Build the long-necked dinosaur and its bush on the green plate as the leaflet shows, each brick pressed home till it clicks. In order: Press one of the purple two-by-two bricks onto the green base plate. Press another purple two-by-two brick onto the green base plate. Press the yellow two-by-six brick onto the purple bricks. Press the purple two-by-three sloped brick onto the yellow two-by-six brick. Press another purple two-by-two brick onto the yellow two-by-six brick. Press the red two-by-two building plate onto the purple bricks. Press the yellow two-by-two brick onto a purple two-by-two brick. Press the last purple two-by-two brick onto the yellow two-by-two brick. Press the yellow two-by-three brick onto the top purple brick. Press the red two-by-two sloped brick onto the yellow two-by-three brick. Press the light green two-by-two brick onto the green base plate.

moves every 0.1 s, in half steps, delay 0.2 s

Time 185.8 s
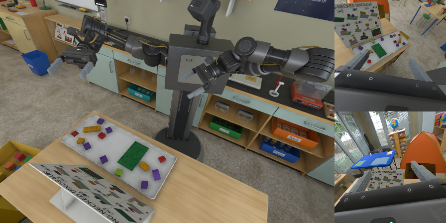C543 R417585376483515403402506518110e401585499 L527609402419557482475495597110e634559380

hold
B500500495
B500500482
R498500502 B500500464
R496500504 B500500448
B500500437
R496500504 L496500502 B500500432
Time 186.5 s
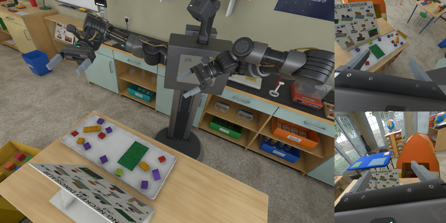C543 R410585386476515404403506525110e402585507 L522609404418556488482495598110e629559376

B500500432
B500500437
B500500449
B500500464
R504498496 B500500482
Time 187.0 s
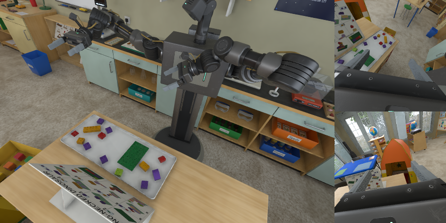C543 R391585423455515412412506547110e412585543 L504609414418557507505495600110e601559362

L504500498
R503500494
hold
R500500500
hold
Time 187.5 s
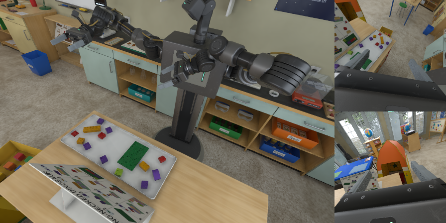C543 R389585430450515415414506551110e416585552 L501609416418557511510495599110e593559359

hold
hold
R504500500504498498495 L511500489
R508504499509496495489 L521500477
R518524496515494492500 L535500460
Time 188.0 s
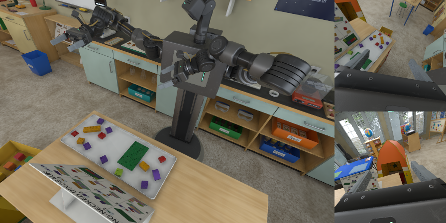C543 R389585430451515414414506551110e416585551 L501609416418557511510495599110e593559359

R529550491521492491484 L548500444
R539584487525490489500 L564500426
R545608487527488489495 L574500413
R545626489527490489500 L581500406
R539622489525490491494 L578500410e642560509
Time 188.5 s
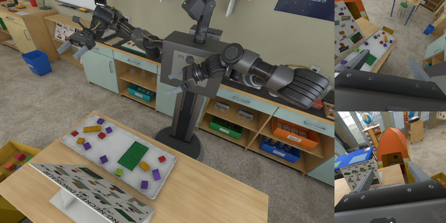C543 R394597429458532415411505546089e415582549 L512609404418557511510495599110e610567354

R527600493519492492500e491480479 L564500428e613544517
R518574496513494494500e512430484 L546500446e579530517
R514556500512496497500e525388477 L534500460
R514552498510496497500e525378457 L532500462
R516556496510496497495e517390436 L537500455
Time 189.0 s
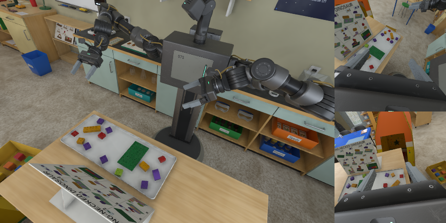C543 R402621427465548419409503541083e412578544 L527609386418557511510495599110e640580356

R517582494514494496500e488442429 L553500437
R522608495517492494495e458512436 L569500417
R522626497519492494500e440568451 L578500408
R520630498521492493494 L576500410
R516632500521492493500 L567498422
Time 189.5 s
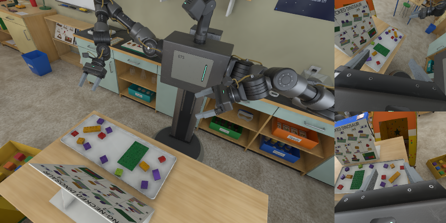C543 R406640426471558424407502537073e412561530 L540609371418556511510495599110e655586361

R516630498521492493495 L557500433
R512630501519492494500 L541502451
R510626501520492496495 L526500467
R506616503518494496500 L514500484
R506596503516494496494
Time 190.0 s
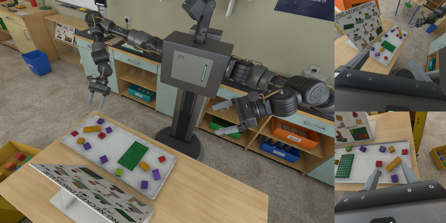C543 R410672425479572433405501531057e399587523 L554609355418556511510495599110e667591368

R504572504512496497500
R502550502508498499495
R500528502
R500514502502500500500
hold
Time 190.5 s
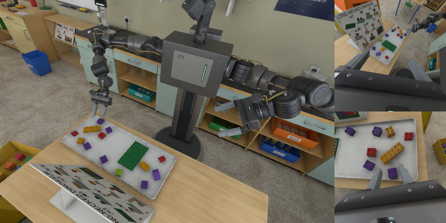C543 R411691426483578440404500527046e398613523 L555609354418557511510495599110e667591369

hold
hold
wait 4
R498514500
R498526500
R498534500
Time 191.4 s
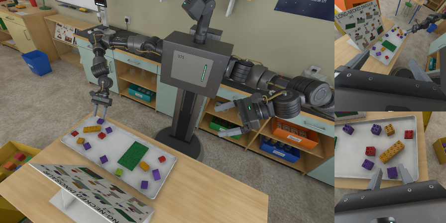C543 R411692426483579441404500527046e398614523 L555609354418557511510495599110e667591369

R500532498
R500528500
R500524500
R500518502
R502512500
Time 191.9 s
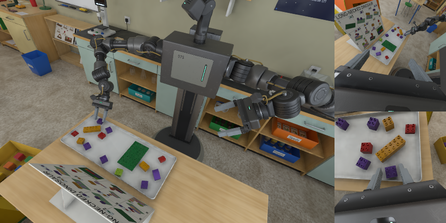C543 R410699426483579441404500527046e399620523 L555609354418557511510495599110e667591369

hold
hold
hold
R500500500500500500460
R500500500500500500460
R498500500500500500460
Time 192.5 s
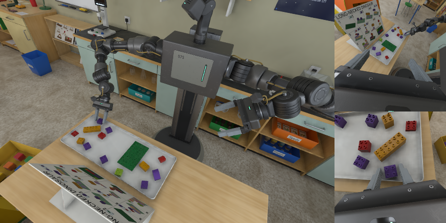C543 R411701426483579441404500527046e400623523 L555609354418557511510495599110e667591369

R500500500500500500465
hold
hold
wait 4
R500492500
R500480500
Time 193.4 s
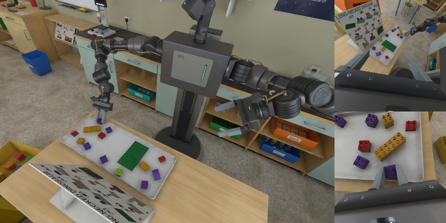C543 R411701426483579441404500527030e400623523 L555609354418557511510495599110e667591369

R505464495500502500500
R518456486500504500500
R539456471502506500500
R563464454502508500500
R574472445500508500500
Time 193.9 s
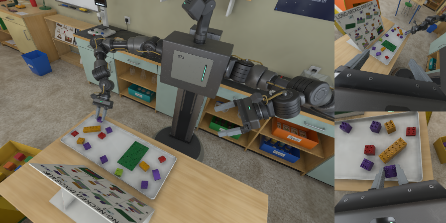C543 R413695424482579441404500529030e399621522 L555609354418557511510495599110e667591369

R572482443500506500500
R564488448500506500500e507558356
R561490451e497510351
R553494457e490462360
R546496462502504502500e484428363
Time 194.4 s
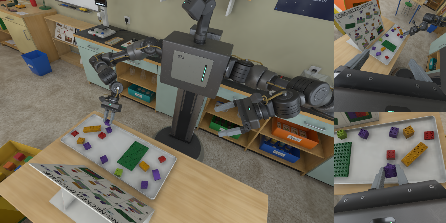C543 R429689412479579442406501534030e401640499 L555609354418557511510495599110e667591369

R543498469502504500500e494416368
R546498466502504500500e509406354
R552500462502504500500e529400337
R557500457502504500500e556394326
R565502450502506500500e587400318
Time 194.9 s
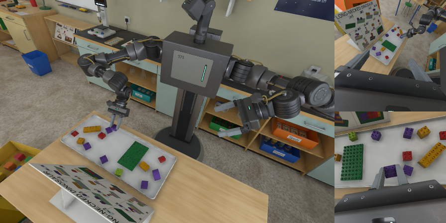C543 R441689403478578442407501537030e399626466 L555609354418557511510495599110e667591369

R574504443502508502500e619410313
R583504436502508502500e645418326
R589508433502508502500e660426350
R587514437500508500500e656436385
R582514442500506500500e639454415
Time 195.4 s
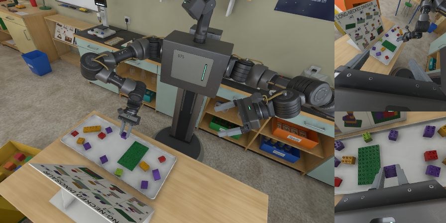C543 R458689390474579444409500541030e421604424 L555609354418557511510495599110e667591369

R571518451500506498500e602484446
R558520459500506498500e572508465
R543522469
R528524479500504500500
R517522490
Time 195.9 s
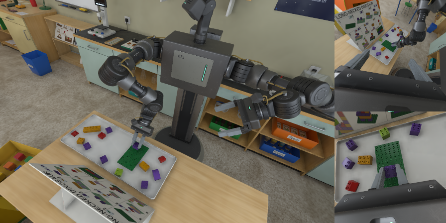C543 R475693377471579445412500547030e451596405 L555609354418557511510495599110e667591369

R507518495500502500500
R502512500
hold
hold
hold
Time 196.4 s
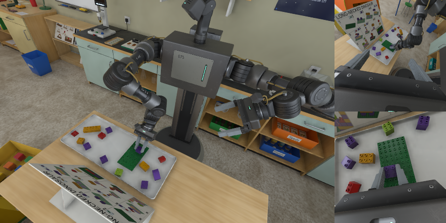C543 R478698375470579446412500548030e456600403 L555609354418557511510495599110e667591369

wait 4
R500502500
R500504500
R500506500
hold
R500504500
hold
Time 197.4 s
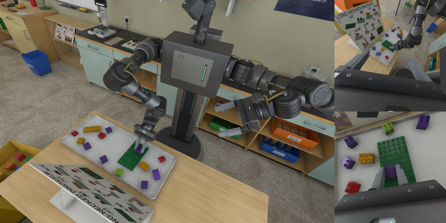C543 R478698375470579446412500548030e455601403 L555609354418557511510495599110e667591369

R500506502
R500508502
R500514500
R500520500
hold
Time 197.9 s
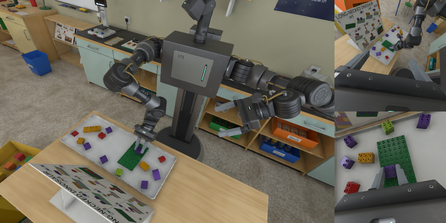C543 R478699375470578446412500548030e456602403 L555609354418557511510495599110e667591369

hold
hold
R500508500
R500504500502500500510
R500502500502500500509
hold
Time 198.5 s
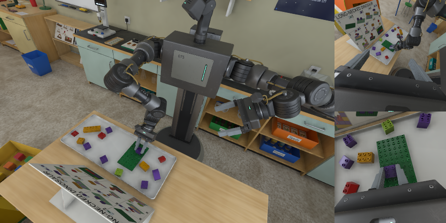C543 R478700375470578445412500548030e456603403 L555609354418557511510495599110e667591369

hold
hold
hold
R500496502
R500486500
R500474498
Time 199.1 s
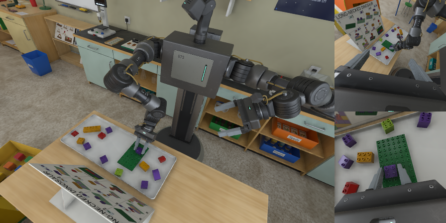C543 R478700375470579446412500548039e456603403 L555609354418557511510495599110e667591369

R504462483498492500500
R510456465498484500507
R516460432496476500500e469466514
R523470407496474500500
R526482392496472500500
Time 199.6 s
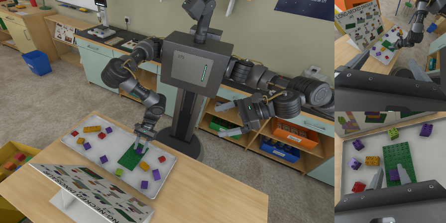C543 R479693370474578444409500542040e454597404 L555609354418557511510495599110e667591369

R529490386496472500500
R527500386496472500500e496510500
R527506388496472500500
R526512400496474500500
R522518417496476498500
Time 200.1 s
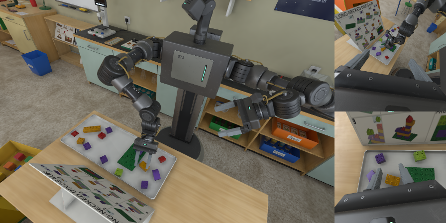C543 R485690344486576437402499521046e449596406 L555609354418557511510495599110e667591369

R516522444496480498500
R510524467496484498500e494534501
R505518487498490500500e488530503
R502512498e488524503
hold
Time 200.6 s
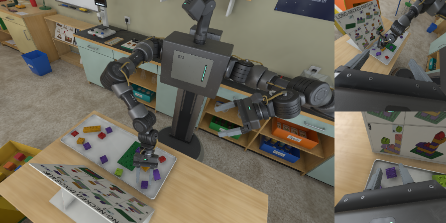C543 R489694329496575434400500505046e452602404 L555609353418557511510495599110e667591369

hold
R500500500
hold
hold
hold
R502510500
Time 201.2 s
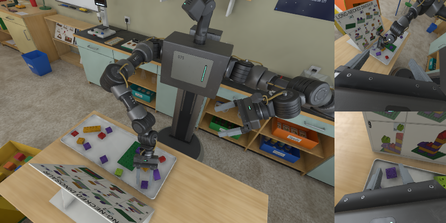C543 R490695329497575433400500504046e450605405 L555609354418557511510495599110e667592369

R502520502
R502528502
R500528500
R500522500
R502514500
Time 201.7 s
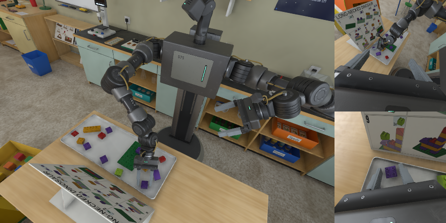C543 R490699329497575434400500504046e451607405 L555609354418557511510495599110e667592369

hold
R500500500
hold
R498500500500502500460
R500500500500502500460
R500500500500500500460
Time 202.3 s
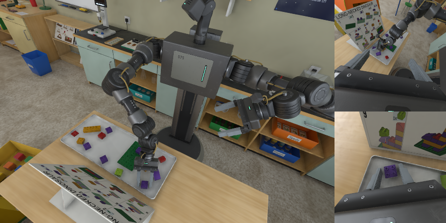C543 R490701329497575434400500504046e451610405 L555609354418557511510495599110e667592369

R500500500500500500469
hold
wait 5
R500494500
R500482500
R497466506498504500500
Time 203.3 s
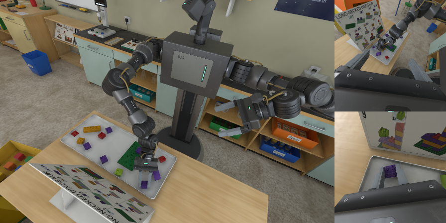C543 R490701329497575434400500505030e451610405 L555609354418557511510495599110e667592369

R490456515498510500500
R476456537500520500500
R461458561502526500500
R449470583502530500500e472468515
R442480591500532500500
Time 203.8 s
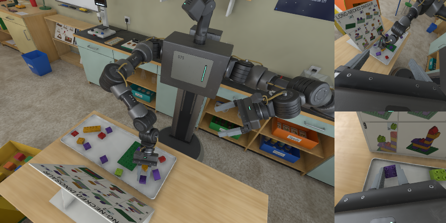C543 R487693333491574434401500513030e449605405 L555609353418557511510495599110e667592369

R444492589500530500500
R447504583500528500500
R458516569500526502500
R466526554500524502500
R476532537502518502500
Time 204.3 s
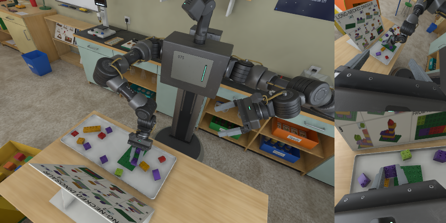C543 R474690354476574437407501536030e442601409 L555609354418557511510495599110e667592369

R485532524502514500500
R491528511500510500500
R496520504500506500500
R500512502
hold
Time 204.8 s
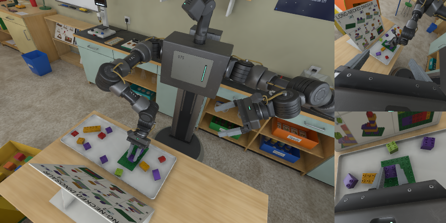C543 R470697361468574441412500548030e444606408 L555609354418557511510495599110e667592369

hold
R500500500
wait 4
R500504500
R500506498
R500506498
R500504500
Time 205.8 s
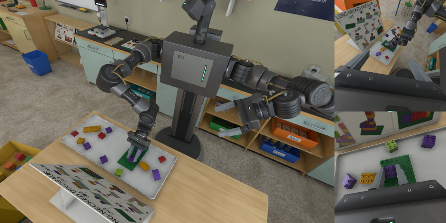C543 R470698361468574441412500548030e444607408 L555609354418557511510495599110e667592369

hold
R500504502
R500504500
R500508500
R500514500
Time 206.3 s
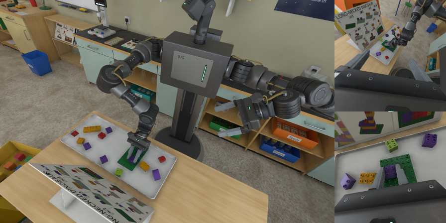C543 R470699361468574441412500548030e444608408 L555609354418557511510495599110e667592369

R500520500
hold
hold
hold
R500508500
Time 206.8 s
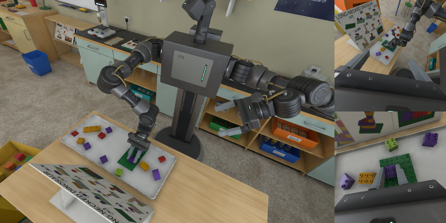C543 R470700361468574441412500548030e444610408 L555608354418557511510495599110e667592369

R500504500502500500510
R500502500502500500509
hold
hold
hold
hold
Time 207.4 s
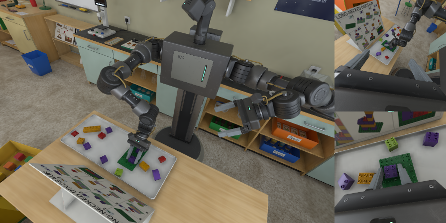C543 R470700360468574442412500548039e445610408 L555609353418557511510495599110e667592369

R498498500
R498486500
R498472502500502500500e502474496
R489458509500510498500e504462498
R474454519500518498507e511444493
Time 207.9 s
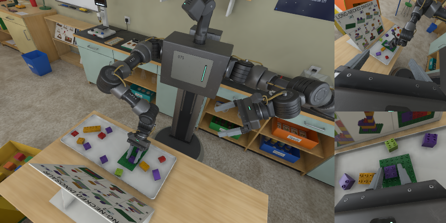C543 R470699360468574442412500548039e444609408 L555609353418557511510495599110e667592369

R444456539502528500500e512428497
R418462558502532500500e504416504
R400472570502534500500e482434516
R396480575502534500500e461456527
R394490575502532500500
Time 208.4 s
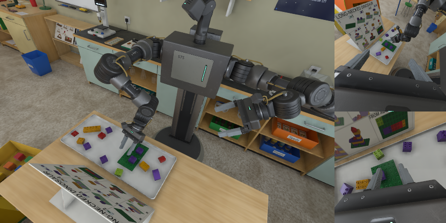C543 R459689369458575449423500563046e446595408 L555609353418557511510495599110e667592369

R396494575502532500500
R398498574502530498500
R398500574502530498500
R398504574502530498500
R398508576502532500500e435498560
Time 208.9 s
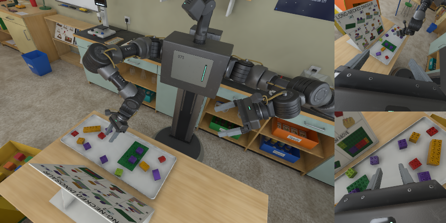C543 R434687386448576462441501581046e432589416 L555609353418557511510495599110e667591369

R400514576502532500500e439502562
R404518572502532500500e441506563
R415522562502530498500e447518561
R430526553500528498500e456528552
R456528535500524498500
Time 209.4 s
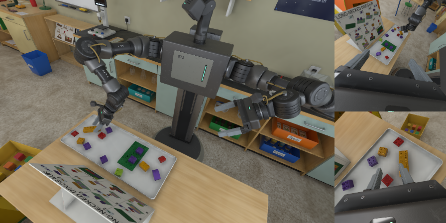C543 R410689404441577477464500593046e416589432 L555609353418557511510495599110e667591369

R476524521500518500500
R493516507
R498510502
hold
hold
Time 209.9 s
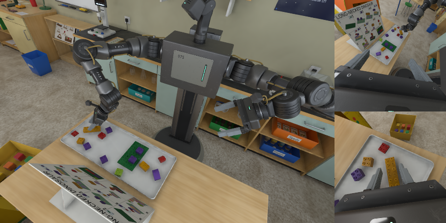C543 R402695410438578486479500598046e410595438 L555609353418557511510495599110e667591369

hold
hold
hold
R500510502
R498522504
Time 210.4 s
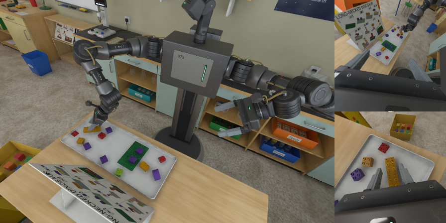C543 R402695410438578486479500598046e410595438 L555609354418557511510495599110e667591369

R498530504
R500530502
R500524500
R500516500
hold
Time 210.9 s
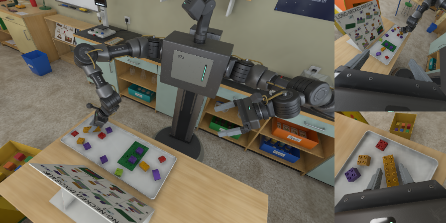C543 R402701411438578486479500598046e410599438 L555609354418557511510495599110e667591369

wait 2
R500500500500500500460
R500500500500500500460
R500500500500500500460
R502500500500500500460
R502500500500500500469
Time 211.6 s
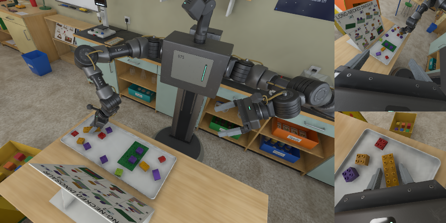C543 R402702411438578486479500598044e410601437 L555609354418557511510495599110e667591369

hold
hold
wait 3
R500492500
R500480500500496500500
R511466493500490500500
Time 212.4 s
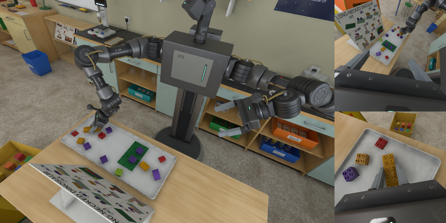C543 R402702411438578486479500598031e410601437 L555609354418557511510495599110e667591369

R528454481500482500500
R554450465500474500500
R579450450500468500500e539460455
R600460440500466500500
R607468435502468500500e575472423
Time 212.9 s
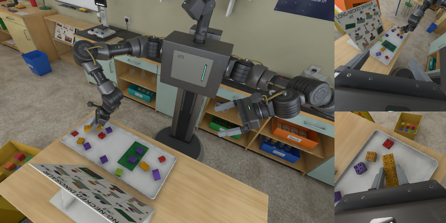C543 R407694407440578480468500595031e411595437 L555609354418557511510495599110e667591369

R611478433500470500500e587468419
R611484434500470500500e594472422
R613490434500468500500e589482433
R613494434500468500500e580494444
R611498434500468500500e573502453
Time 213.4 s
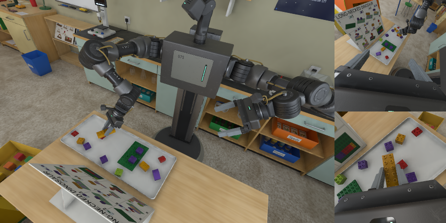C543 R432687392448578465444500583031e429587419 L555609353418557511510495599110e667591369

R611502434500468500500e568508460
R608508439500470498500e564514464
R600512444500470498500e553516472
R585516452500472498500e540518479
R566520462500474500500
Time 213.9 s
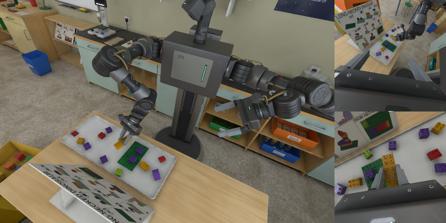C543 R459687377458578453425500566031e447587408 L555609354418557511510495599110e667591369

R547520472498478500500
R528522485498484500500e494532499
R513518492500490500500
R504516498500494498500
R500510500
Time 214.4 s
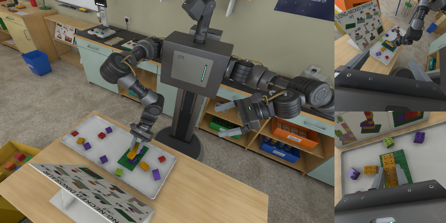C543 R474691368468578446413500550031e453593404 L555609353418557511510495599110e667591369

hold
hold
hold
R500500500
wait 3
R500502500
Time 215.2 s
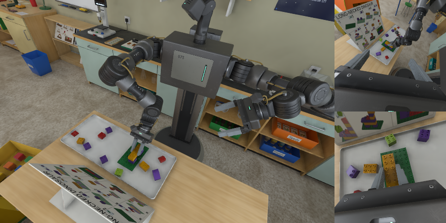C543 R474693368470578445412500548031e451596405 L555609354418557511510495599110e667591369

R500504500
R498506500
hold
R500504500
R500504500
R500506500
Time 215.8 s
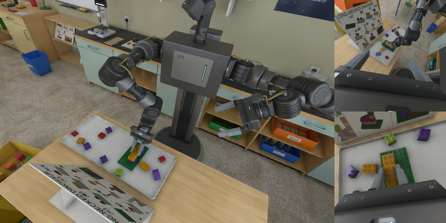C543 R474694368470578445412500548031e451596405 L555609353418557511510495599110e667591369

R500508500
R500518500
R500528500
R500528500502500500500
R500524500
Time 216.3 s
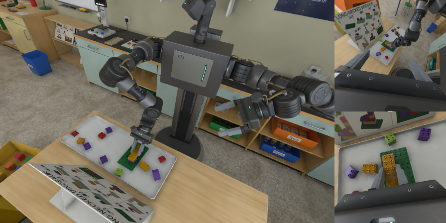C543 R474695368470577444412500548031e451597405 L555608354418557511510495599110e667591369

hold
hold
R500514500 L505510491
R500504500504500498510 L514520486
R500502500504500498508 L528536481
L540546479
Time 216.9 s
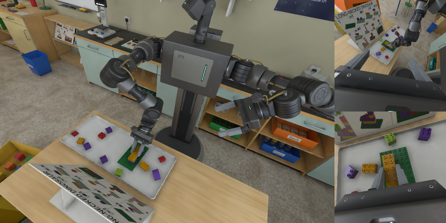C543 R474696368469577444412500548031e452598405 L556609354418557511510495599110e667592369

L553562476
R500496502 L563572470
R500486502 L569580468
R500476500 L571582467
R504468498500492500500 L571580467
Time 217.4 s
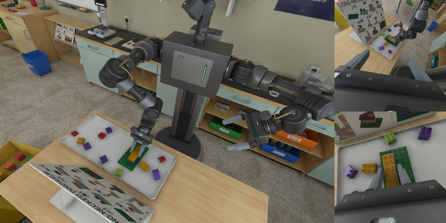C543 R474696368470578445412500548039e451598405 L567623348418557511510495599110e675598375

R507466495500484502507 L571580467
R521470489498474502500 L568580466
R534478482498468500500 L568582466
R546488476498462500500 L570582465
R551494470500462500500e475500511 L569580468e509504509
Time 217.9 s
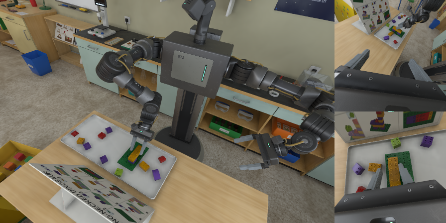C543 R477688366476577441407500537046e448592406 L584642339418556511510495599110e682603382

R556500465498460500500e481508508 L561570471e500506504
R558504463498460498500e481512508 L552558476e498506500
R556510461498462498500 L536544484
R553514457498462498500 L525530489
R551518454498460500500 L513514494
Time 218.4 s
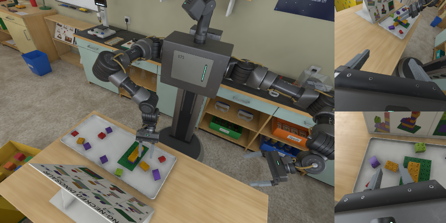C543 R490688358496577436400499506046e444593409 L599659332418556511510495599110e683606384

R547520454498460500500 L506506497
R539520457498464498500
R530520462498470498500e492534501
R519518470498478498500e489538505
R514512478500484498500e490530503
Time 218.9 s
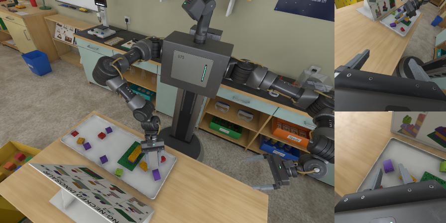C543 R501692348515576437403499476046e442599409 L601662331418557511510495599110e683607384

R507510489e492522503
R504506496e496510500
hold
hold
hold
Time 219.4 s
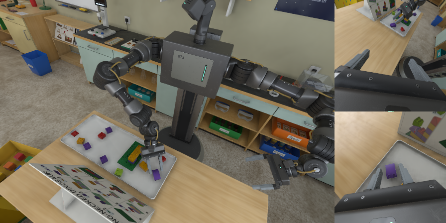C543 R503695344522576438406500467046e441605410 L601662331418557511510495599110e683606384

R502512502500498500500
R504522502
R504532502
R500530500
R498524500
R500514500
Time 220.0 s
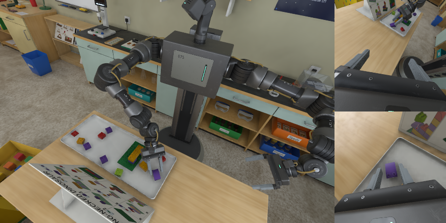C543 R504698344522576439406500466046e441608410 L601662331418557511510495599110e683606384

hold
R500502500
R498500500
R498500500500500500460
R498500502500500500460
R500500500500500500460
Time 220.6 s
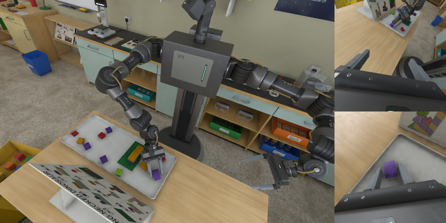C543 R504702344522576438406500466046e442611410 L601662331418557511510495599110e683606384

R500500500500500500460
hold
hold
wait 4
R500492500
R500480500
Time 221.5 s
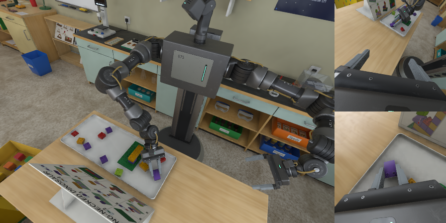C543 R504702344522576438406500466031e442611410 L601662331418557511510495599110e683606384

R498466500500506500500
R494460503500514500500
R483456508500524500500
R467454514500532500500e500460498
R452456522500540500500
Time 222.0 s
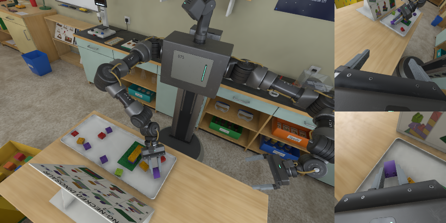C543 R503696344519576437404500471031e441607410 L601662331418557511510495599110e683606384

R441460527500542500500
R433470532500542502500
R430476535500542502500
R428484537500542502500
R428490537500542500500e506480497
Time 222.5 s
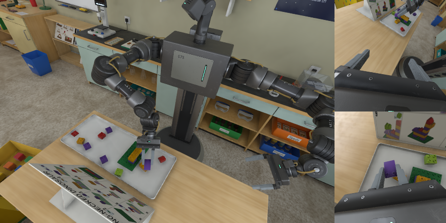C543 R490687350498575434400500503031e440599410 L601662331418557511510495599110e683607384

R434498534500540500500
R441502531500538502500
R453506526500534502500
R464510518500528502500
R475512513502522500500
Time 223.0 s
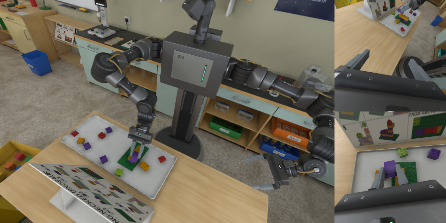C543 R475685358478575438406500534031e440596410 L601662331418557511510495599110e683607384

R485512508502516500500
R493512505500510500500
R498514502
R500510500500502500500
R500506500
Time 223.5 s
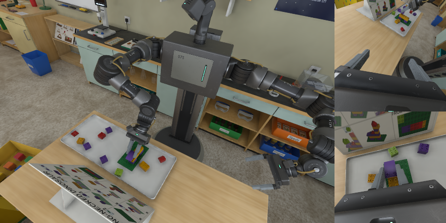C543 R470688361469575442412500548031e444597408 L601662331418557511510495599110e683607384

hold
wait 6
R500502500
R500504500
R500506502
hold
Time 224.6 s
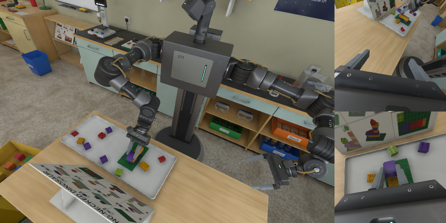C543 R470689361469576443412500548031e444599408 L601662331418557511510495599110e683607384

R500504500
R500504500
R500508500
R500512500
R500518500
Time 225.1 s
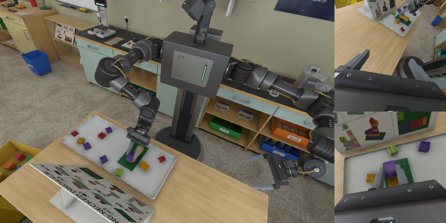C543 R470690361468576443412500548031e444600408 L601662331418557511510495599110e683607384

R500518500
R500514500
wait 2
R500508500 L498500498
R500504500502500500510
R500502500502500500508
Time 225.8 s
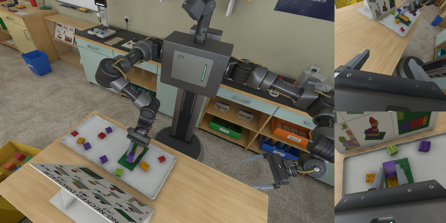C543 R470691361468575442412500548031e445601408 L602662331418557511510495599110e683607384

hold
hold
hold
hold
R500498500
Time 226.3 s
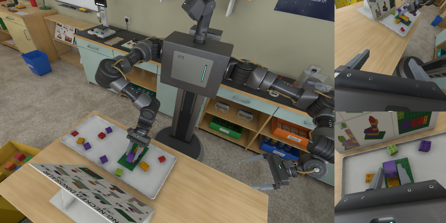C543 R470691361468575443412499548039e445601408 L601662331418557511510495599110e683607384

R500486500
R496472500
R480460502500508500500e502454502
R458460501500518500507e504440504
R423474499500528498500e484454514
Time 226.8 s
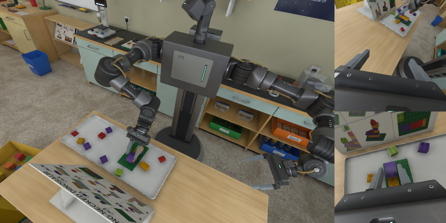C543 R470688361468575443412500548039e444599408 L601662331418557511510495599110e683607384

R393492499502534498500
R373510501502536498500
R373524501502534500500
R392536503500532500500
R416542502500528500500
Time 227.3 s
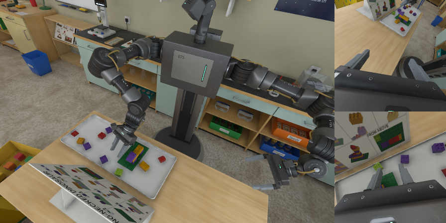C543 R448685361456576453427500568046e438591412 L601662331418557511510495599110e683607384

R448542500500522500500
R470538502500516500500
R488524501500510500500
R496514502
R500504500e505500495
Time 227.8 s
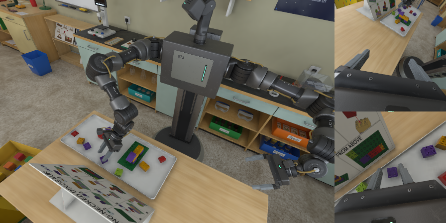C543 R433694361448577462442500581046e432599415 L601662331418557511510495599110e683607384

Re504498496
hold
hold
hold
R500510500
R502520500
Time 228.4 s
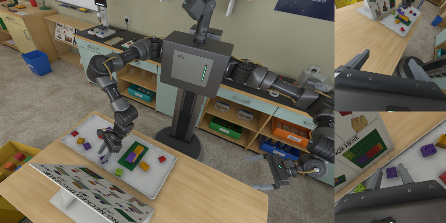C543 R432695361447577463442500582046e433601414 L601662331418557511510495599110e683606384

R500528502500498500500
R500526502
R498520502
R500514500
Re494512503
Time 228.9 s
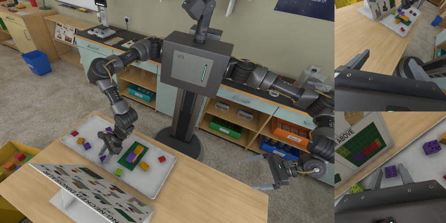C543 R432700361448577463442500581046e434604414 L601662331418557511510495599110e683606384

hold
hold
R500500500500500500460
R500500500500500500460
R502500500500500500460
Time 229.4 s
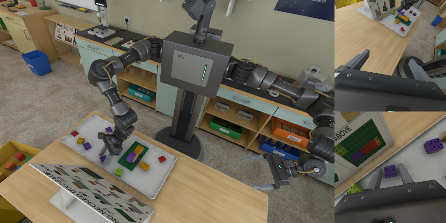C543 R432701361448577463442500581046e433606415 L601662331418557511510495599110e683606384

R500500500500500500468
hold
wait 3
R500498500
R500486500
R504470502
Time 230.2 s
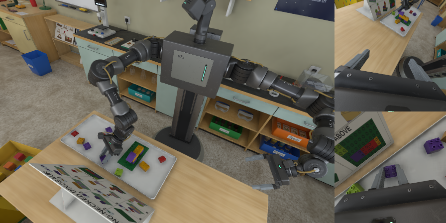C543 R432701361448577463442500581030e433606415 L601662331418557511510495599110e683606384

R517452508500494500500
R534442518500488500500
R561432523500480500500
R584428526500476500500e529432487
R604436524500472500500e555424473
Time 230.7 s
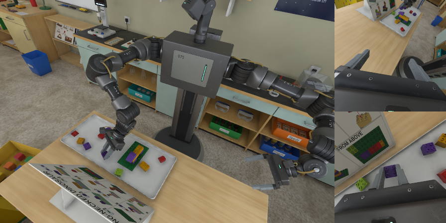C543 R437692363450577460438500578030e432600415 L601662331418557511510495599110e683606384

R611452521500470500500e578428465
R613472517502472500500e584442464
R602490512502474500500e579468467
R587506506502476500500
R569516504500478500500
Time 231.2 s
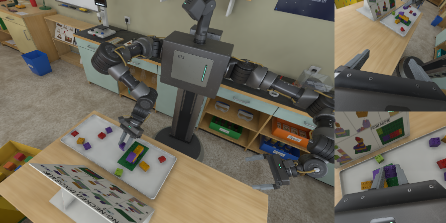C543 R462680368460576449421500562030e445584410 L601662331418557511510495599110e683606384

R547522503500482500500
R526522501500486500500
R510524499500492500500
R502526500
R500524500
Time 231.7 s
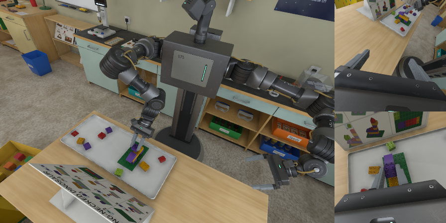C543 R474684369468577444413500549030e454586405 L601662331418557511510495599110e683606384

R500516500
hold
hold
R500500500
hold
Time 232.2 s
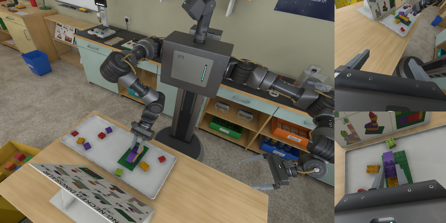C543 R474688369469577444412500548030e454591404 L601662331418557511510495599110e683606384

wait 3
R498500498
R497500494
R497502494
R500504498
R500504500
R500504500
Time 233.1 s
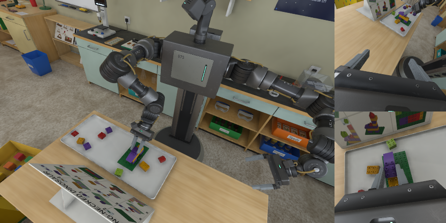C543 R474688368469577444413500548030e453591405 L601662331418557511510495599110e683606384

hold
R498504502
R500504502
R500508500
R500514500
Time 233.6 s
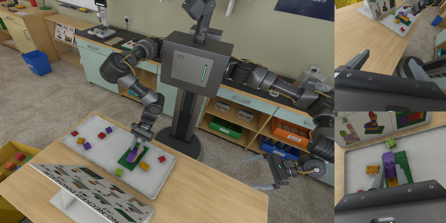C543 R474689368469576444412500548030e453592404 L601662331418557511510495599110e683606384

R500520500
hold
hold
R500508500
R500504500502500498510
R500502500502500498509
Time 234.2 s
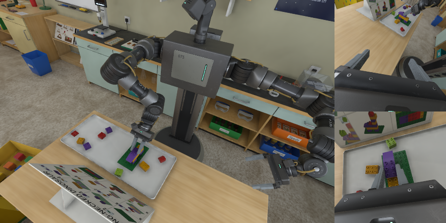C543 R474690368468576443412500548030e454593404 L601662332418557511510495599110e683606384

hold
hold
R500498502
hold
R500496500
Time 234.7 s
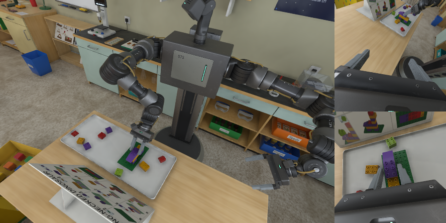C543 R474691368469577444413500548039e453593404 L601662331418557511510495599110e683606384

R500486500
R496472500
R482460504500504500500
R461454507500510500503e482456516
R429462512500514500500e455458529
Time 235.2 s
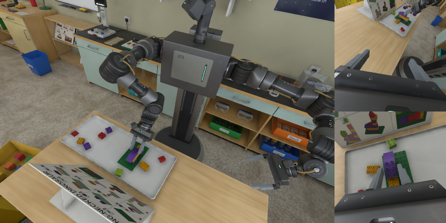C543 R474688368469577444412500548039e453591405 L601662331418557511510495599110e683606384

R401472518500516500500
R384486522500516500500
R380496522500516500500
R380504522500516500500e399516568
R382510522500516500500e398530576
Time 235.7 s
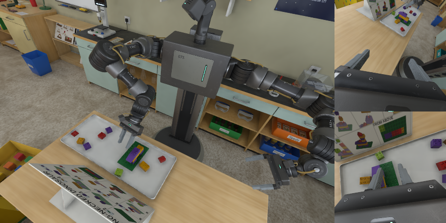C543 R457680371463577447418500557042e440583413 L601662331418557511510495599110e683607384

R382516522500516500500e399544584
R380520522500514500500e406550590
R382526520500514500500e418554588
R388532521500516500500e432558587
R404538519500516500500e453548564
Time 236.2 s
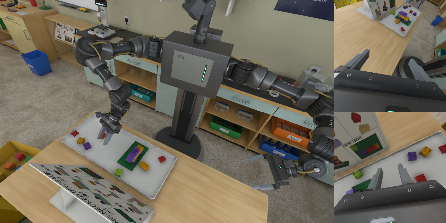C543 R428683376457577453426500568042e416590432 L601662331418557511510495599110e683606384

R421542515498514500500
R449542510498510502500
R473536507500508502500
R490524503500504500500
R498512500
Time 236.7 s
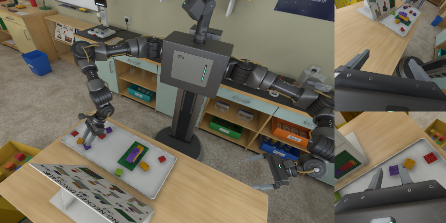C543 R406692380451577458435500576042e405601446 L601662331418557511510495599110e683607384

hold
R500502500
hold
hold
hold
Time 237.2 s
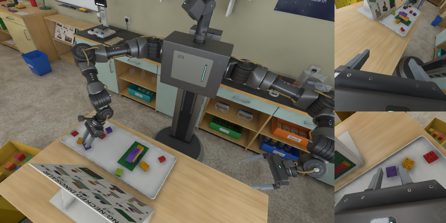C543 R405695380451577459436500577042e405603445 L601662331418557511510495599110e683607384

R502510500
R502522502
R500530502
R500530500
R500524500
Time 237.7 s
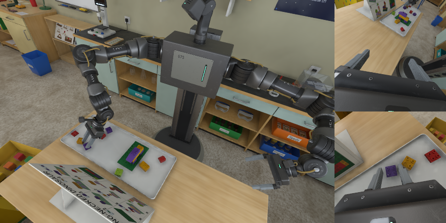C543 R405698380451577459436500577042e405604445 L601662331418557511510495599110e683607384

R500514500
R500506502
hold
hold
R500500500500500500460
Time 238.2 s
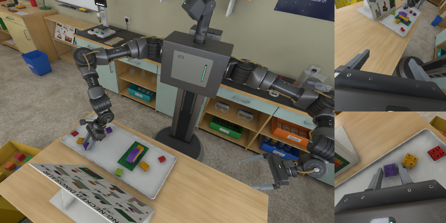C543 R405702380451577459436500577042e406608445 L601662331418557511510495599110e683607384

R500500500500500500460
R500500500500500500460
R500500500500500500460
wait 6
R500498500
R500486500
R502472500
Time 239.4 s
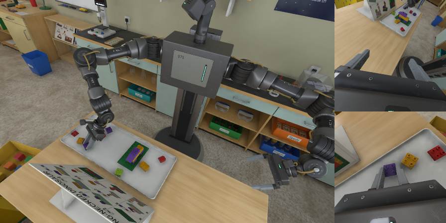C543 R405702380451577459436500577031e406608445 L601662331418557511510495599110e683607384

R510454499500496500500
R524440499500492500500e500456500
R552434496500488500500
R580438495500486500500
R604448492500486500500
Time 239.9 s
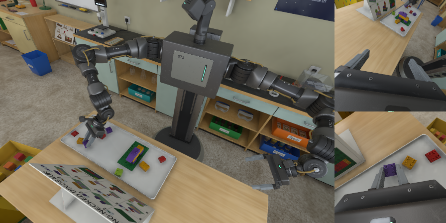C543 R407694380452577457434500575031e405603446 L601662331418557511510495599110e683607384

R610458493500486502500
R616470492502486500500e568470413
R616478492502486500500e589450405
R620484492500486500500e613436398
R618488494500486500500e622444405
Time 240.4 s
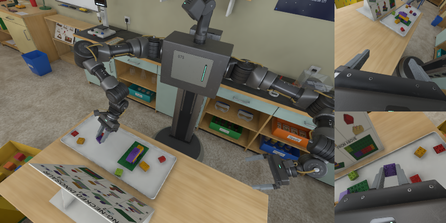C543 R430682379457576452426500567031e414594433 L601662331418557511510495599110e683606384

R620492494500486500500e631450414
R616496494502488500500e628464426
R608502495502488500500e630472438
R598506496500488500500e617482452
R582514496500488500500
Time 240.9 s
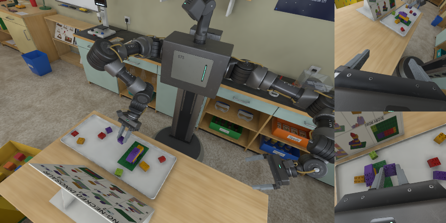C543 R458680377463576447419500558031e443582411 L601662331418557511510495599110e683607384

R566516496500488500500
R544520497500490500500
R528524499500492500500
R514526500
R506526499
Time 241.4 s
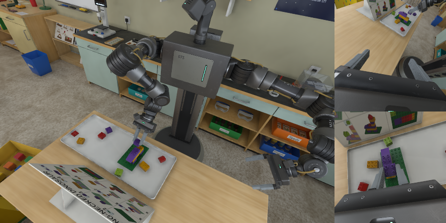C543 R477683376468577444413500550031e463582403 L601662331418557511510495599110e683607384

R500522500
R498516500
R500508500
hold
R500500502
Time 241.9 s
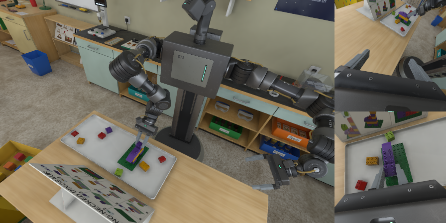C543 R479688376469577444413500549031e465588402 L601662331418557511510495599110e683607384

hold
hold
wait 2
R498502498
R498504496
R498504496
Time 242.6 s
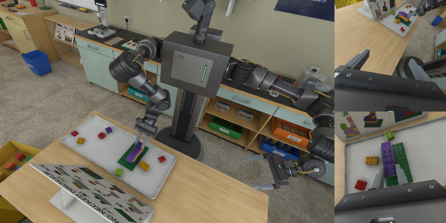C543 R479689376469577444413500549031e465588401 L601662331418557511510495599110e683607384

R498504498
hold
R500504500
R500504500
R500508500
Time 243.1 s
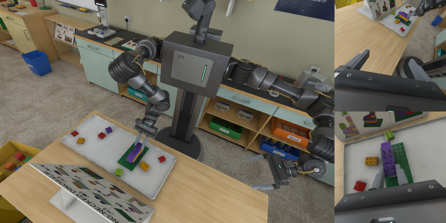C543 R478690375469577444413500549031e464589402 L601662331418557511510495599110e683607384

R500512502
R500518502
R500518502
hold
hold
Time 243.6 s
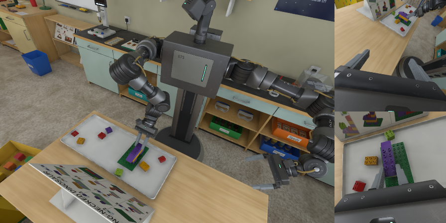C543 R478691375468576443413500548031e464591401 L601662331418557511510495599110e683607384

R500508502
R500502502502500498510
R500502502502500498509
hold
hold
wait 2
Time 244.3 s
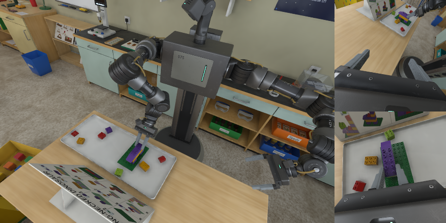C543 R478691375469576443412500548031e464590401 L601662331418557511510495599110e683607384

R498500498
hold
R500496500
R500484502
R498472502
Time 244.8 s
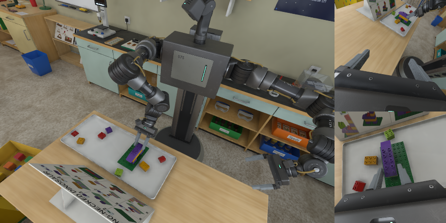C543 R478691375469577444413500549040e463590401 L601662331418557511510495599110e683607384

R492466501500508500500
R484466504500518500507e516462502
R465468510500530500500e519458504
R441470515500538500500e515450508
R420478520500542500500e493458513
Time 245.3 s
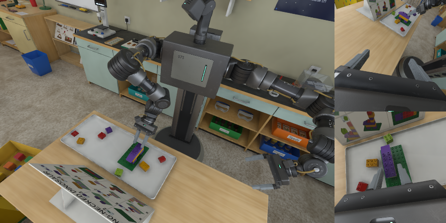C543 R477685376466577445415501553040e464585402 L601662331418557511510495599110e683607384

R410482523500542500500
R400490526502542500500
R396492526502542500500
R392496527500542502500
R393500529500542502500
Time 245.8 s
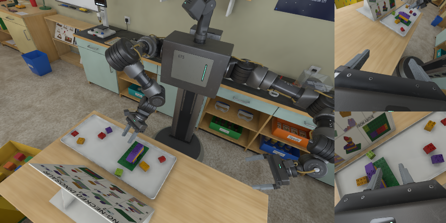C543 R459680380451577459437501577047e460576405 L601662331418557511510495599110e683606384

R393502529500542500500
R391504529500542500500
R391506529500542500500
R391510531500542500500
R391510531500542500500
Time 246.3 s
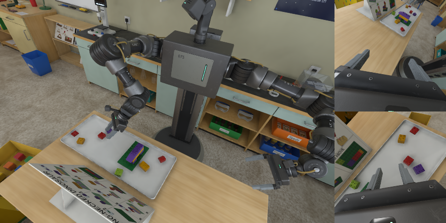C543 R433680387440577479467500594047e443577412 L601662331418557511510495599110e683606384

R393512531500542500500
R395514531500542500500
R401518528500542500500
R403520528500542500500
R407522527500542502500
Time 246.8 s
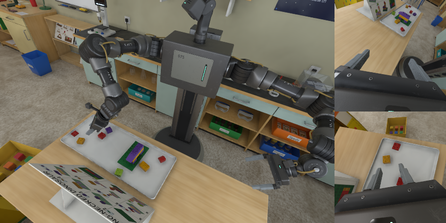C543 R407683394436577501502500600047e429581421 L601662331418557511510495599110e683606384

R414526526500540502500
R424530523500540500500e477562511
R442532519498536500500e483566506
R459532515500532500500e498556496
R477526509500524502500
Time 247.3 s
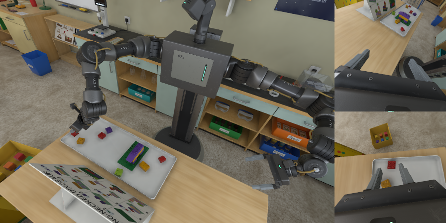C543 R386689400440577523536500593047e422592425 L601662331418557511510495599110e683606384

R490520503500516500500
R498514502500508500500
R500508500
hold
R500502500
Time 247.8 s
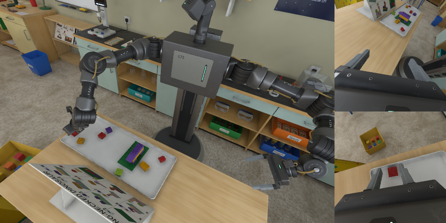C543 R380695402446577534553500585047e422601423 L601662331418557511510495599110e683607384

R500500500
hold
hold
hold
R500512502
R502524504
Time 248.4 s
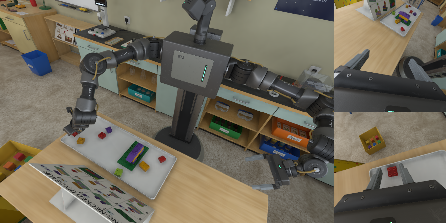C543 R380695402446577534553500585047e423602423 L601662331418557511510495599110e683607384

R502534504
R500534500
R500528500e502528500
R500516500e496524502
R500508502498502500500
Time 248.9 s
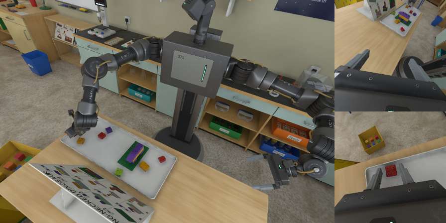C543 R380701403446577534553500585047e423606423 L601662331418557511510495599110e683607384

hold
R500500500
R500500500500500502460
R500500500500500502460
R500500500500500500460
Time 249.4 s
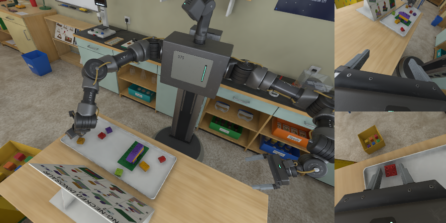C543 R380703403446577534554500584047e423609423 L601662331418557511510495599110e683607384

R500500500500500500469
hold
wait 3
R500496500
R500484500
R502472500500498500500
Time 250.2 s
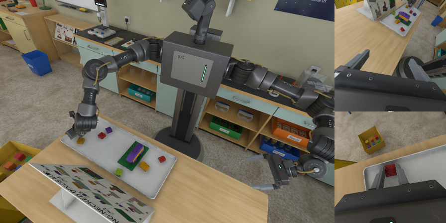C543 R380703403445576534554500584031e423609423 L601662331418557511510495599110e683607384

R511462493500490500500
R524458485500480500500
R541454475500468500500
R559452469502462500500
R574452465502458498500
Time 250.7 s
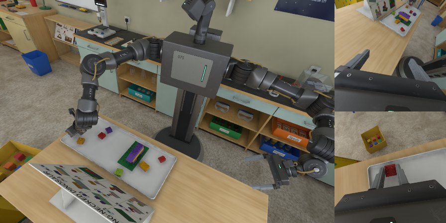C543 R382696401443576530548501588031e421603424 L601662331418557511510495599110e683607384

R582458464500456498500
R588462463500456500500e526452483
R594468461500456500500e547444468
R596472462500458500500e554450463
R600476464500458500500e551462468
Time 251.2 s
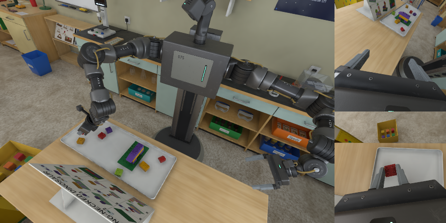C543 R399686393436577509515501599031e423591424 L601662331418557511510495599110e683607384

R602480464500458500500e549474470
R604484463500456500500e551476470
R604486463502456500500e566466466
R604488463502456500500e572468465
R606490463500458500500e567474470
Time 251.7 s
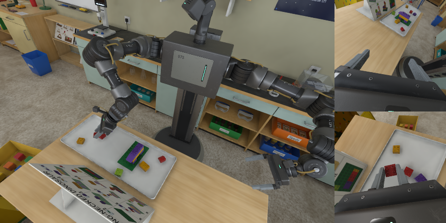C543 R424680384437576486479501598031e436582416 L601662331418557511510495599110e683607384

R607494465500458498500e557488475
R603498468500458500500e553498476
R599500470500456500500e554500478
R597506470500456500500e546502480
R593508471500456498500e539504485
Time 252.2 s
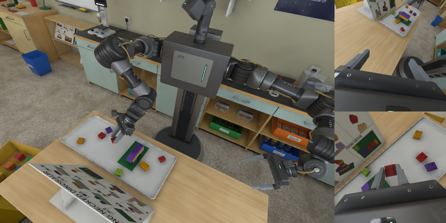C543 R449678376446577466446500584031e452577409 L601662331418557511510495599110e683607384

R580512476500460498500e525512489
R564514482500464500500e507522491
R545516487500470500500e493528495
R531516490500474500500e490524497
R517514494498480498500
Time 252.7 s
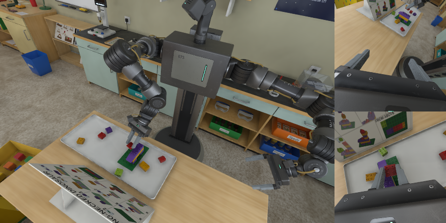C543 R470680370460577450421500561031e460579405 L601662331418557511510495599110e683607384

R510512497500486498500
R504512500500492500500
R502512500
hold
hold
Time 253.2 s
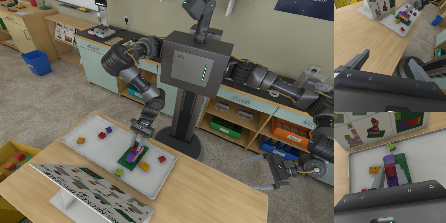C543 R474683368469577444413500549031e457583405 L601662331418557511510495599110e683606384

hold
hold
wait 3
R500502502
R500504504
R500506504
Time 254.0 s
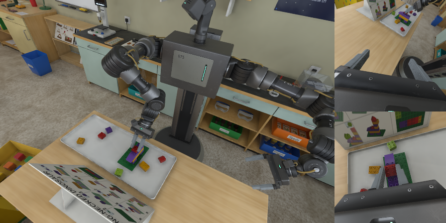C543 R475685368469577444412500548031e457584404 L601662331418557511510495599110e683606384

R500506502
R500504500500502500500
R500504500
R500504500
R500506500
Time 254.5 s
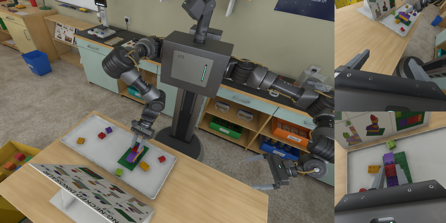C543 R475686369468577444413500549031e458585404 L601662331418557511510495599110e683606384

R498512500
R498518500
R498518500
R498514500502500498500
hold
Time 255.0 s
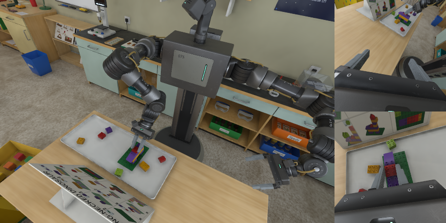C543 R475687369468576443413500549031e458586404 L602662331418557511510495599110e683606384

hold
R500508500
R500504500502500498510
R500502500502500498508
hold
hold
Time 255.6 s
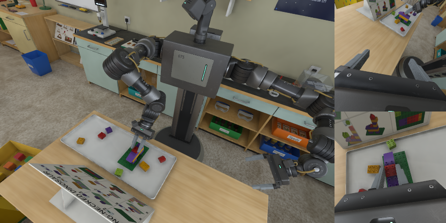C543 R475687369468576443413500549031e458587404 L601662331418557511510495599110e683606384

hold
hold
R498496500
R498486500500498500500
R494474503
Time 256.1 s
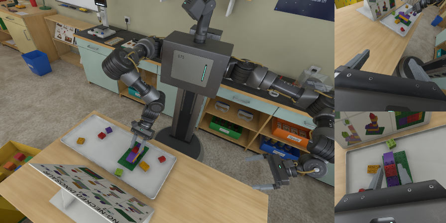C543 R475687369469577444413500549039e457587404 L601662331418557511510495599110e683606384

R475466507500492500500
R449464512500488500507e407484545
R418470518500486500500e352510576
R396480524500486500500e325530605
R382490528500486500500e328532629
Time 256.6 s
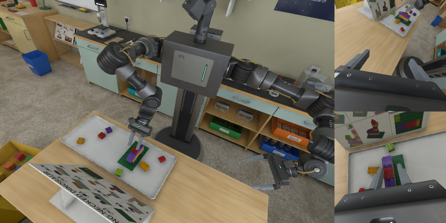C543 R471681370471577442411500545039e449582408 L602662331418557511510495599110e683606384

R382496528500484500500e344528647
R384500526498484500500
R384504528498484500500
R382510528500486500500
R382514528500486500500e430552653
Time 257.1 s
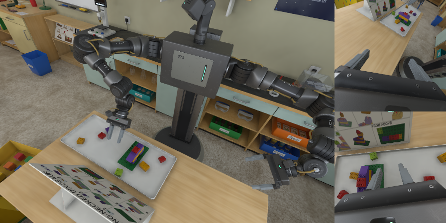C543 R444679375478577440406500534046e411589438 L601662331418557511510495599110e683606384

R386518526500486500500
R386522528498484500500
R388528525498484500500
R392534527500484500500
R406542523500484500500
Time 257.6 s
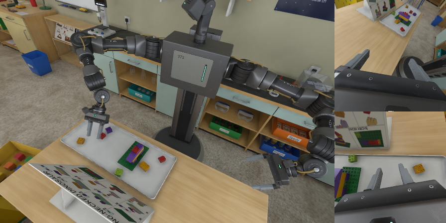C543 R416682382485577438403500523046e395600472 L601662331418557511510495599110e683607384

R423544517500486500500
R451544512500488500500
R474536505500492500500
R492524503
R498512500
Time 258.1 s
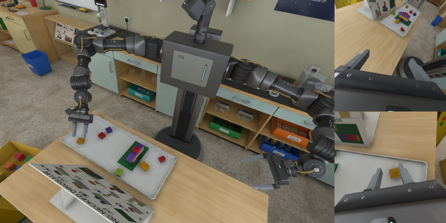C543 R396692387493577436401500511046e393606484 L601662331418557511510495599110e683606384

R500504500
hold
hold
hold
R500510500
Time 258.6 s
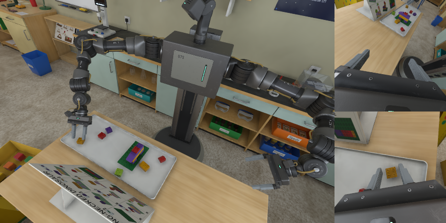C543 R394695387494577436400500509046e393607484 L601662331418557511510495599110e683606384

R502522500
R502530500
R500530500
R500524502
R500514500
hold
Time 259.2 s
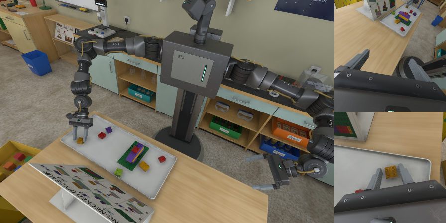C543 R395700387494577436400500509046e393610482 L601662331418557511510495599110e683607384

R500502500
hold
R500500500500500500460
R500500500498500500460
R500500500498500500460
R500500500500500500461
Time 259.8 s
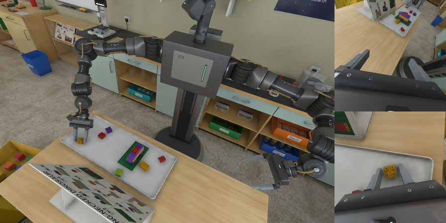C543 R395702387494577436400500509046e394611482 L601662331418557511510495599110e683607384

hold
hold
hold
hold
hold
hold
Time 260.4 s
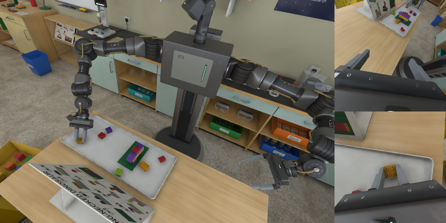C543 R395702387494577436400500509031e394611482 L601662331418557511510495599110e683607384

R500492500
R502480500
R508462499500504500500
R522448499500508500500
R546438495500512500500
R572438492500514500500
R593442485500514500500
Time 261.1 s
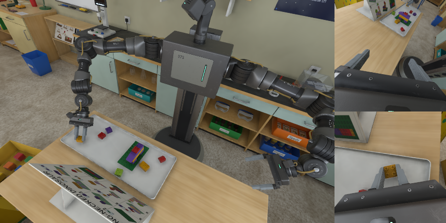C543 R396696387492576436401500512031e393608484 L601662331418557511510495599110e683607384

R605450484500514500500
R609462483502512500500
R613470485502512500500
R613476485500512500500e530468382
R615480482500514500500
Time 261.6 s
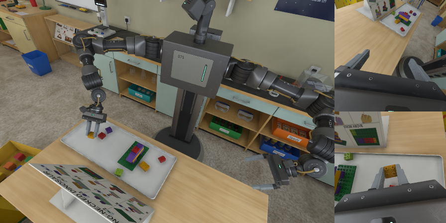C543 R418683384485576437403500523031e394603475 L601662331418557511510495599110e683607384

R615484482502514500500
R617488482502514500500
R615492484500514500500e626452324
R617496484500514500500e662440324
R613500485502514502500e679438344
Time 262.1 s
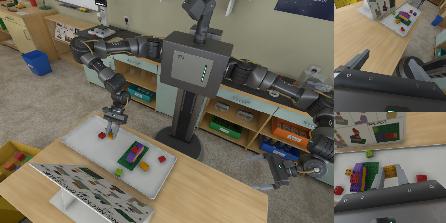C543 R445678380479577439406501533031e407595443 L601662331418557511510495599110e683607384

R603506486502514502500e686444373
R587512490502512502500e674458407
R572514492500512500500e650468436
R554516494500510500500e614484458
R534522496500510500500e575506473
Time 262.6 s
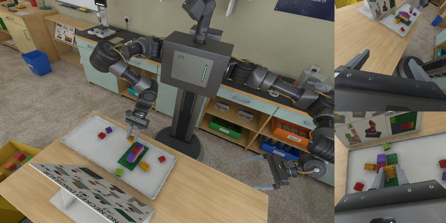C543 R470679377473576442409500543031e447582409 L602662331418557511510495599110e683607384

R520522498e541514485
R508518499
R502514502
hold
hold
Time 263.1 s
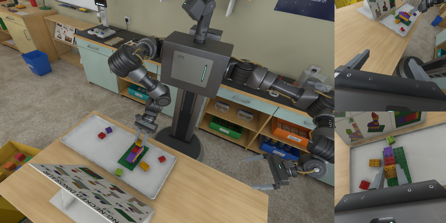C543 R479683375469576443412500548031e464582403 L601662331418557511510495599110e683607384

hold
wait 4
R498500496500502500500
R495500495
R497502494
hold
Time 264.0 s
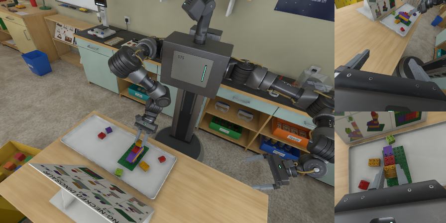C543 R478684375469576443412500548031e464583403 L601662331418557511510495599110e683607384

R500504500
hold
R500504500
R500504500
R500506500
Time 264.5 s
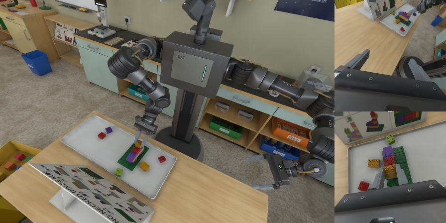C543 R478685375469576444413500549031e464584403 L601662331418557511510495599110e683607384

R500506500
R500512500
R500518500
hold
hold
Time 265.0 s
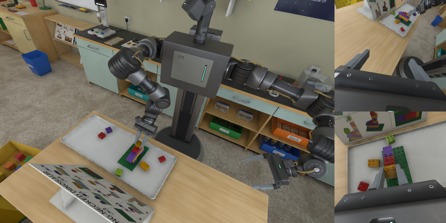C543 R478685375468576443413500549031e464585402 L601662331418557511510495599110e683607384

R498508500
R500502500502500498510
R500502500502500498508
hold
R498500502
hold
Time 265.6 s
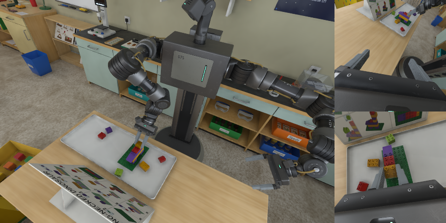C543 R478686375469576444413500549038e464586402 L601662331418557511510495599110e683607384

hold
R500496500
R500486500
R500474500
R496466502500492500500
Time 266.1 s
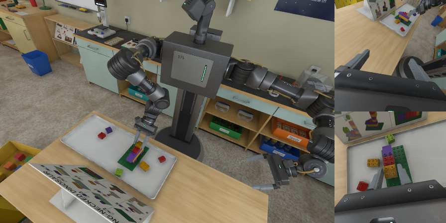C543 R478686375469577444413500549039e463585402 L601662331418557511510495599110e683607384

R491464507500484500503
R474468517500472500500
R457474527502464500500
R442486539502460498500e316522594
R433494546502460498500e286556634
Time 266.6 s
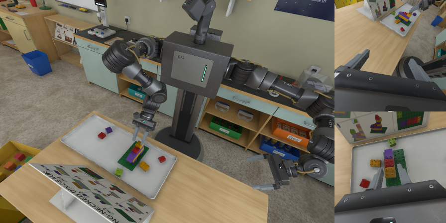C543 R476679376474577441408500540042e455579406 L602662331418557511510495599110e683607384

R425502551502460498500e281582677
R424504551500460500500e306594714
R422506554500460500500e346590730
R422510556500460500500e388582727
R424516553500458498500e428562712
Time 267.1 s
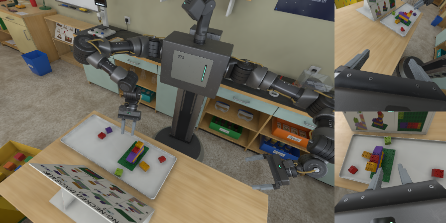C543 R461677386495578438400500509042e410591439 L601662331418557511510495599110e683606384

R424520553500458498500e457538682
R424526551500458498500
R429530551500460500500
R435536548500460500500
R441542545500460500500
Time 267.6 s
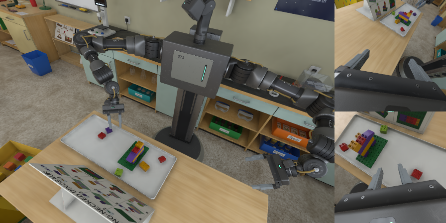C543 R442681399515578440403500475042e393603485 L601662331418557511510495599110e683607384

R454544536500464500500
R469542526500470500500
R486536514502478500500
R495528507502484500500
R498518502
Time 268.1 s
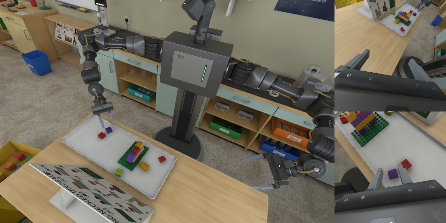C543 R430691409533578447415500447042e393607499 L601662331418557511510495599110e683607384

R498510500500496502500
hold
hold
hold
R500512500
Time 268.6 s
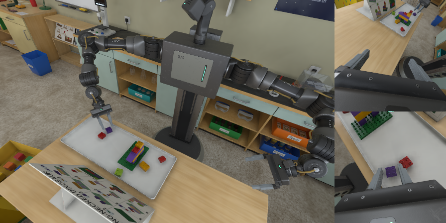C543 R429695409537579450419500441042e393608497 L601662331418557511510495599110e683607384

R500522500500498500500
R500530500
R500530500
R500524500
R500514500
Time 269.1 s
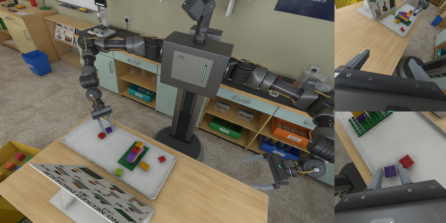C543 R429699409537579451420500440042e393609496 L601662331418557511510495599110e683607384

R500506500
hold
hold
R500500500500500500460
R500500500500500500460
R500500500500500500460
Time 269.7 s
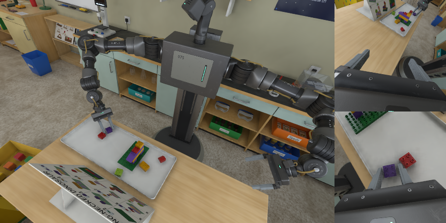C543 R429702409537579451420500440042e393611494 L601662331418557511510495599110e683607384

hold
R500500500500500500490
R500500500500500500490
R500500500500500500490
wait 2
R500498500
R500496500
R500486500
R502472500
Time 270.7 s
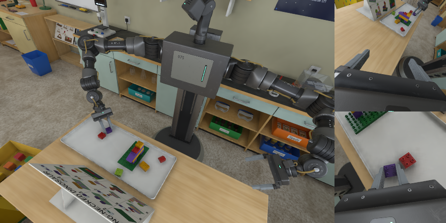C543 R429702409537579451420500440031e393611494 L601662331418557511510495599110e683607384

R508450497500496500500e499478508
R517434490500490500500e498470498
R537424475500484500500e497466478
R562424460500482498500
R578432446500480500500
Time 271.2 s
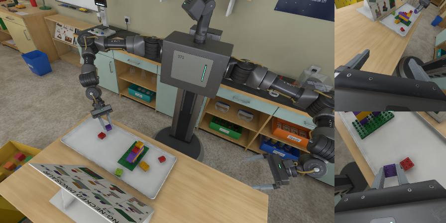C543 R430694409538579452421500438031e393607496 L601662331418557511510495599110e683606384

R589444439500480500500
R595456436500480500500
R597466434500482500500e516478393
R597472434500482500500e527478386
R597480434500482500500e531482388
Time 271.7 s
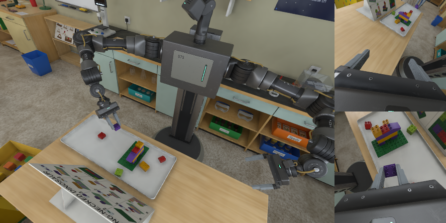C543 R448679397545579458432500427031e394601479 L601662331418557511510495599110e683606384

R593488439500484498500e534492397
R584496446500484498500
R569504456500486500500
R556510463500486500500
R539514473498488500500
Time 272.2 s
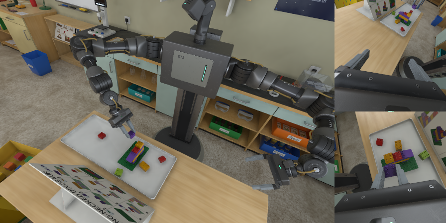C543 R471674381551579465443501418031e401598454 L601662331418557511510495599110e683607384

R524518483498490500500
R511518493
R504516498
hold
hold
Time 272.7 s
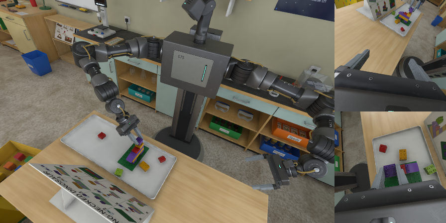C543 R480678375554579470451500413031e407600443 L601662331418557511510495599110e683607384

hold
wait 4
R500502502
R502506504
hold
R500506502
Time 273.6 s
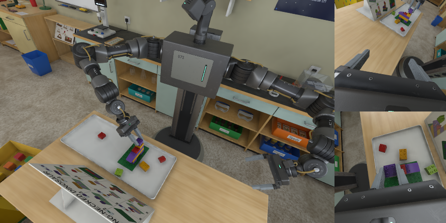C543 R480679375554579470451500413031e407601443 L601662331418557511510495599110e683607384

R500504500
R500504500
R500504500
R500506500
R500512500
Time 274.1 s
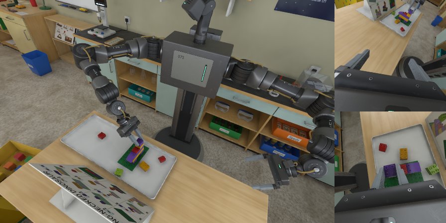C543 R480680376554579470451500413031e407602442 L601662331418557511510495599110e683607384

R500518500
R500518500
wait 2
R500508500
R500502500502500500510
R500502500502500500508
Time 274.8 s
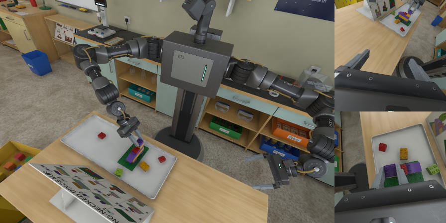C543 R480681376554578469451500413031e407603442 L601662331418557511510495599110e683606384

R500500500
hold
hold
hold
R498498500
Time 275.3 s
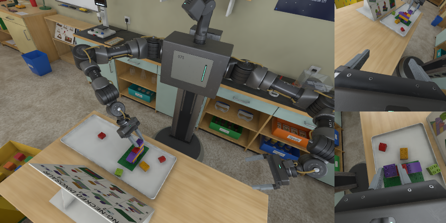C543 R480681376554579470451500413039e407603442 L601662331418557511510495599110e683607384

R498488500
R500476500500500502500
R502462498503502506500
R505458489505504511507e518452478
R512468468510508519500e544444444
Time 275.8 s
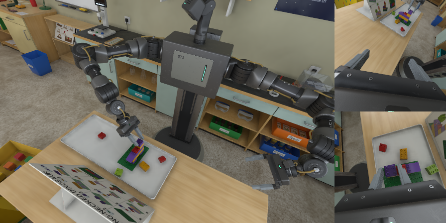C543 R480678376554579470451500413039e407601443 L601662331418557511510495599110e683607384

R520490447515510524500
R528518430517512526500
R530542426519512528500
R528560430519512528500
R523568439517512526500
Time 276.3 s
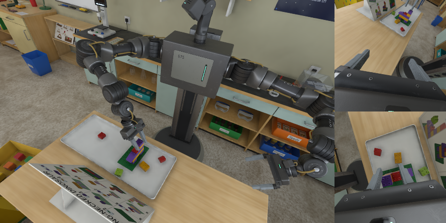C543 R484676365538589476445500417046e418591429 L601662331418557511510495599110e683606384

R517572454515512524500
R510568469515510520500
R504556485512508515500
R501542494507504511500
R498526500503502508500
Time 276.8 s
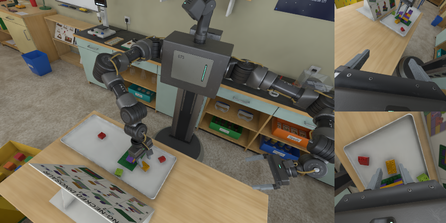C543 R489691353518598487438501422046e443596409 L601662331418557511510495599110e683606384

R500514502
R498506500
hold
hold
hold
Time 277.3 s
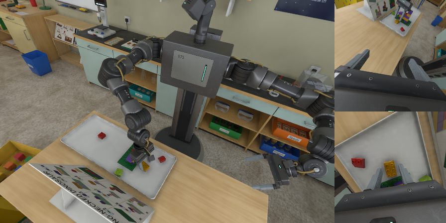C543 R489696353513599489436500423046e448599406 L601662331418557511510495599110e683606384

R502508500
R506520499
R506528499
R502528502
R500520500
R498512500
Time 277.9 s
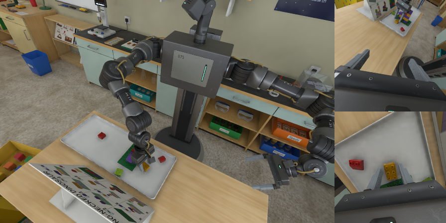C543 R490700353513598489437500423046e449601405 L601662331418557511510495599110e683606384

R500506500
hold
hold
R500500500500502500460
R500500502500502500460
R500500502500500500460
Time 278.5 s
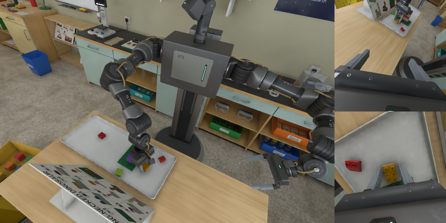C543 R490702353513598489436500423046e450604405 L601662331418557511510495599110e683606384

R500500500500500500460
R500500500500500500469
hold
hold
R498500500
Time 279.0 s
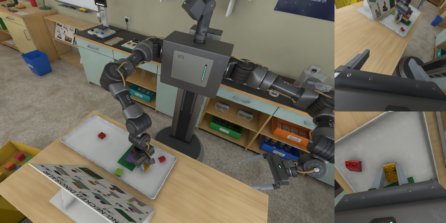C543 R490703353513598489436500423031e450604405 L601662331418557511510495599110e683606384

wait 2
R500498500
R500486500
R500474500
R500462500500508500500
R498458502500518500500
R498452504500530500500
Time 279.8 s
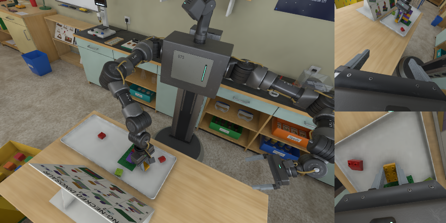C543 R489700353513598489436500423031e449602405 L601662331418557511510495599110e683606384

R497448506502536500500
R495444509502540500500
R491444513500540500500
R490448517500540500500e480466515
R488450522500540500500e484462514
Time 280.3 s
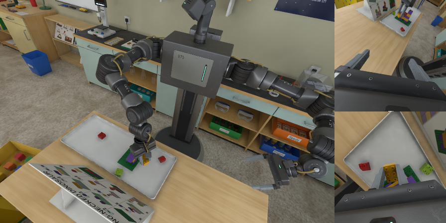C543 R489687354510599486418500443031e446596407 L601662331418557511510495599110e683606384

R489456523500540500500e484468514
R489458525500540500500
R487460530500542500500
R486464534502540500500
R484470534502540500500
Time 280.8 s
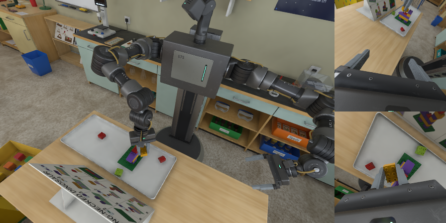C543 R486676359505598483403500474031e442588411 L601662331418557511510495599110e683606384

R484474536502540500500
R486480536500540500500e489474513
R484486538500540500500e495466513
R484494536500540500500e495474511
R486500536502540500500e497478508
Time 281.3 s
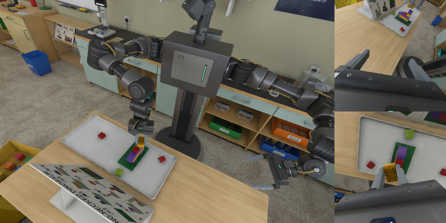C543 R482670368499598482400500508031e438583414 L601662331418557511510495599110e683606384

R487508530502538500500e504480504
R491512523502534500500e504486502
R494516515500528500500
R495516509500522500500
R496516504500516500500
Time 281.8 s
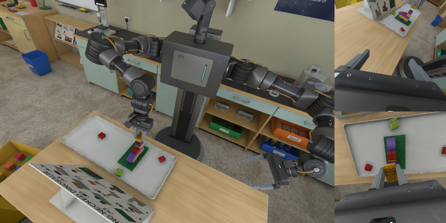C543 R480671375494599484407500538031e437577416 L601662331418557511510495599110e683606384

R498512502500512500500
R500512502500508500500
R500512500
R500508500
hold
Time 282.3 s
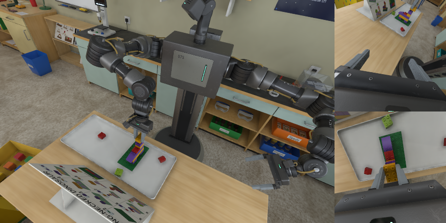C543 R479674376492599485412500548031e438580415 L601662331418557511510495599110e683606384

hold
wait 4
R498502500
R496504500
hold
R498504500
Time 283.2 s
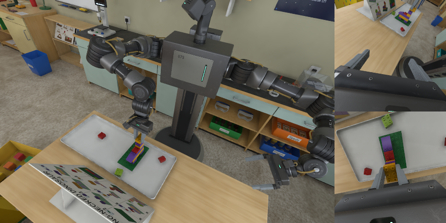C543 R479675376492599485412500548031e438581415 L601662331418557511510495599110e683606384

hold
R500504502
R500504502
R500508502
R500514500
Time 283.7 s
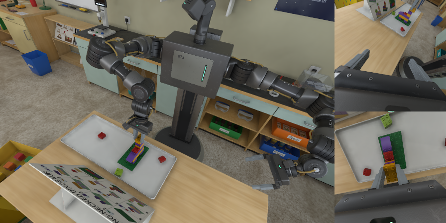C543 R479676376492599485412500548031e437581415 L601662331418557511510495599110e683606384

R500518500
R500518500
R500514500
hold
hold
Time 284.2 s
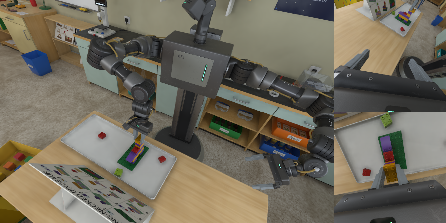C543 R479677376492598485412500548031e438582414 L601662331418557511510495599110e683606384

R500508500
R500504500500498500510
R500502500500498500509
hold
hold
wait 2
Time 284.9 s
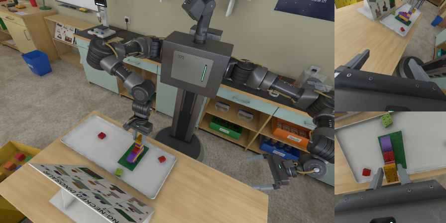C543 R479677376492598485412500548040e438582414 L601662331418557511510495599110e683607384

R500496500
R500486500
R500472500
R502464500500492500500
R508462497500482500507
R521468493500470500500
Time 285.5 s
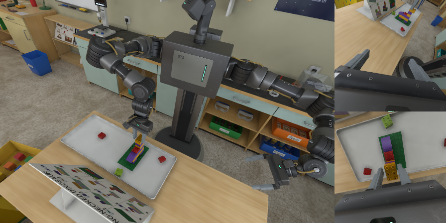C543 R479674376492598485412500547040e438581415 L601662331418557511510495599110e683606384

R535474488500464500500
R548486484500460500500
R556498483500458500500
R562514481500458500500e541504475
R562524481500458500500
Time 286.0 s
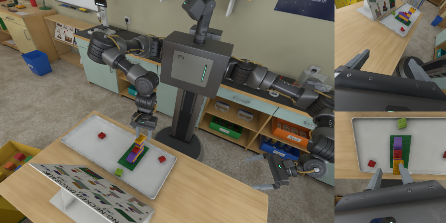C543 R486668373496598483403500522047e440576415 L601662331418557511510495599110e683606384

R560534481500460500500
R558540483500460500500
R552548484500460498500
R546556484500460500500
R541564487500460500500
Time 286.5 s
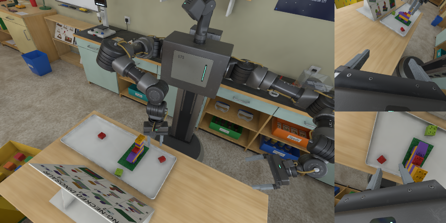C543 R501675369502599483401500488047e450580408 L601662331418557511510495599110e683606384

R535568490498460500500
R524564495498464498500
R514556496500468498500
R506544499500476498500
R504534500500484500500
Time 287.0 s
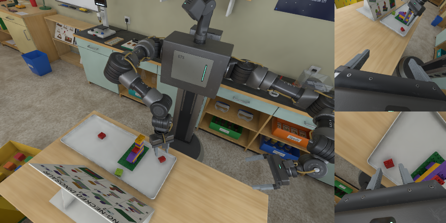C543 R509690366507599484410500457047e457591403 L601662331418557511510495599110e683606384

R502520500498492500500
R502510500
R500504500
hold
hold
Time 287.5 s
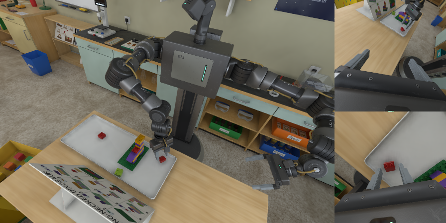C543 R510696366509598485415500448047e458596402 L601662331418557511510495599110e683606384

hold
R502510502
R504520502
R502530502
R500530500
R498524500
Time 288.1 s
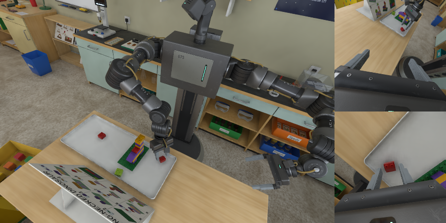C543 R510698366509598485414500448047e458598402 L601662331418557511510495599110e683606384

R500514500e504502498
Le500500500
R500502500
hold
R500498500500500500460
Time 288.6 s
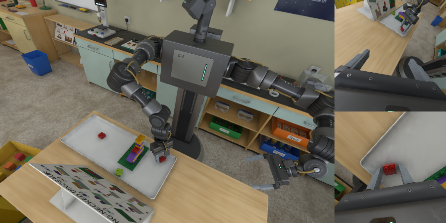C543 R510703366509598485414500448047e459600402 L601662331418557511510495599110e683606384

R500500502502500500460
R500500502500500500460
R500500500500500500500
R500500500500500500469
hold
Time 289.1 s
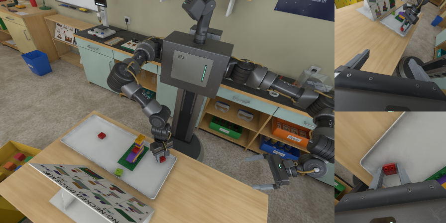C543 R510703366509599485414500448031e459601402 L601662331418557511510495599110e683606384

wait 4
R500498500
R500486500
R500470500500502500500
R498452500500510500500
R494442501500520500500
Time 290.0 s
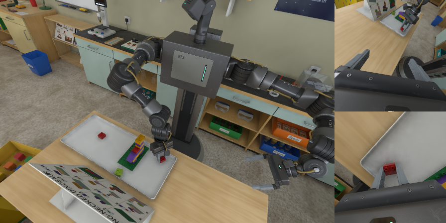C543 R510702366509599486414500448031e459600402 L601662331418557511510495599110e683606384

R486430504500532500500
R479420507500538500500
R471420509500542500500
R461424511500544500500e474440521
R451434514502544500500
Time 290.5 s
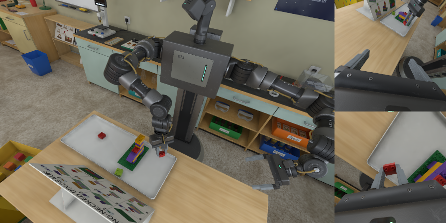C543 R508688367506598484406500465031e456591404 L601662331418557511510495599110e683606384

R444440517502544500500
R440452519502542502500
R436460522500542502500
R434470522500544500500
R434478522500544500500
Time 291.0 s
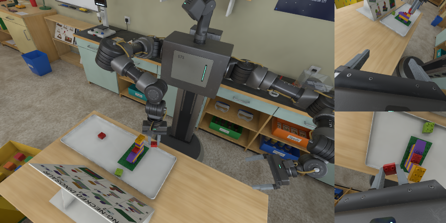C543 R497672370500599483400500501031e448579409 L601662331418557511510495599110e683607384

R440488519500540500500
R450496516500534500500
R463504512500530502500
R475508509502524502500
R487510506502518500500
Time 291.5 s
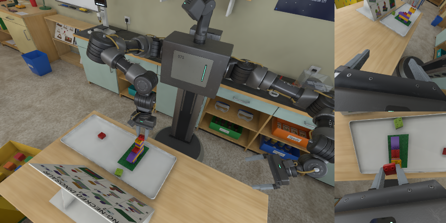C543 R482667375495598483406501534031e438576416 L601662331418557511510495599110e683607384

R492510503500514500500
R496510502
R498510500
R500508500500500500500
hold
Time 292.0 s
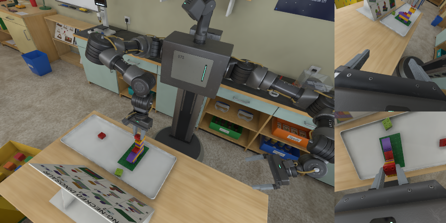C543 R478670376492599485412500548031e437578416 L601662331418557511510495599110e683607384

hold
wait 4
R502502500
hold
R502504500
R502504500
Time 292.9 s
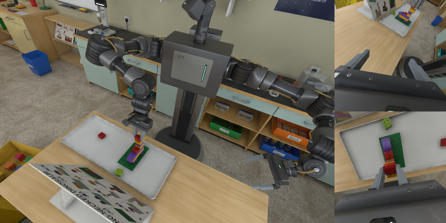C543 R479671376492599485412500548031e437579416 L601662331418557511510495599110e683607384

hold
R500504500
R500506500
R500508502
R500512502
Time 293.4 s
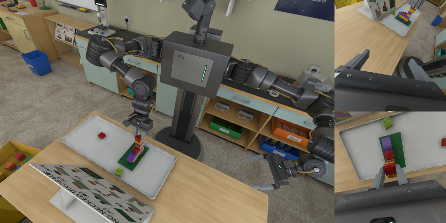C543 R479672376492599485412500548031e437579415 L601662331418557511510495599110e683607384

R500520502
hold
hold
hold
R498508500
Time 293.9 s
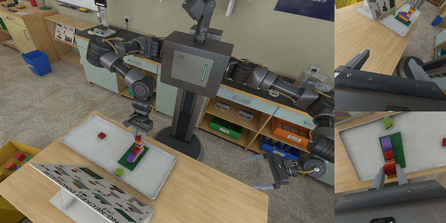C543 R479673376492598484412500548031e437580415 L601662331418557511510495599110e683606384

R498502500502500500510
R498502500502500500509
hold
R500500502
hold
hold
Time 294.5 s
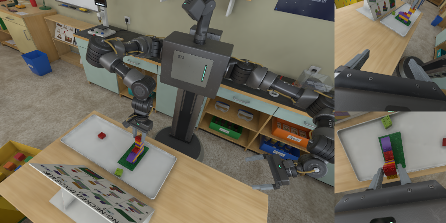C543 R479673376492599485412500548040e437581415 L601662331418557511510495599110e683607384

R500496500
R500486500e502482504
R498472498498498500500
R489456491496494502500
R477452479494488503507
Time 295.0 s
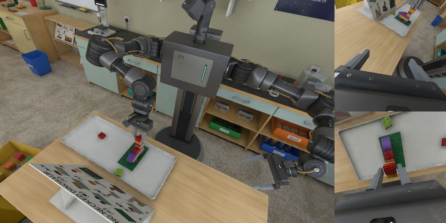C543 R479671376492599485412500548040e437579415 L601662331418557511510495599110e683607384

R454482455490484503500
R434524435488482503500
R429562428489482505500
R433578425491484505500
R445588428491484505500
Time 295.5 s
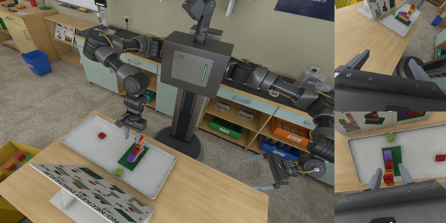C543 R470668367491597478407500538047e434576419 L601662331418557511510495599110e683607384

R454590431488484503500e498566486
R467586439488486503500
R474574447490488501500
R483558460494492501500
R491542471494494501500
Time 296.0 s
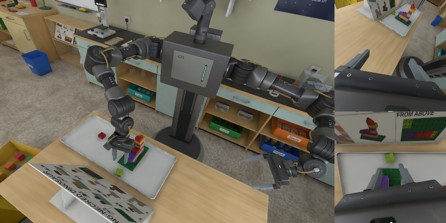C543 R458688351492595470403500526047e433591416 L601662331418557511510495599110e683607384

R498526484
R499514494
hold
hold
hold
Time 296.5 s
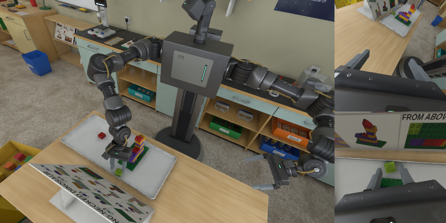C543 R457696345493594467403500522047e434599414 L601662331418557511510495599110e683607384

R502510502
R502518502
R502526500
R500524498
R500520500
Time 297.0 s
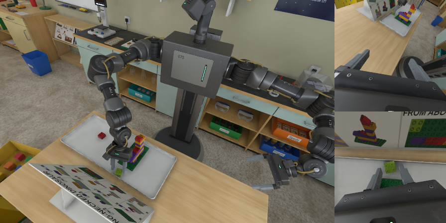C543 R457698346493594467403500522047e434601414 L601662331418557511510495599110e683607384

R500512502
hold
R500502500
hold
R500500500500500500460
R500500500500500500460
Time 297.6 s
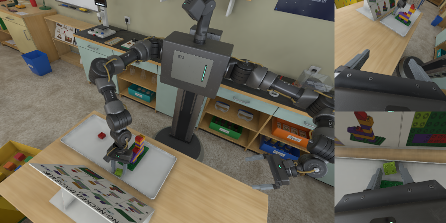C543 R457702345493594467403500522047e435604413 L601662331418557511510495599110e683607384

R500500500500500500460
R500500500500500500460
R500500502500500500469
hold
hold
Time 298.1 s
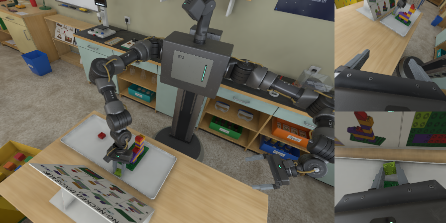C543 R457702345493594467403500522031e435604413 L601662331418557511510495599110e683607384

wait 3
R500492500
R500480500
R498472500500494500500
R498474502500486500500
R497480506500476500500
R495484511500466500500
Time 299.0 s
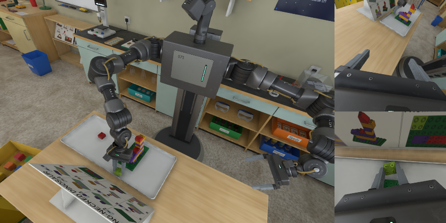C543 R457699345493594466402500521031e434602414 L601662331418557511510495599110e683607384

R490486517500460500500
R486488522500458500500
R487492526500456500500
R487494526500456500500e473480525
R487496528500458500500e475480525
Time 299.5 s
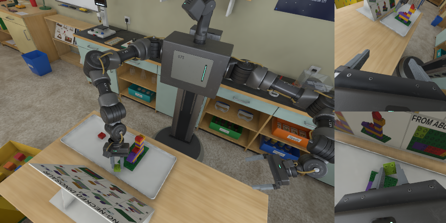C543 R455695349502594466400500494031e428597419 L601662331418557511510495599110e683607384

R487496528502458500500e475488525
R487498528502458500500e467510530
R487500528500458498500
R489502529500458498500
R491502529500458500500
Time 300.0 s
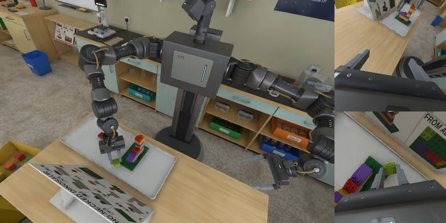C543 R452694355513594469409500459031e421595425 L601662331418557511510495599110e683607384

R499504526500458500500
R507506521500458500500e493510507
R512508515500460500500e502514498
R517510506502464500500e509512489
R518510500502468500500e516506482
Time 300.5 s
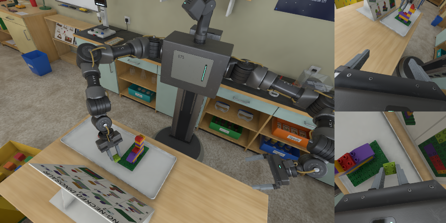C543 R451694361524594475428500430031e417596429 L601662331418557511510495599110e683606384

R520506496500474500500e516500482
R516504496500480500500
R514502496500484500500
R508506497500488500500
R504508500
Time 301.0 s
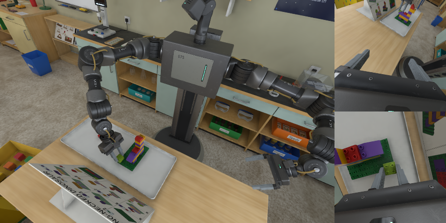C543 R455696361529594482448500415031e420597426 L601662331418557511510495599110e683606384

R500508500
hold
hold
R500500500
hold
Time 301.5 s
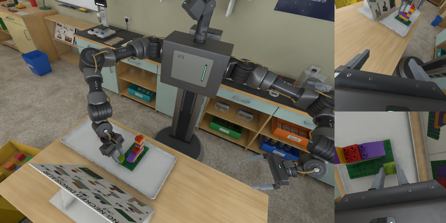C543 R456698361530594484452500412031e422598424 L601662331418557511510495599110e683606384

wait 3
R504502500
R506506499
hold
R502504500
R500504500
hold
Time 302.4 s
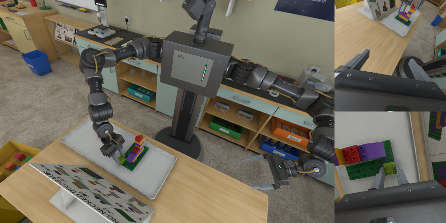C543 R457699361530594484452500412031e422599424 L601662331418557511510495599110e683606384

R500506502
R500508502
R500516500
R500522500e500522498
R500518500
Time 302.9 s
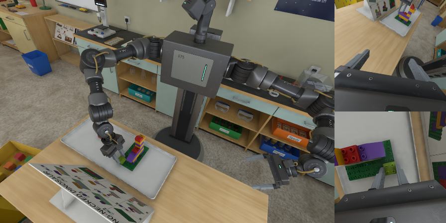C543 R457699361530594484452500412031e422599424 L601662331418557511510495599110e683606384

hold
hold
R500510500
R500504500500500500510
R500502500500500500509
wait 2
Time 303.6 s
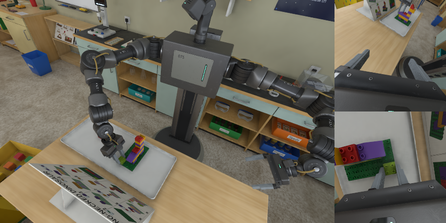C543 R457700361530594484452500412033e422601424 L601662331418557511510495599110e683606384

hold
hold
R498496500500500500540
R498486500500500500540
R496472502500500500540
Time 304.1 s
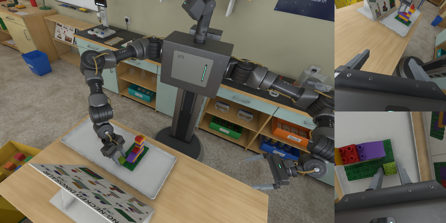C543 R457700361530594484453500412040e422601424 L601662331418557511510495599110e683606384

R481460510500500500540
R462452523500500500540
R438440534500500500536
R428434541
R432434538
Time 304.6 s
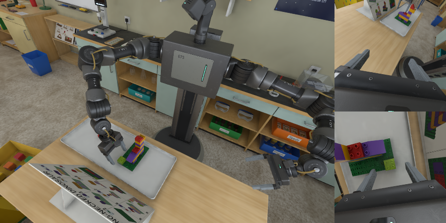C543 R454693363530594484452500412088e419596427 L601662331418557511510495599110e683606384

R443444531
R460458521e478486535
R472474515e485496524
R485488510e491502513
hold
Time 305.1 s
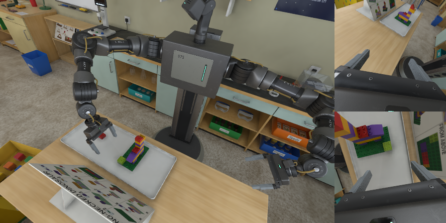C543 R439679371530594483453500412110e411587439 L601662331418557511510495599110e683606384

R500498500
hold
hold
hold
hold
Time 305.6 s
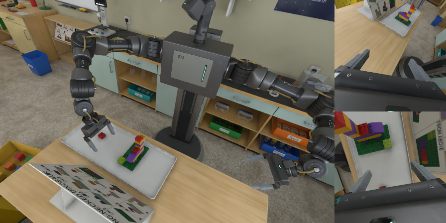C543 R437678372530594484453500412110e409587441 L601662331418557511510495599110e683607384

hold
hold
hold
hold
hold
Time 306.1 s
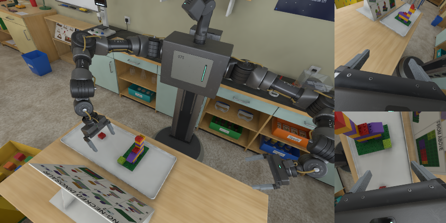C543 R437678372530594484453500412110e409587441 L601662331418557511510495599110e683607384

hold
hold
hold
hold
hold
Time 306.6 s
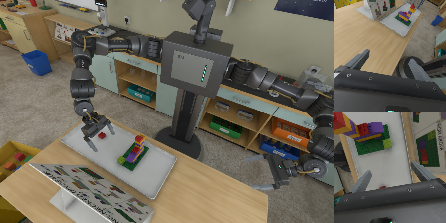C543 R437678372530594484453500412110e409587441 L601662331418557511510495599110e683607384

done
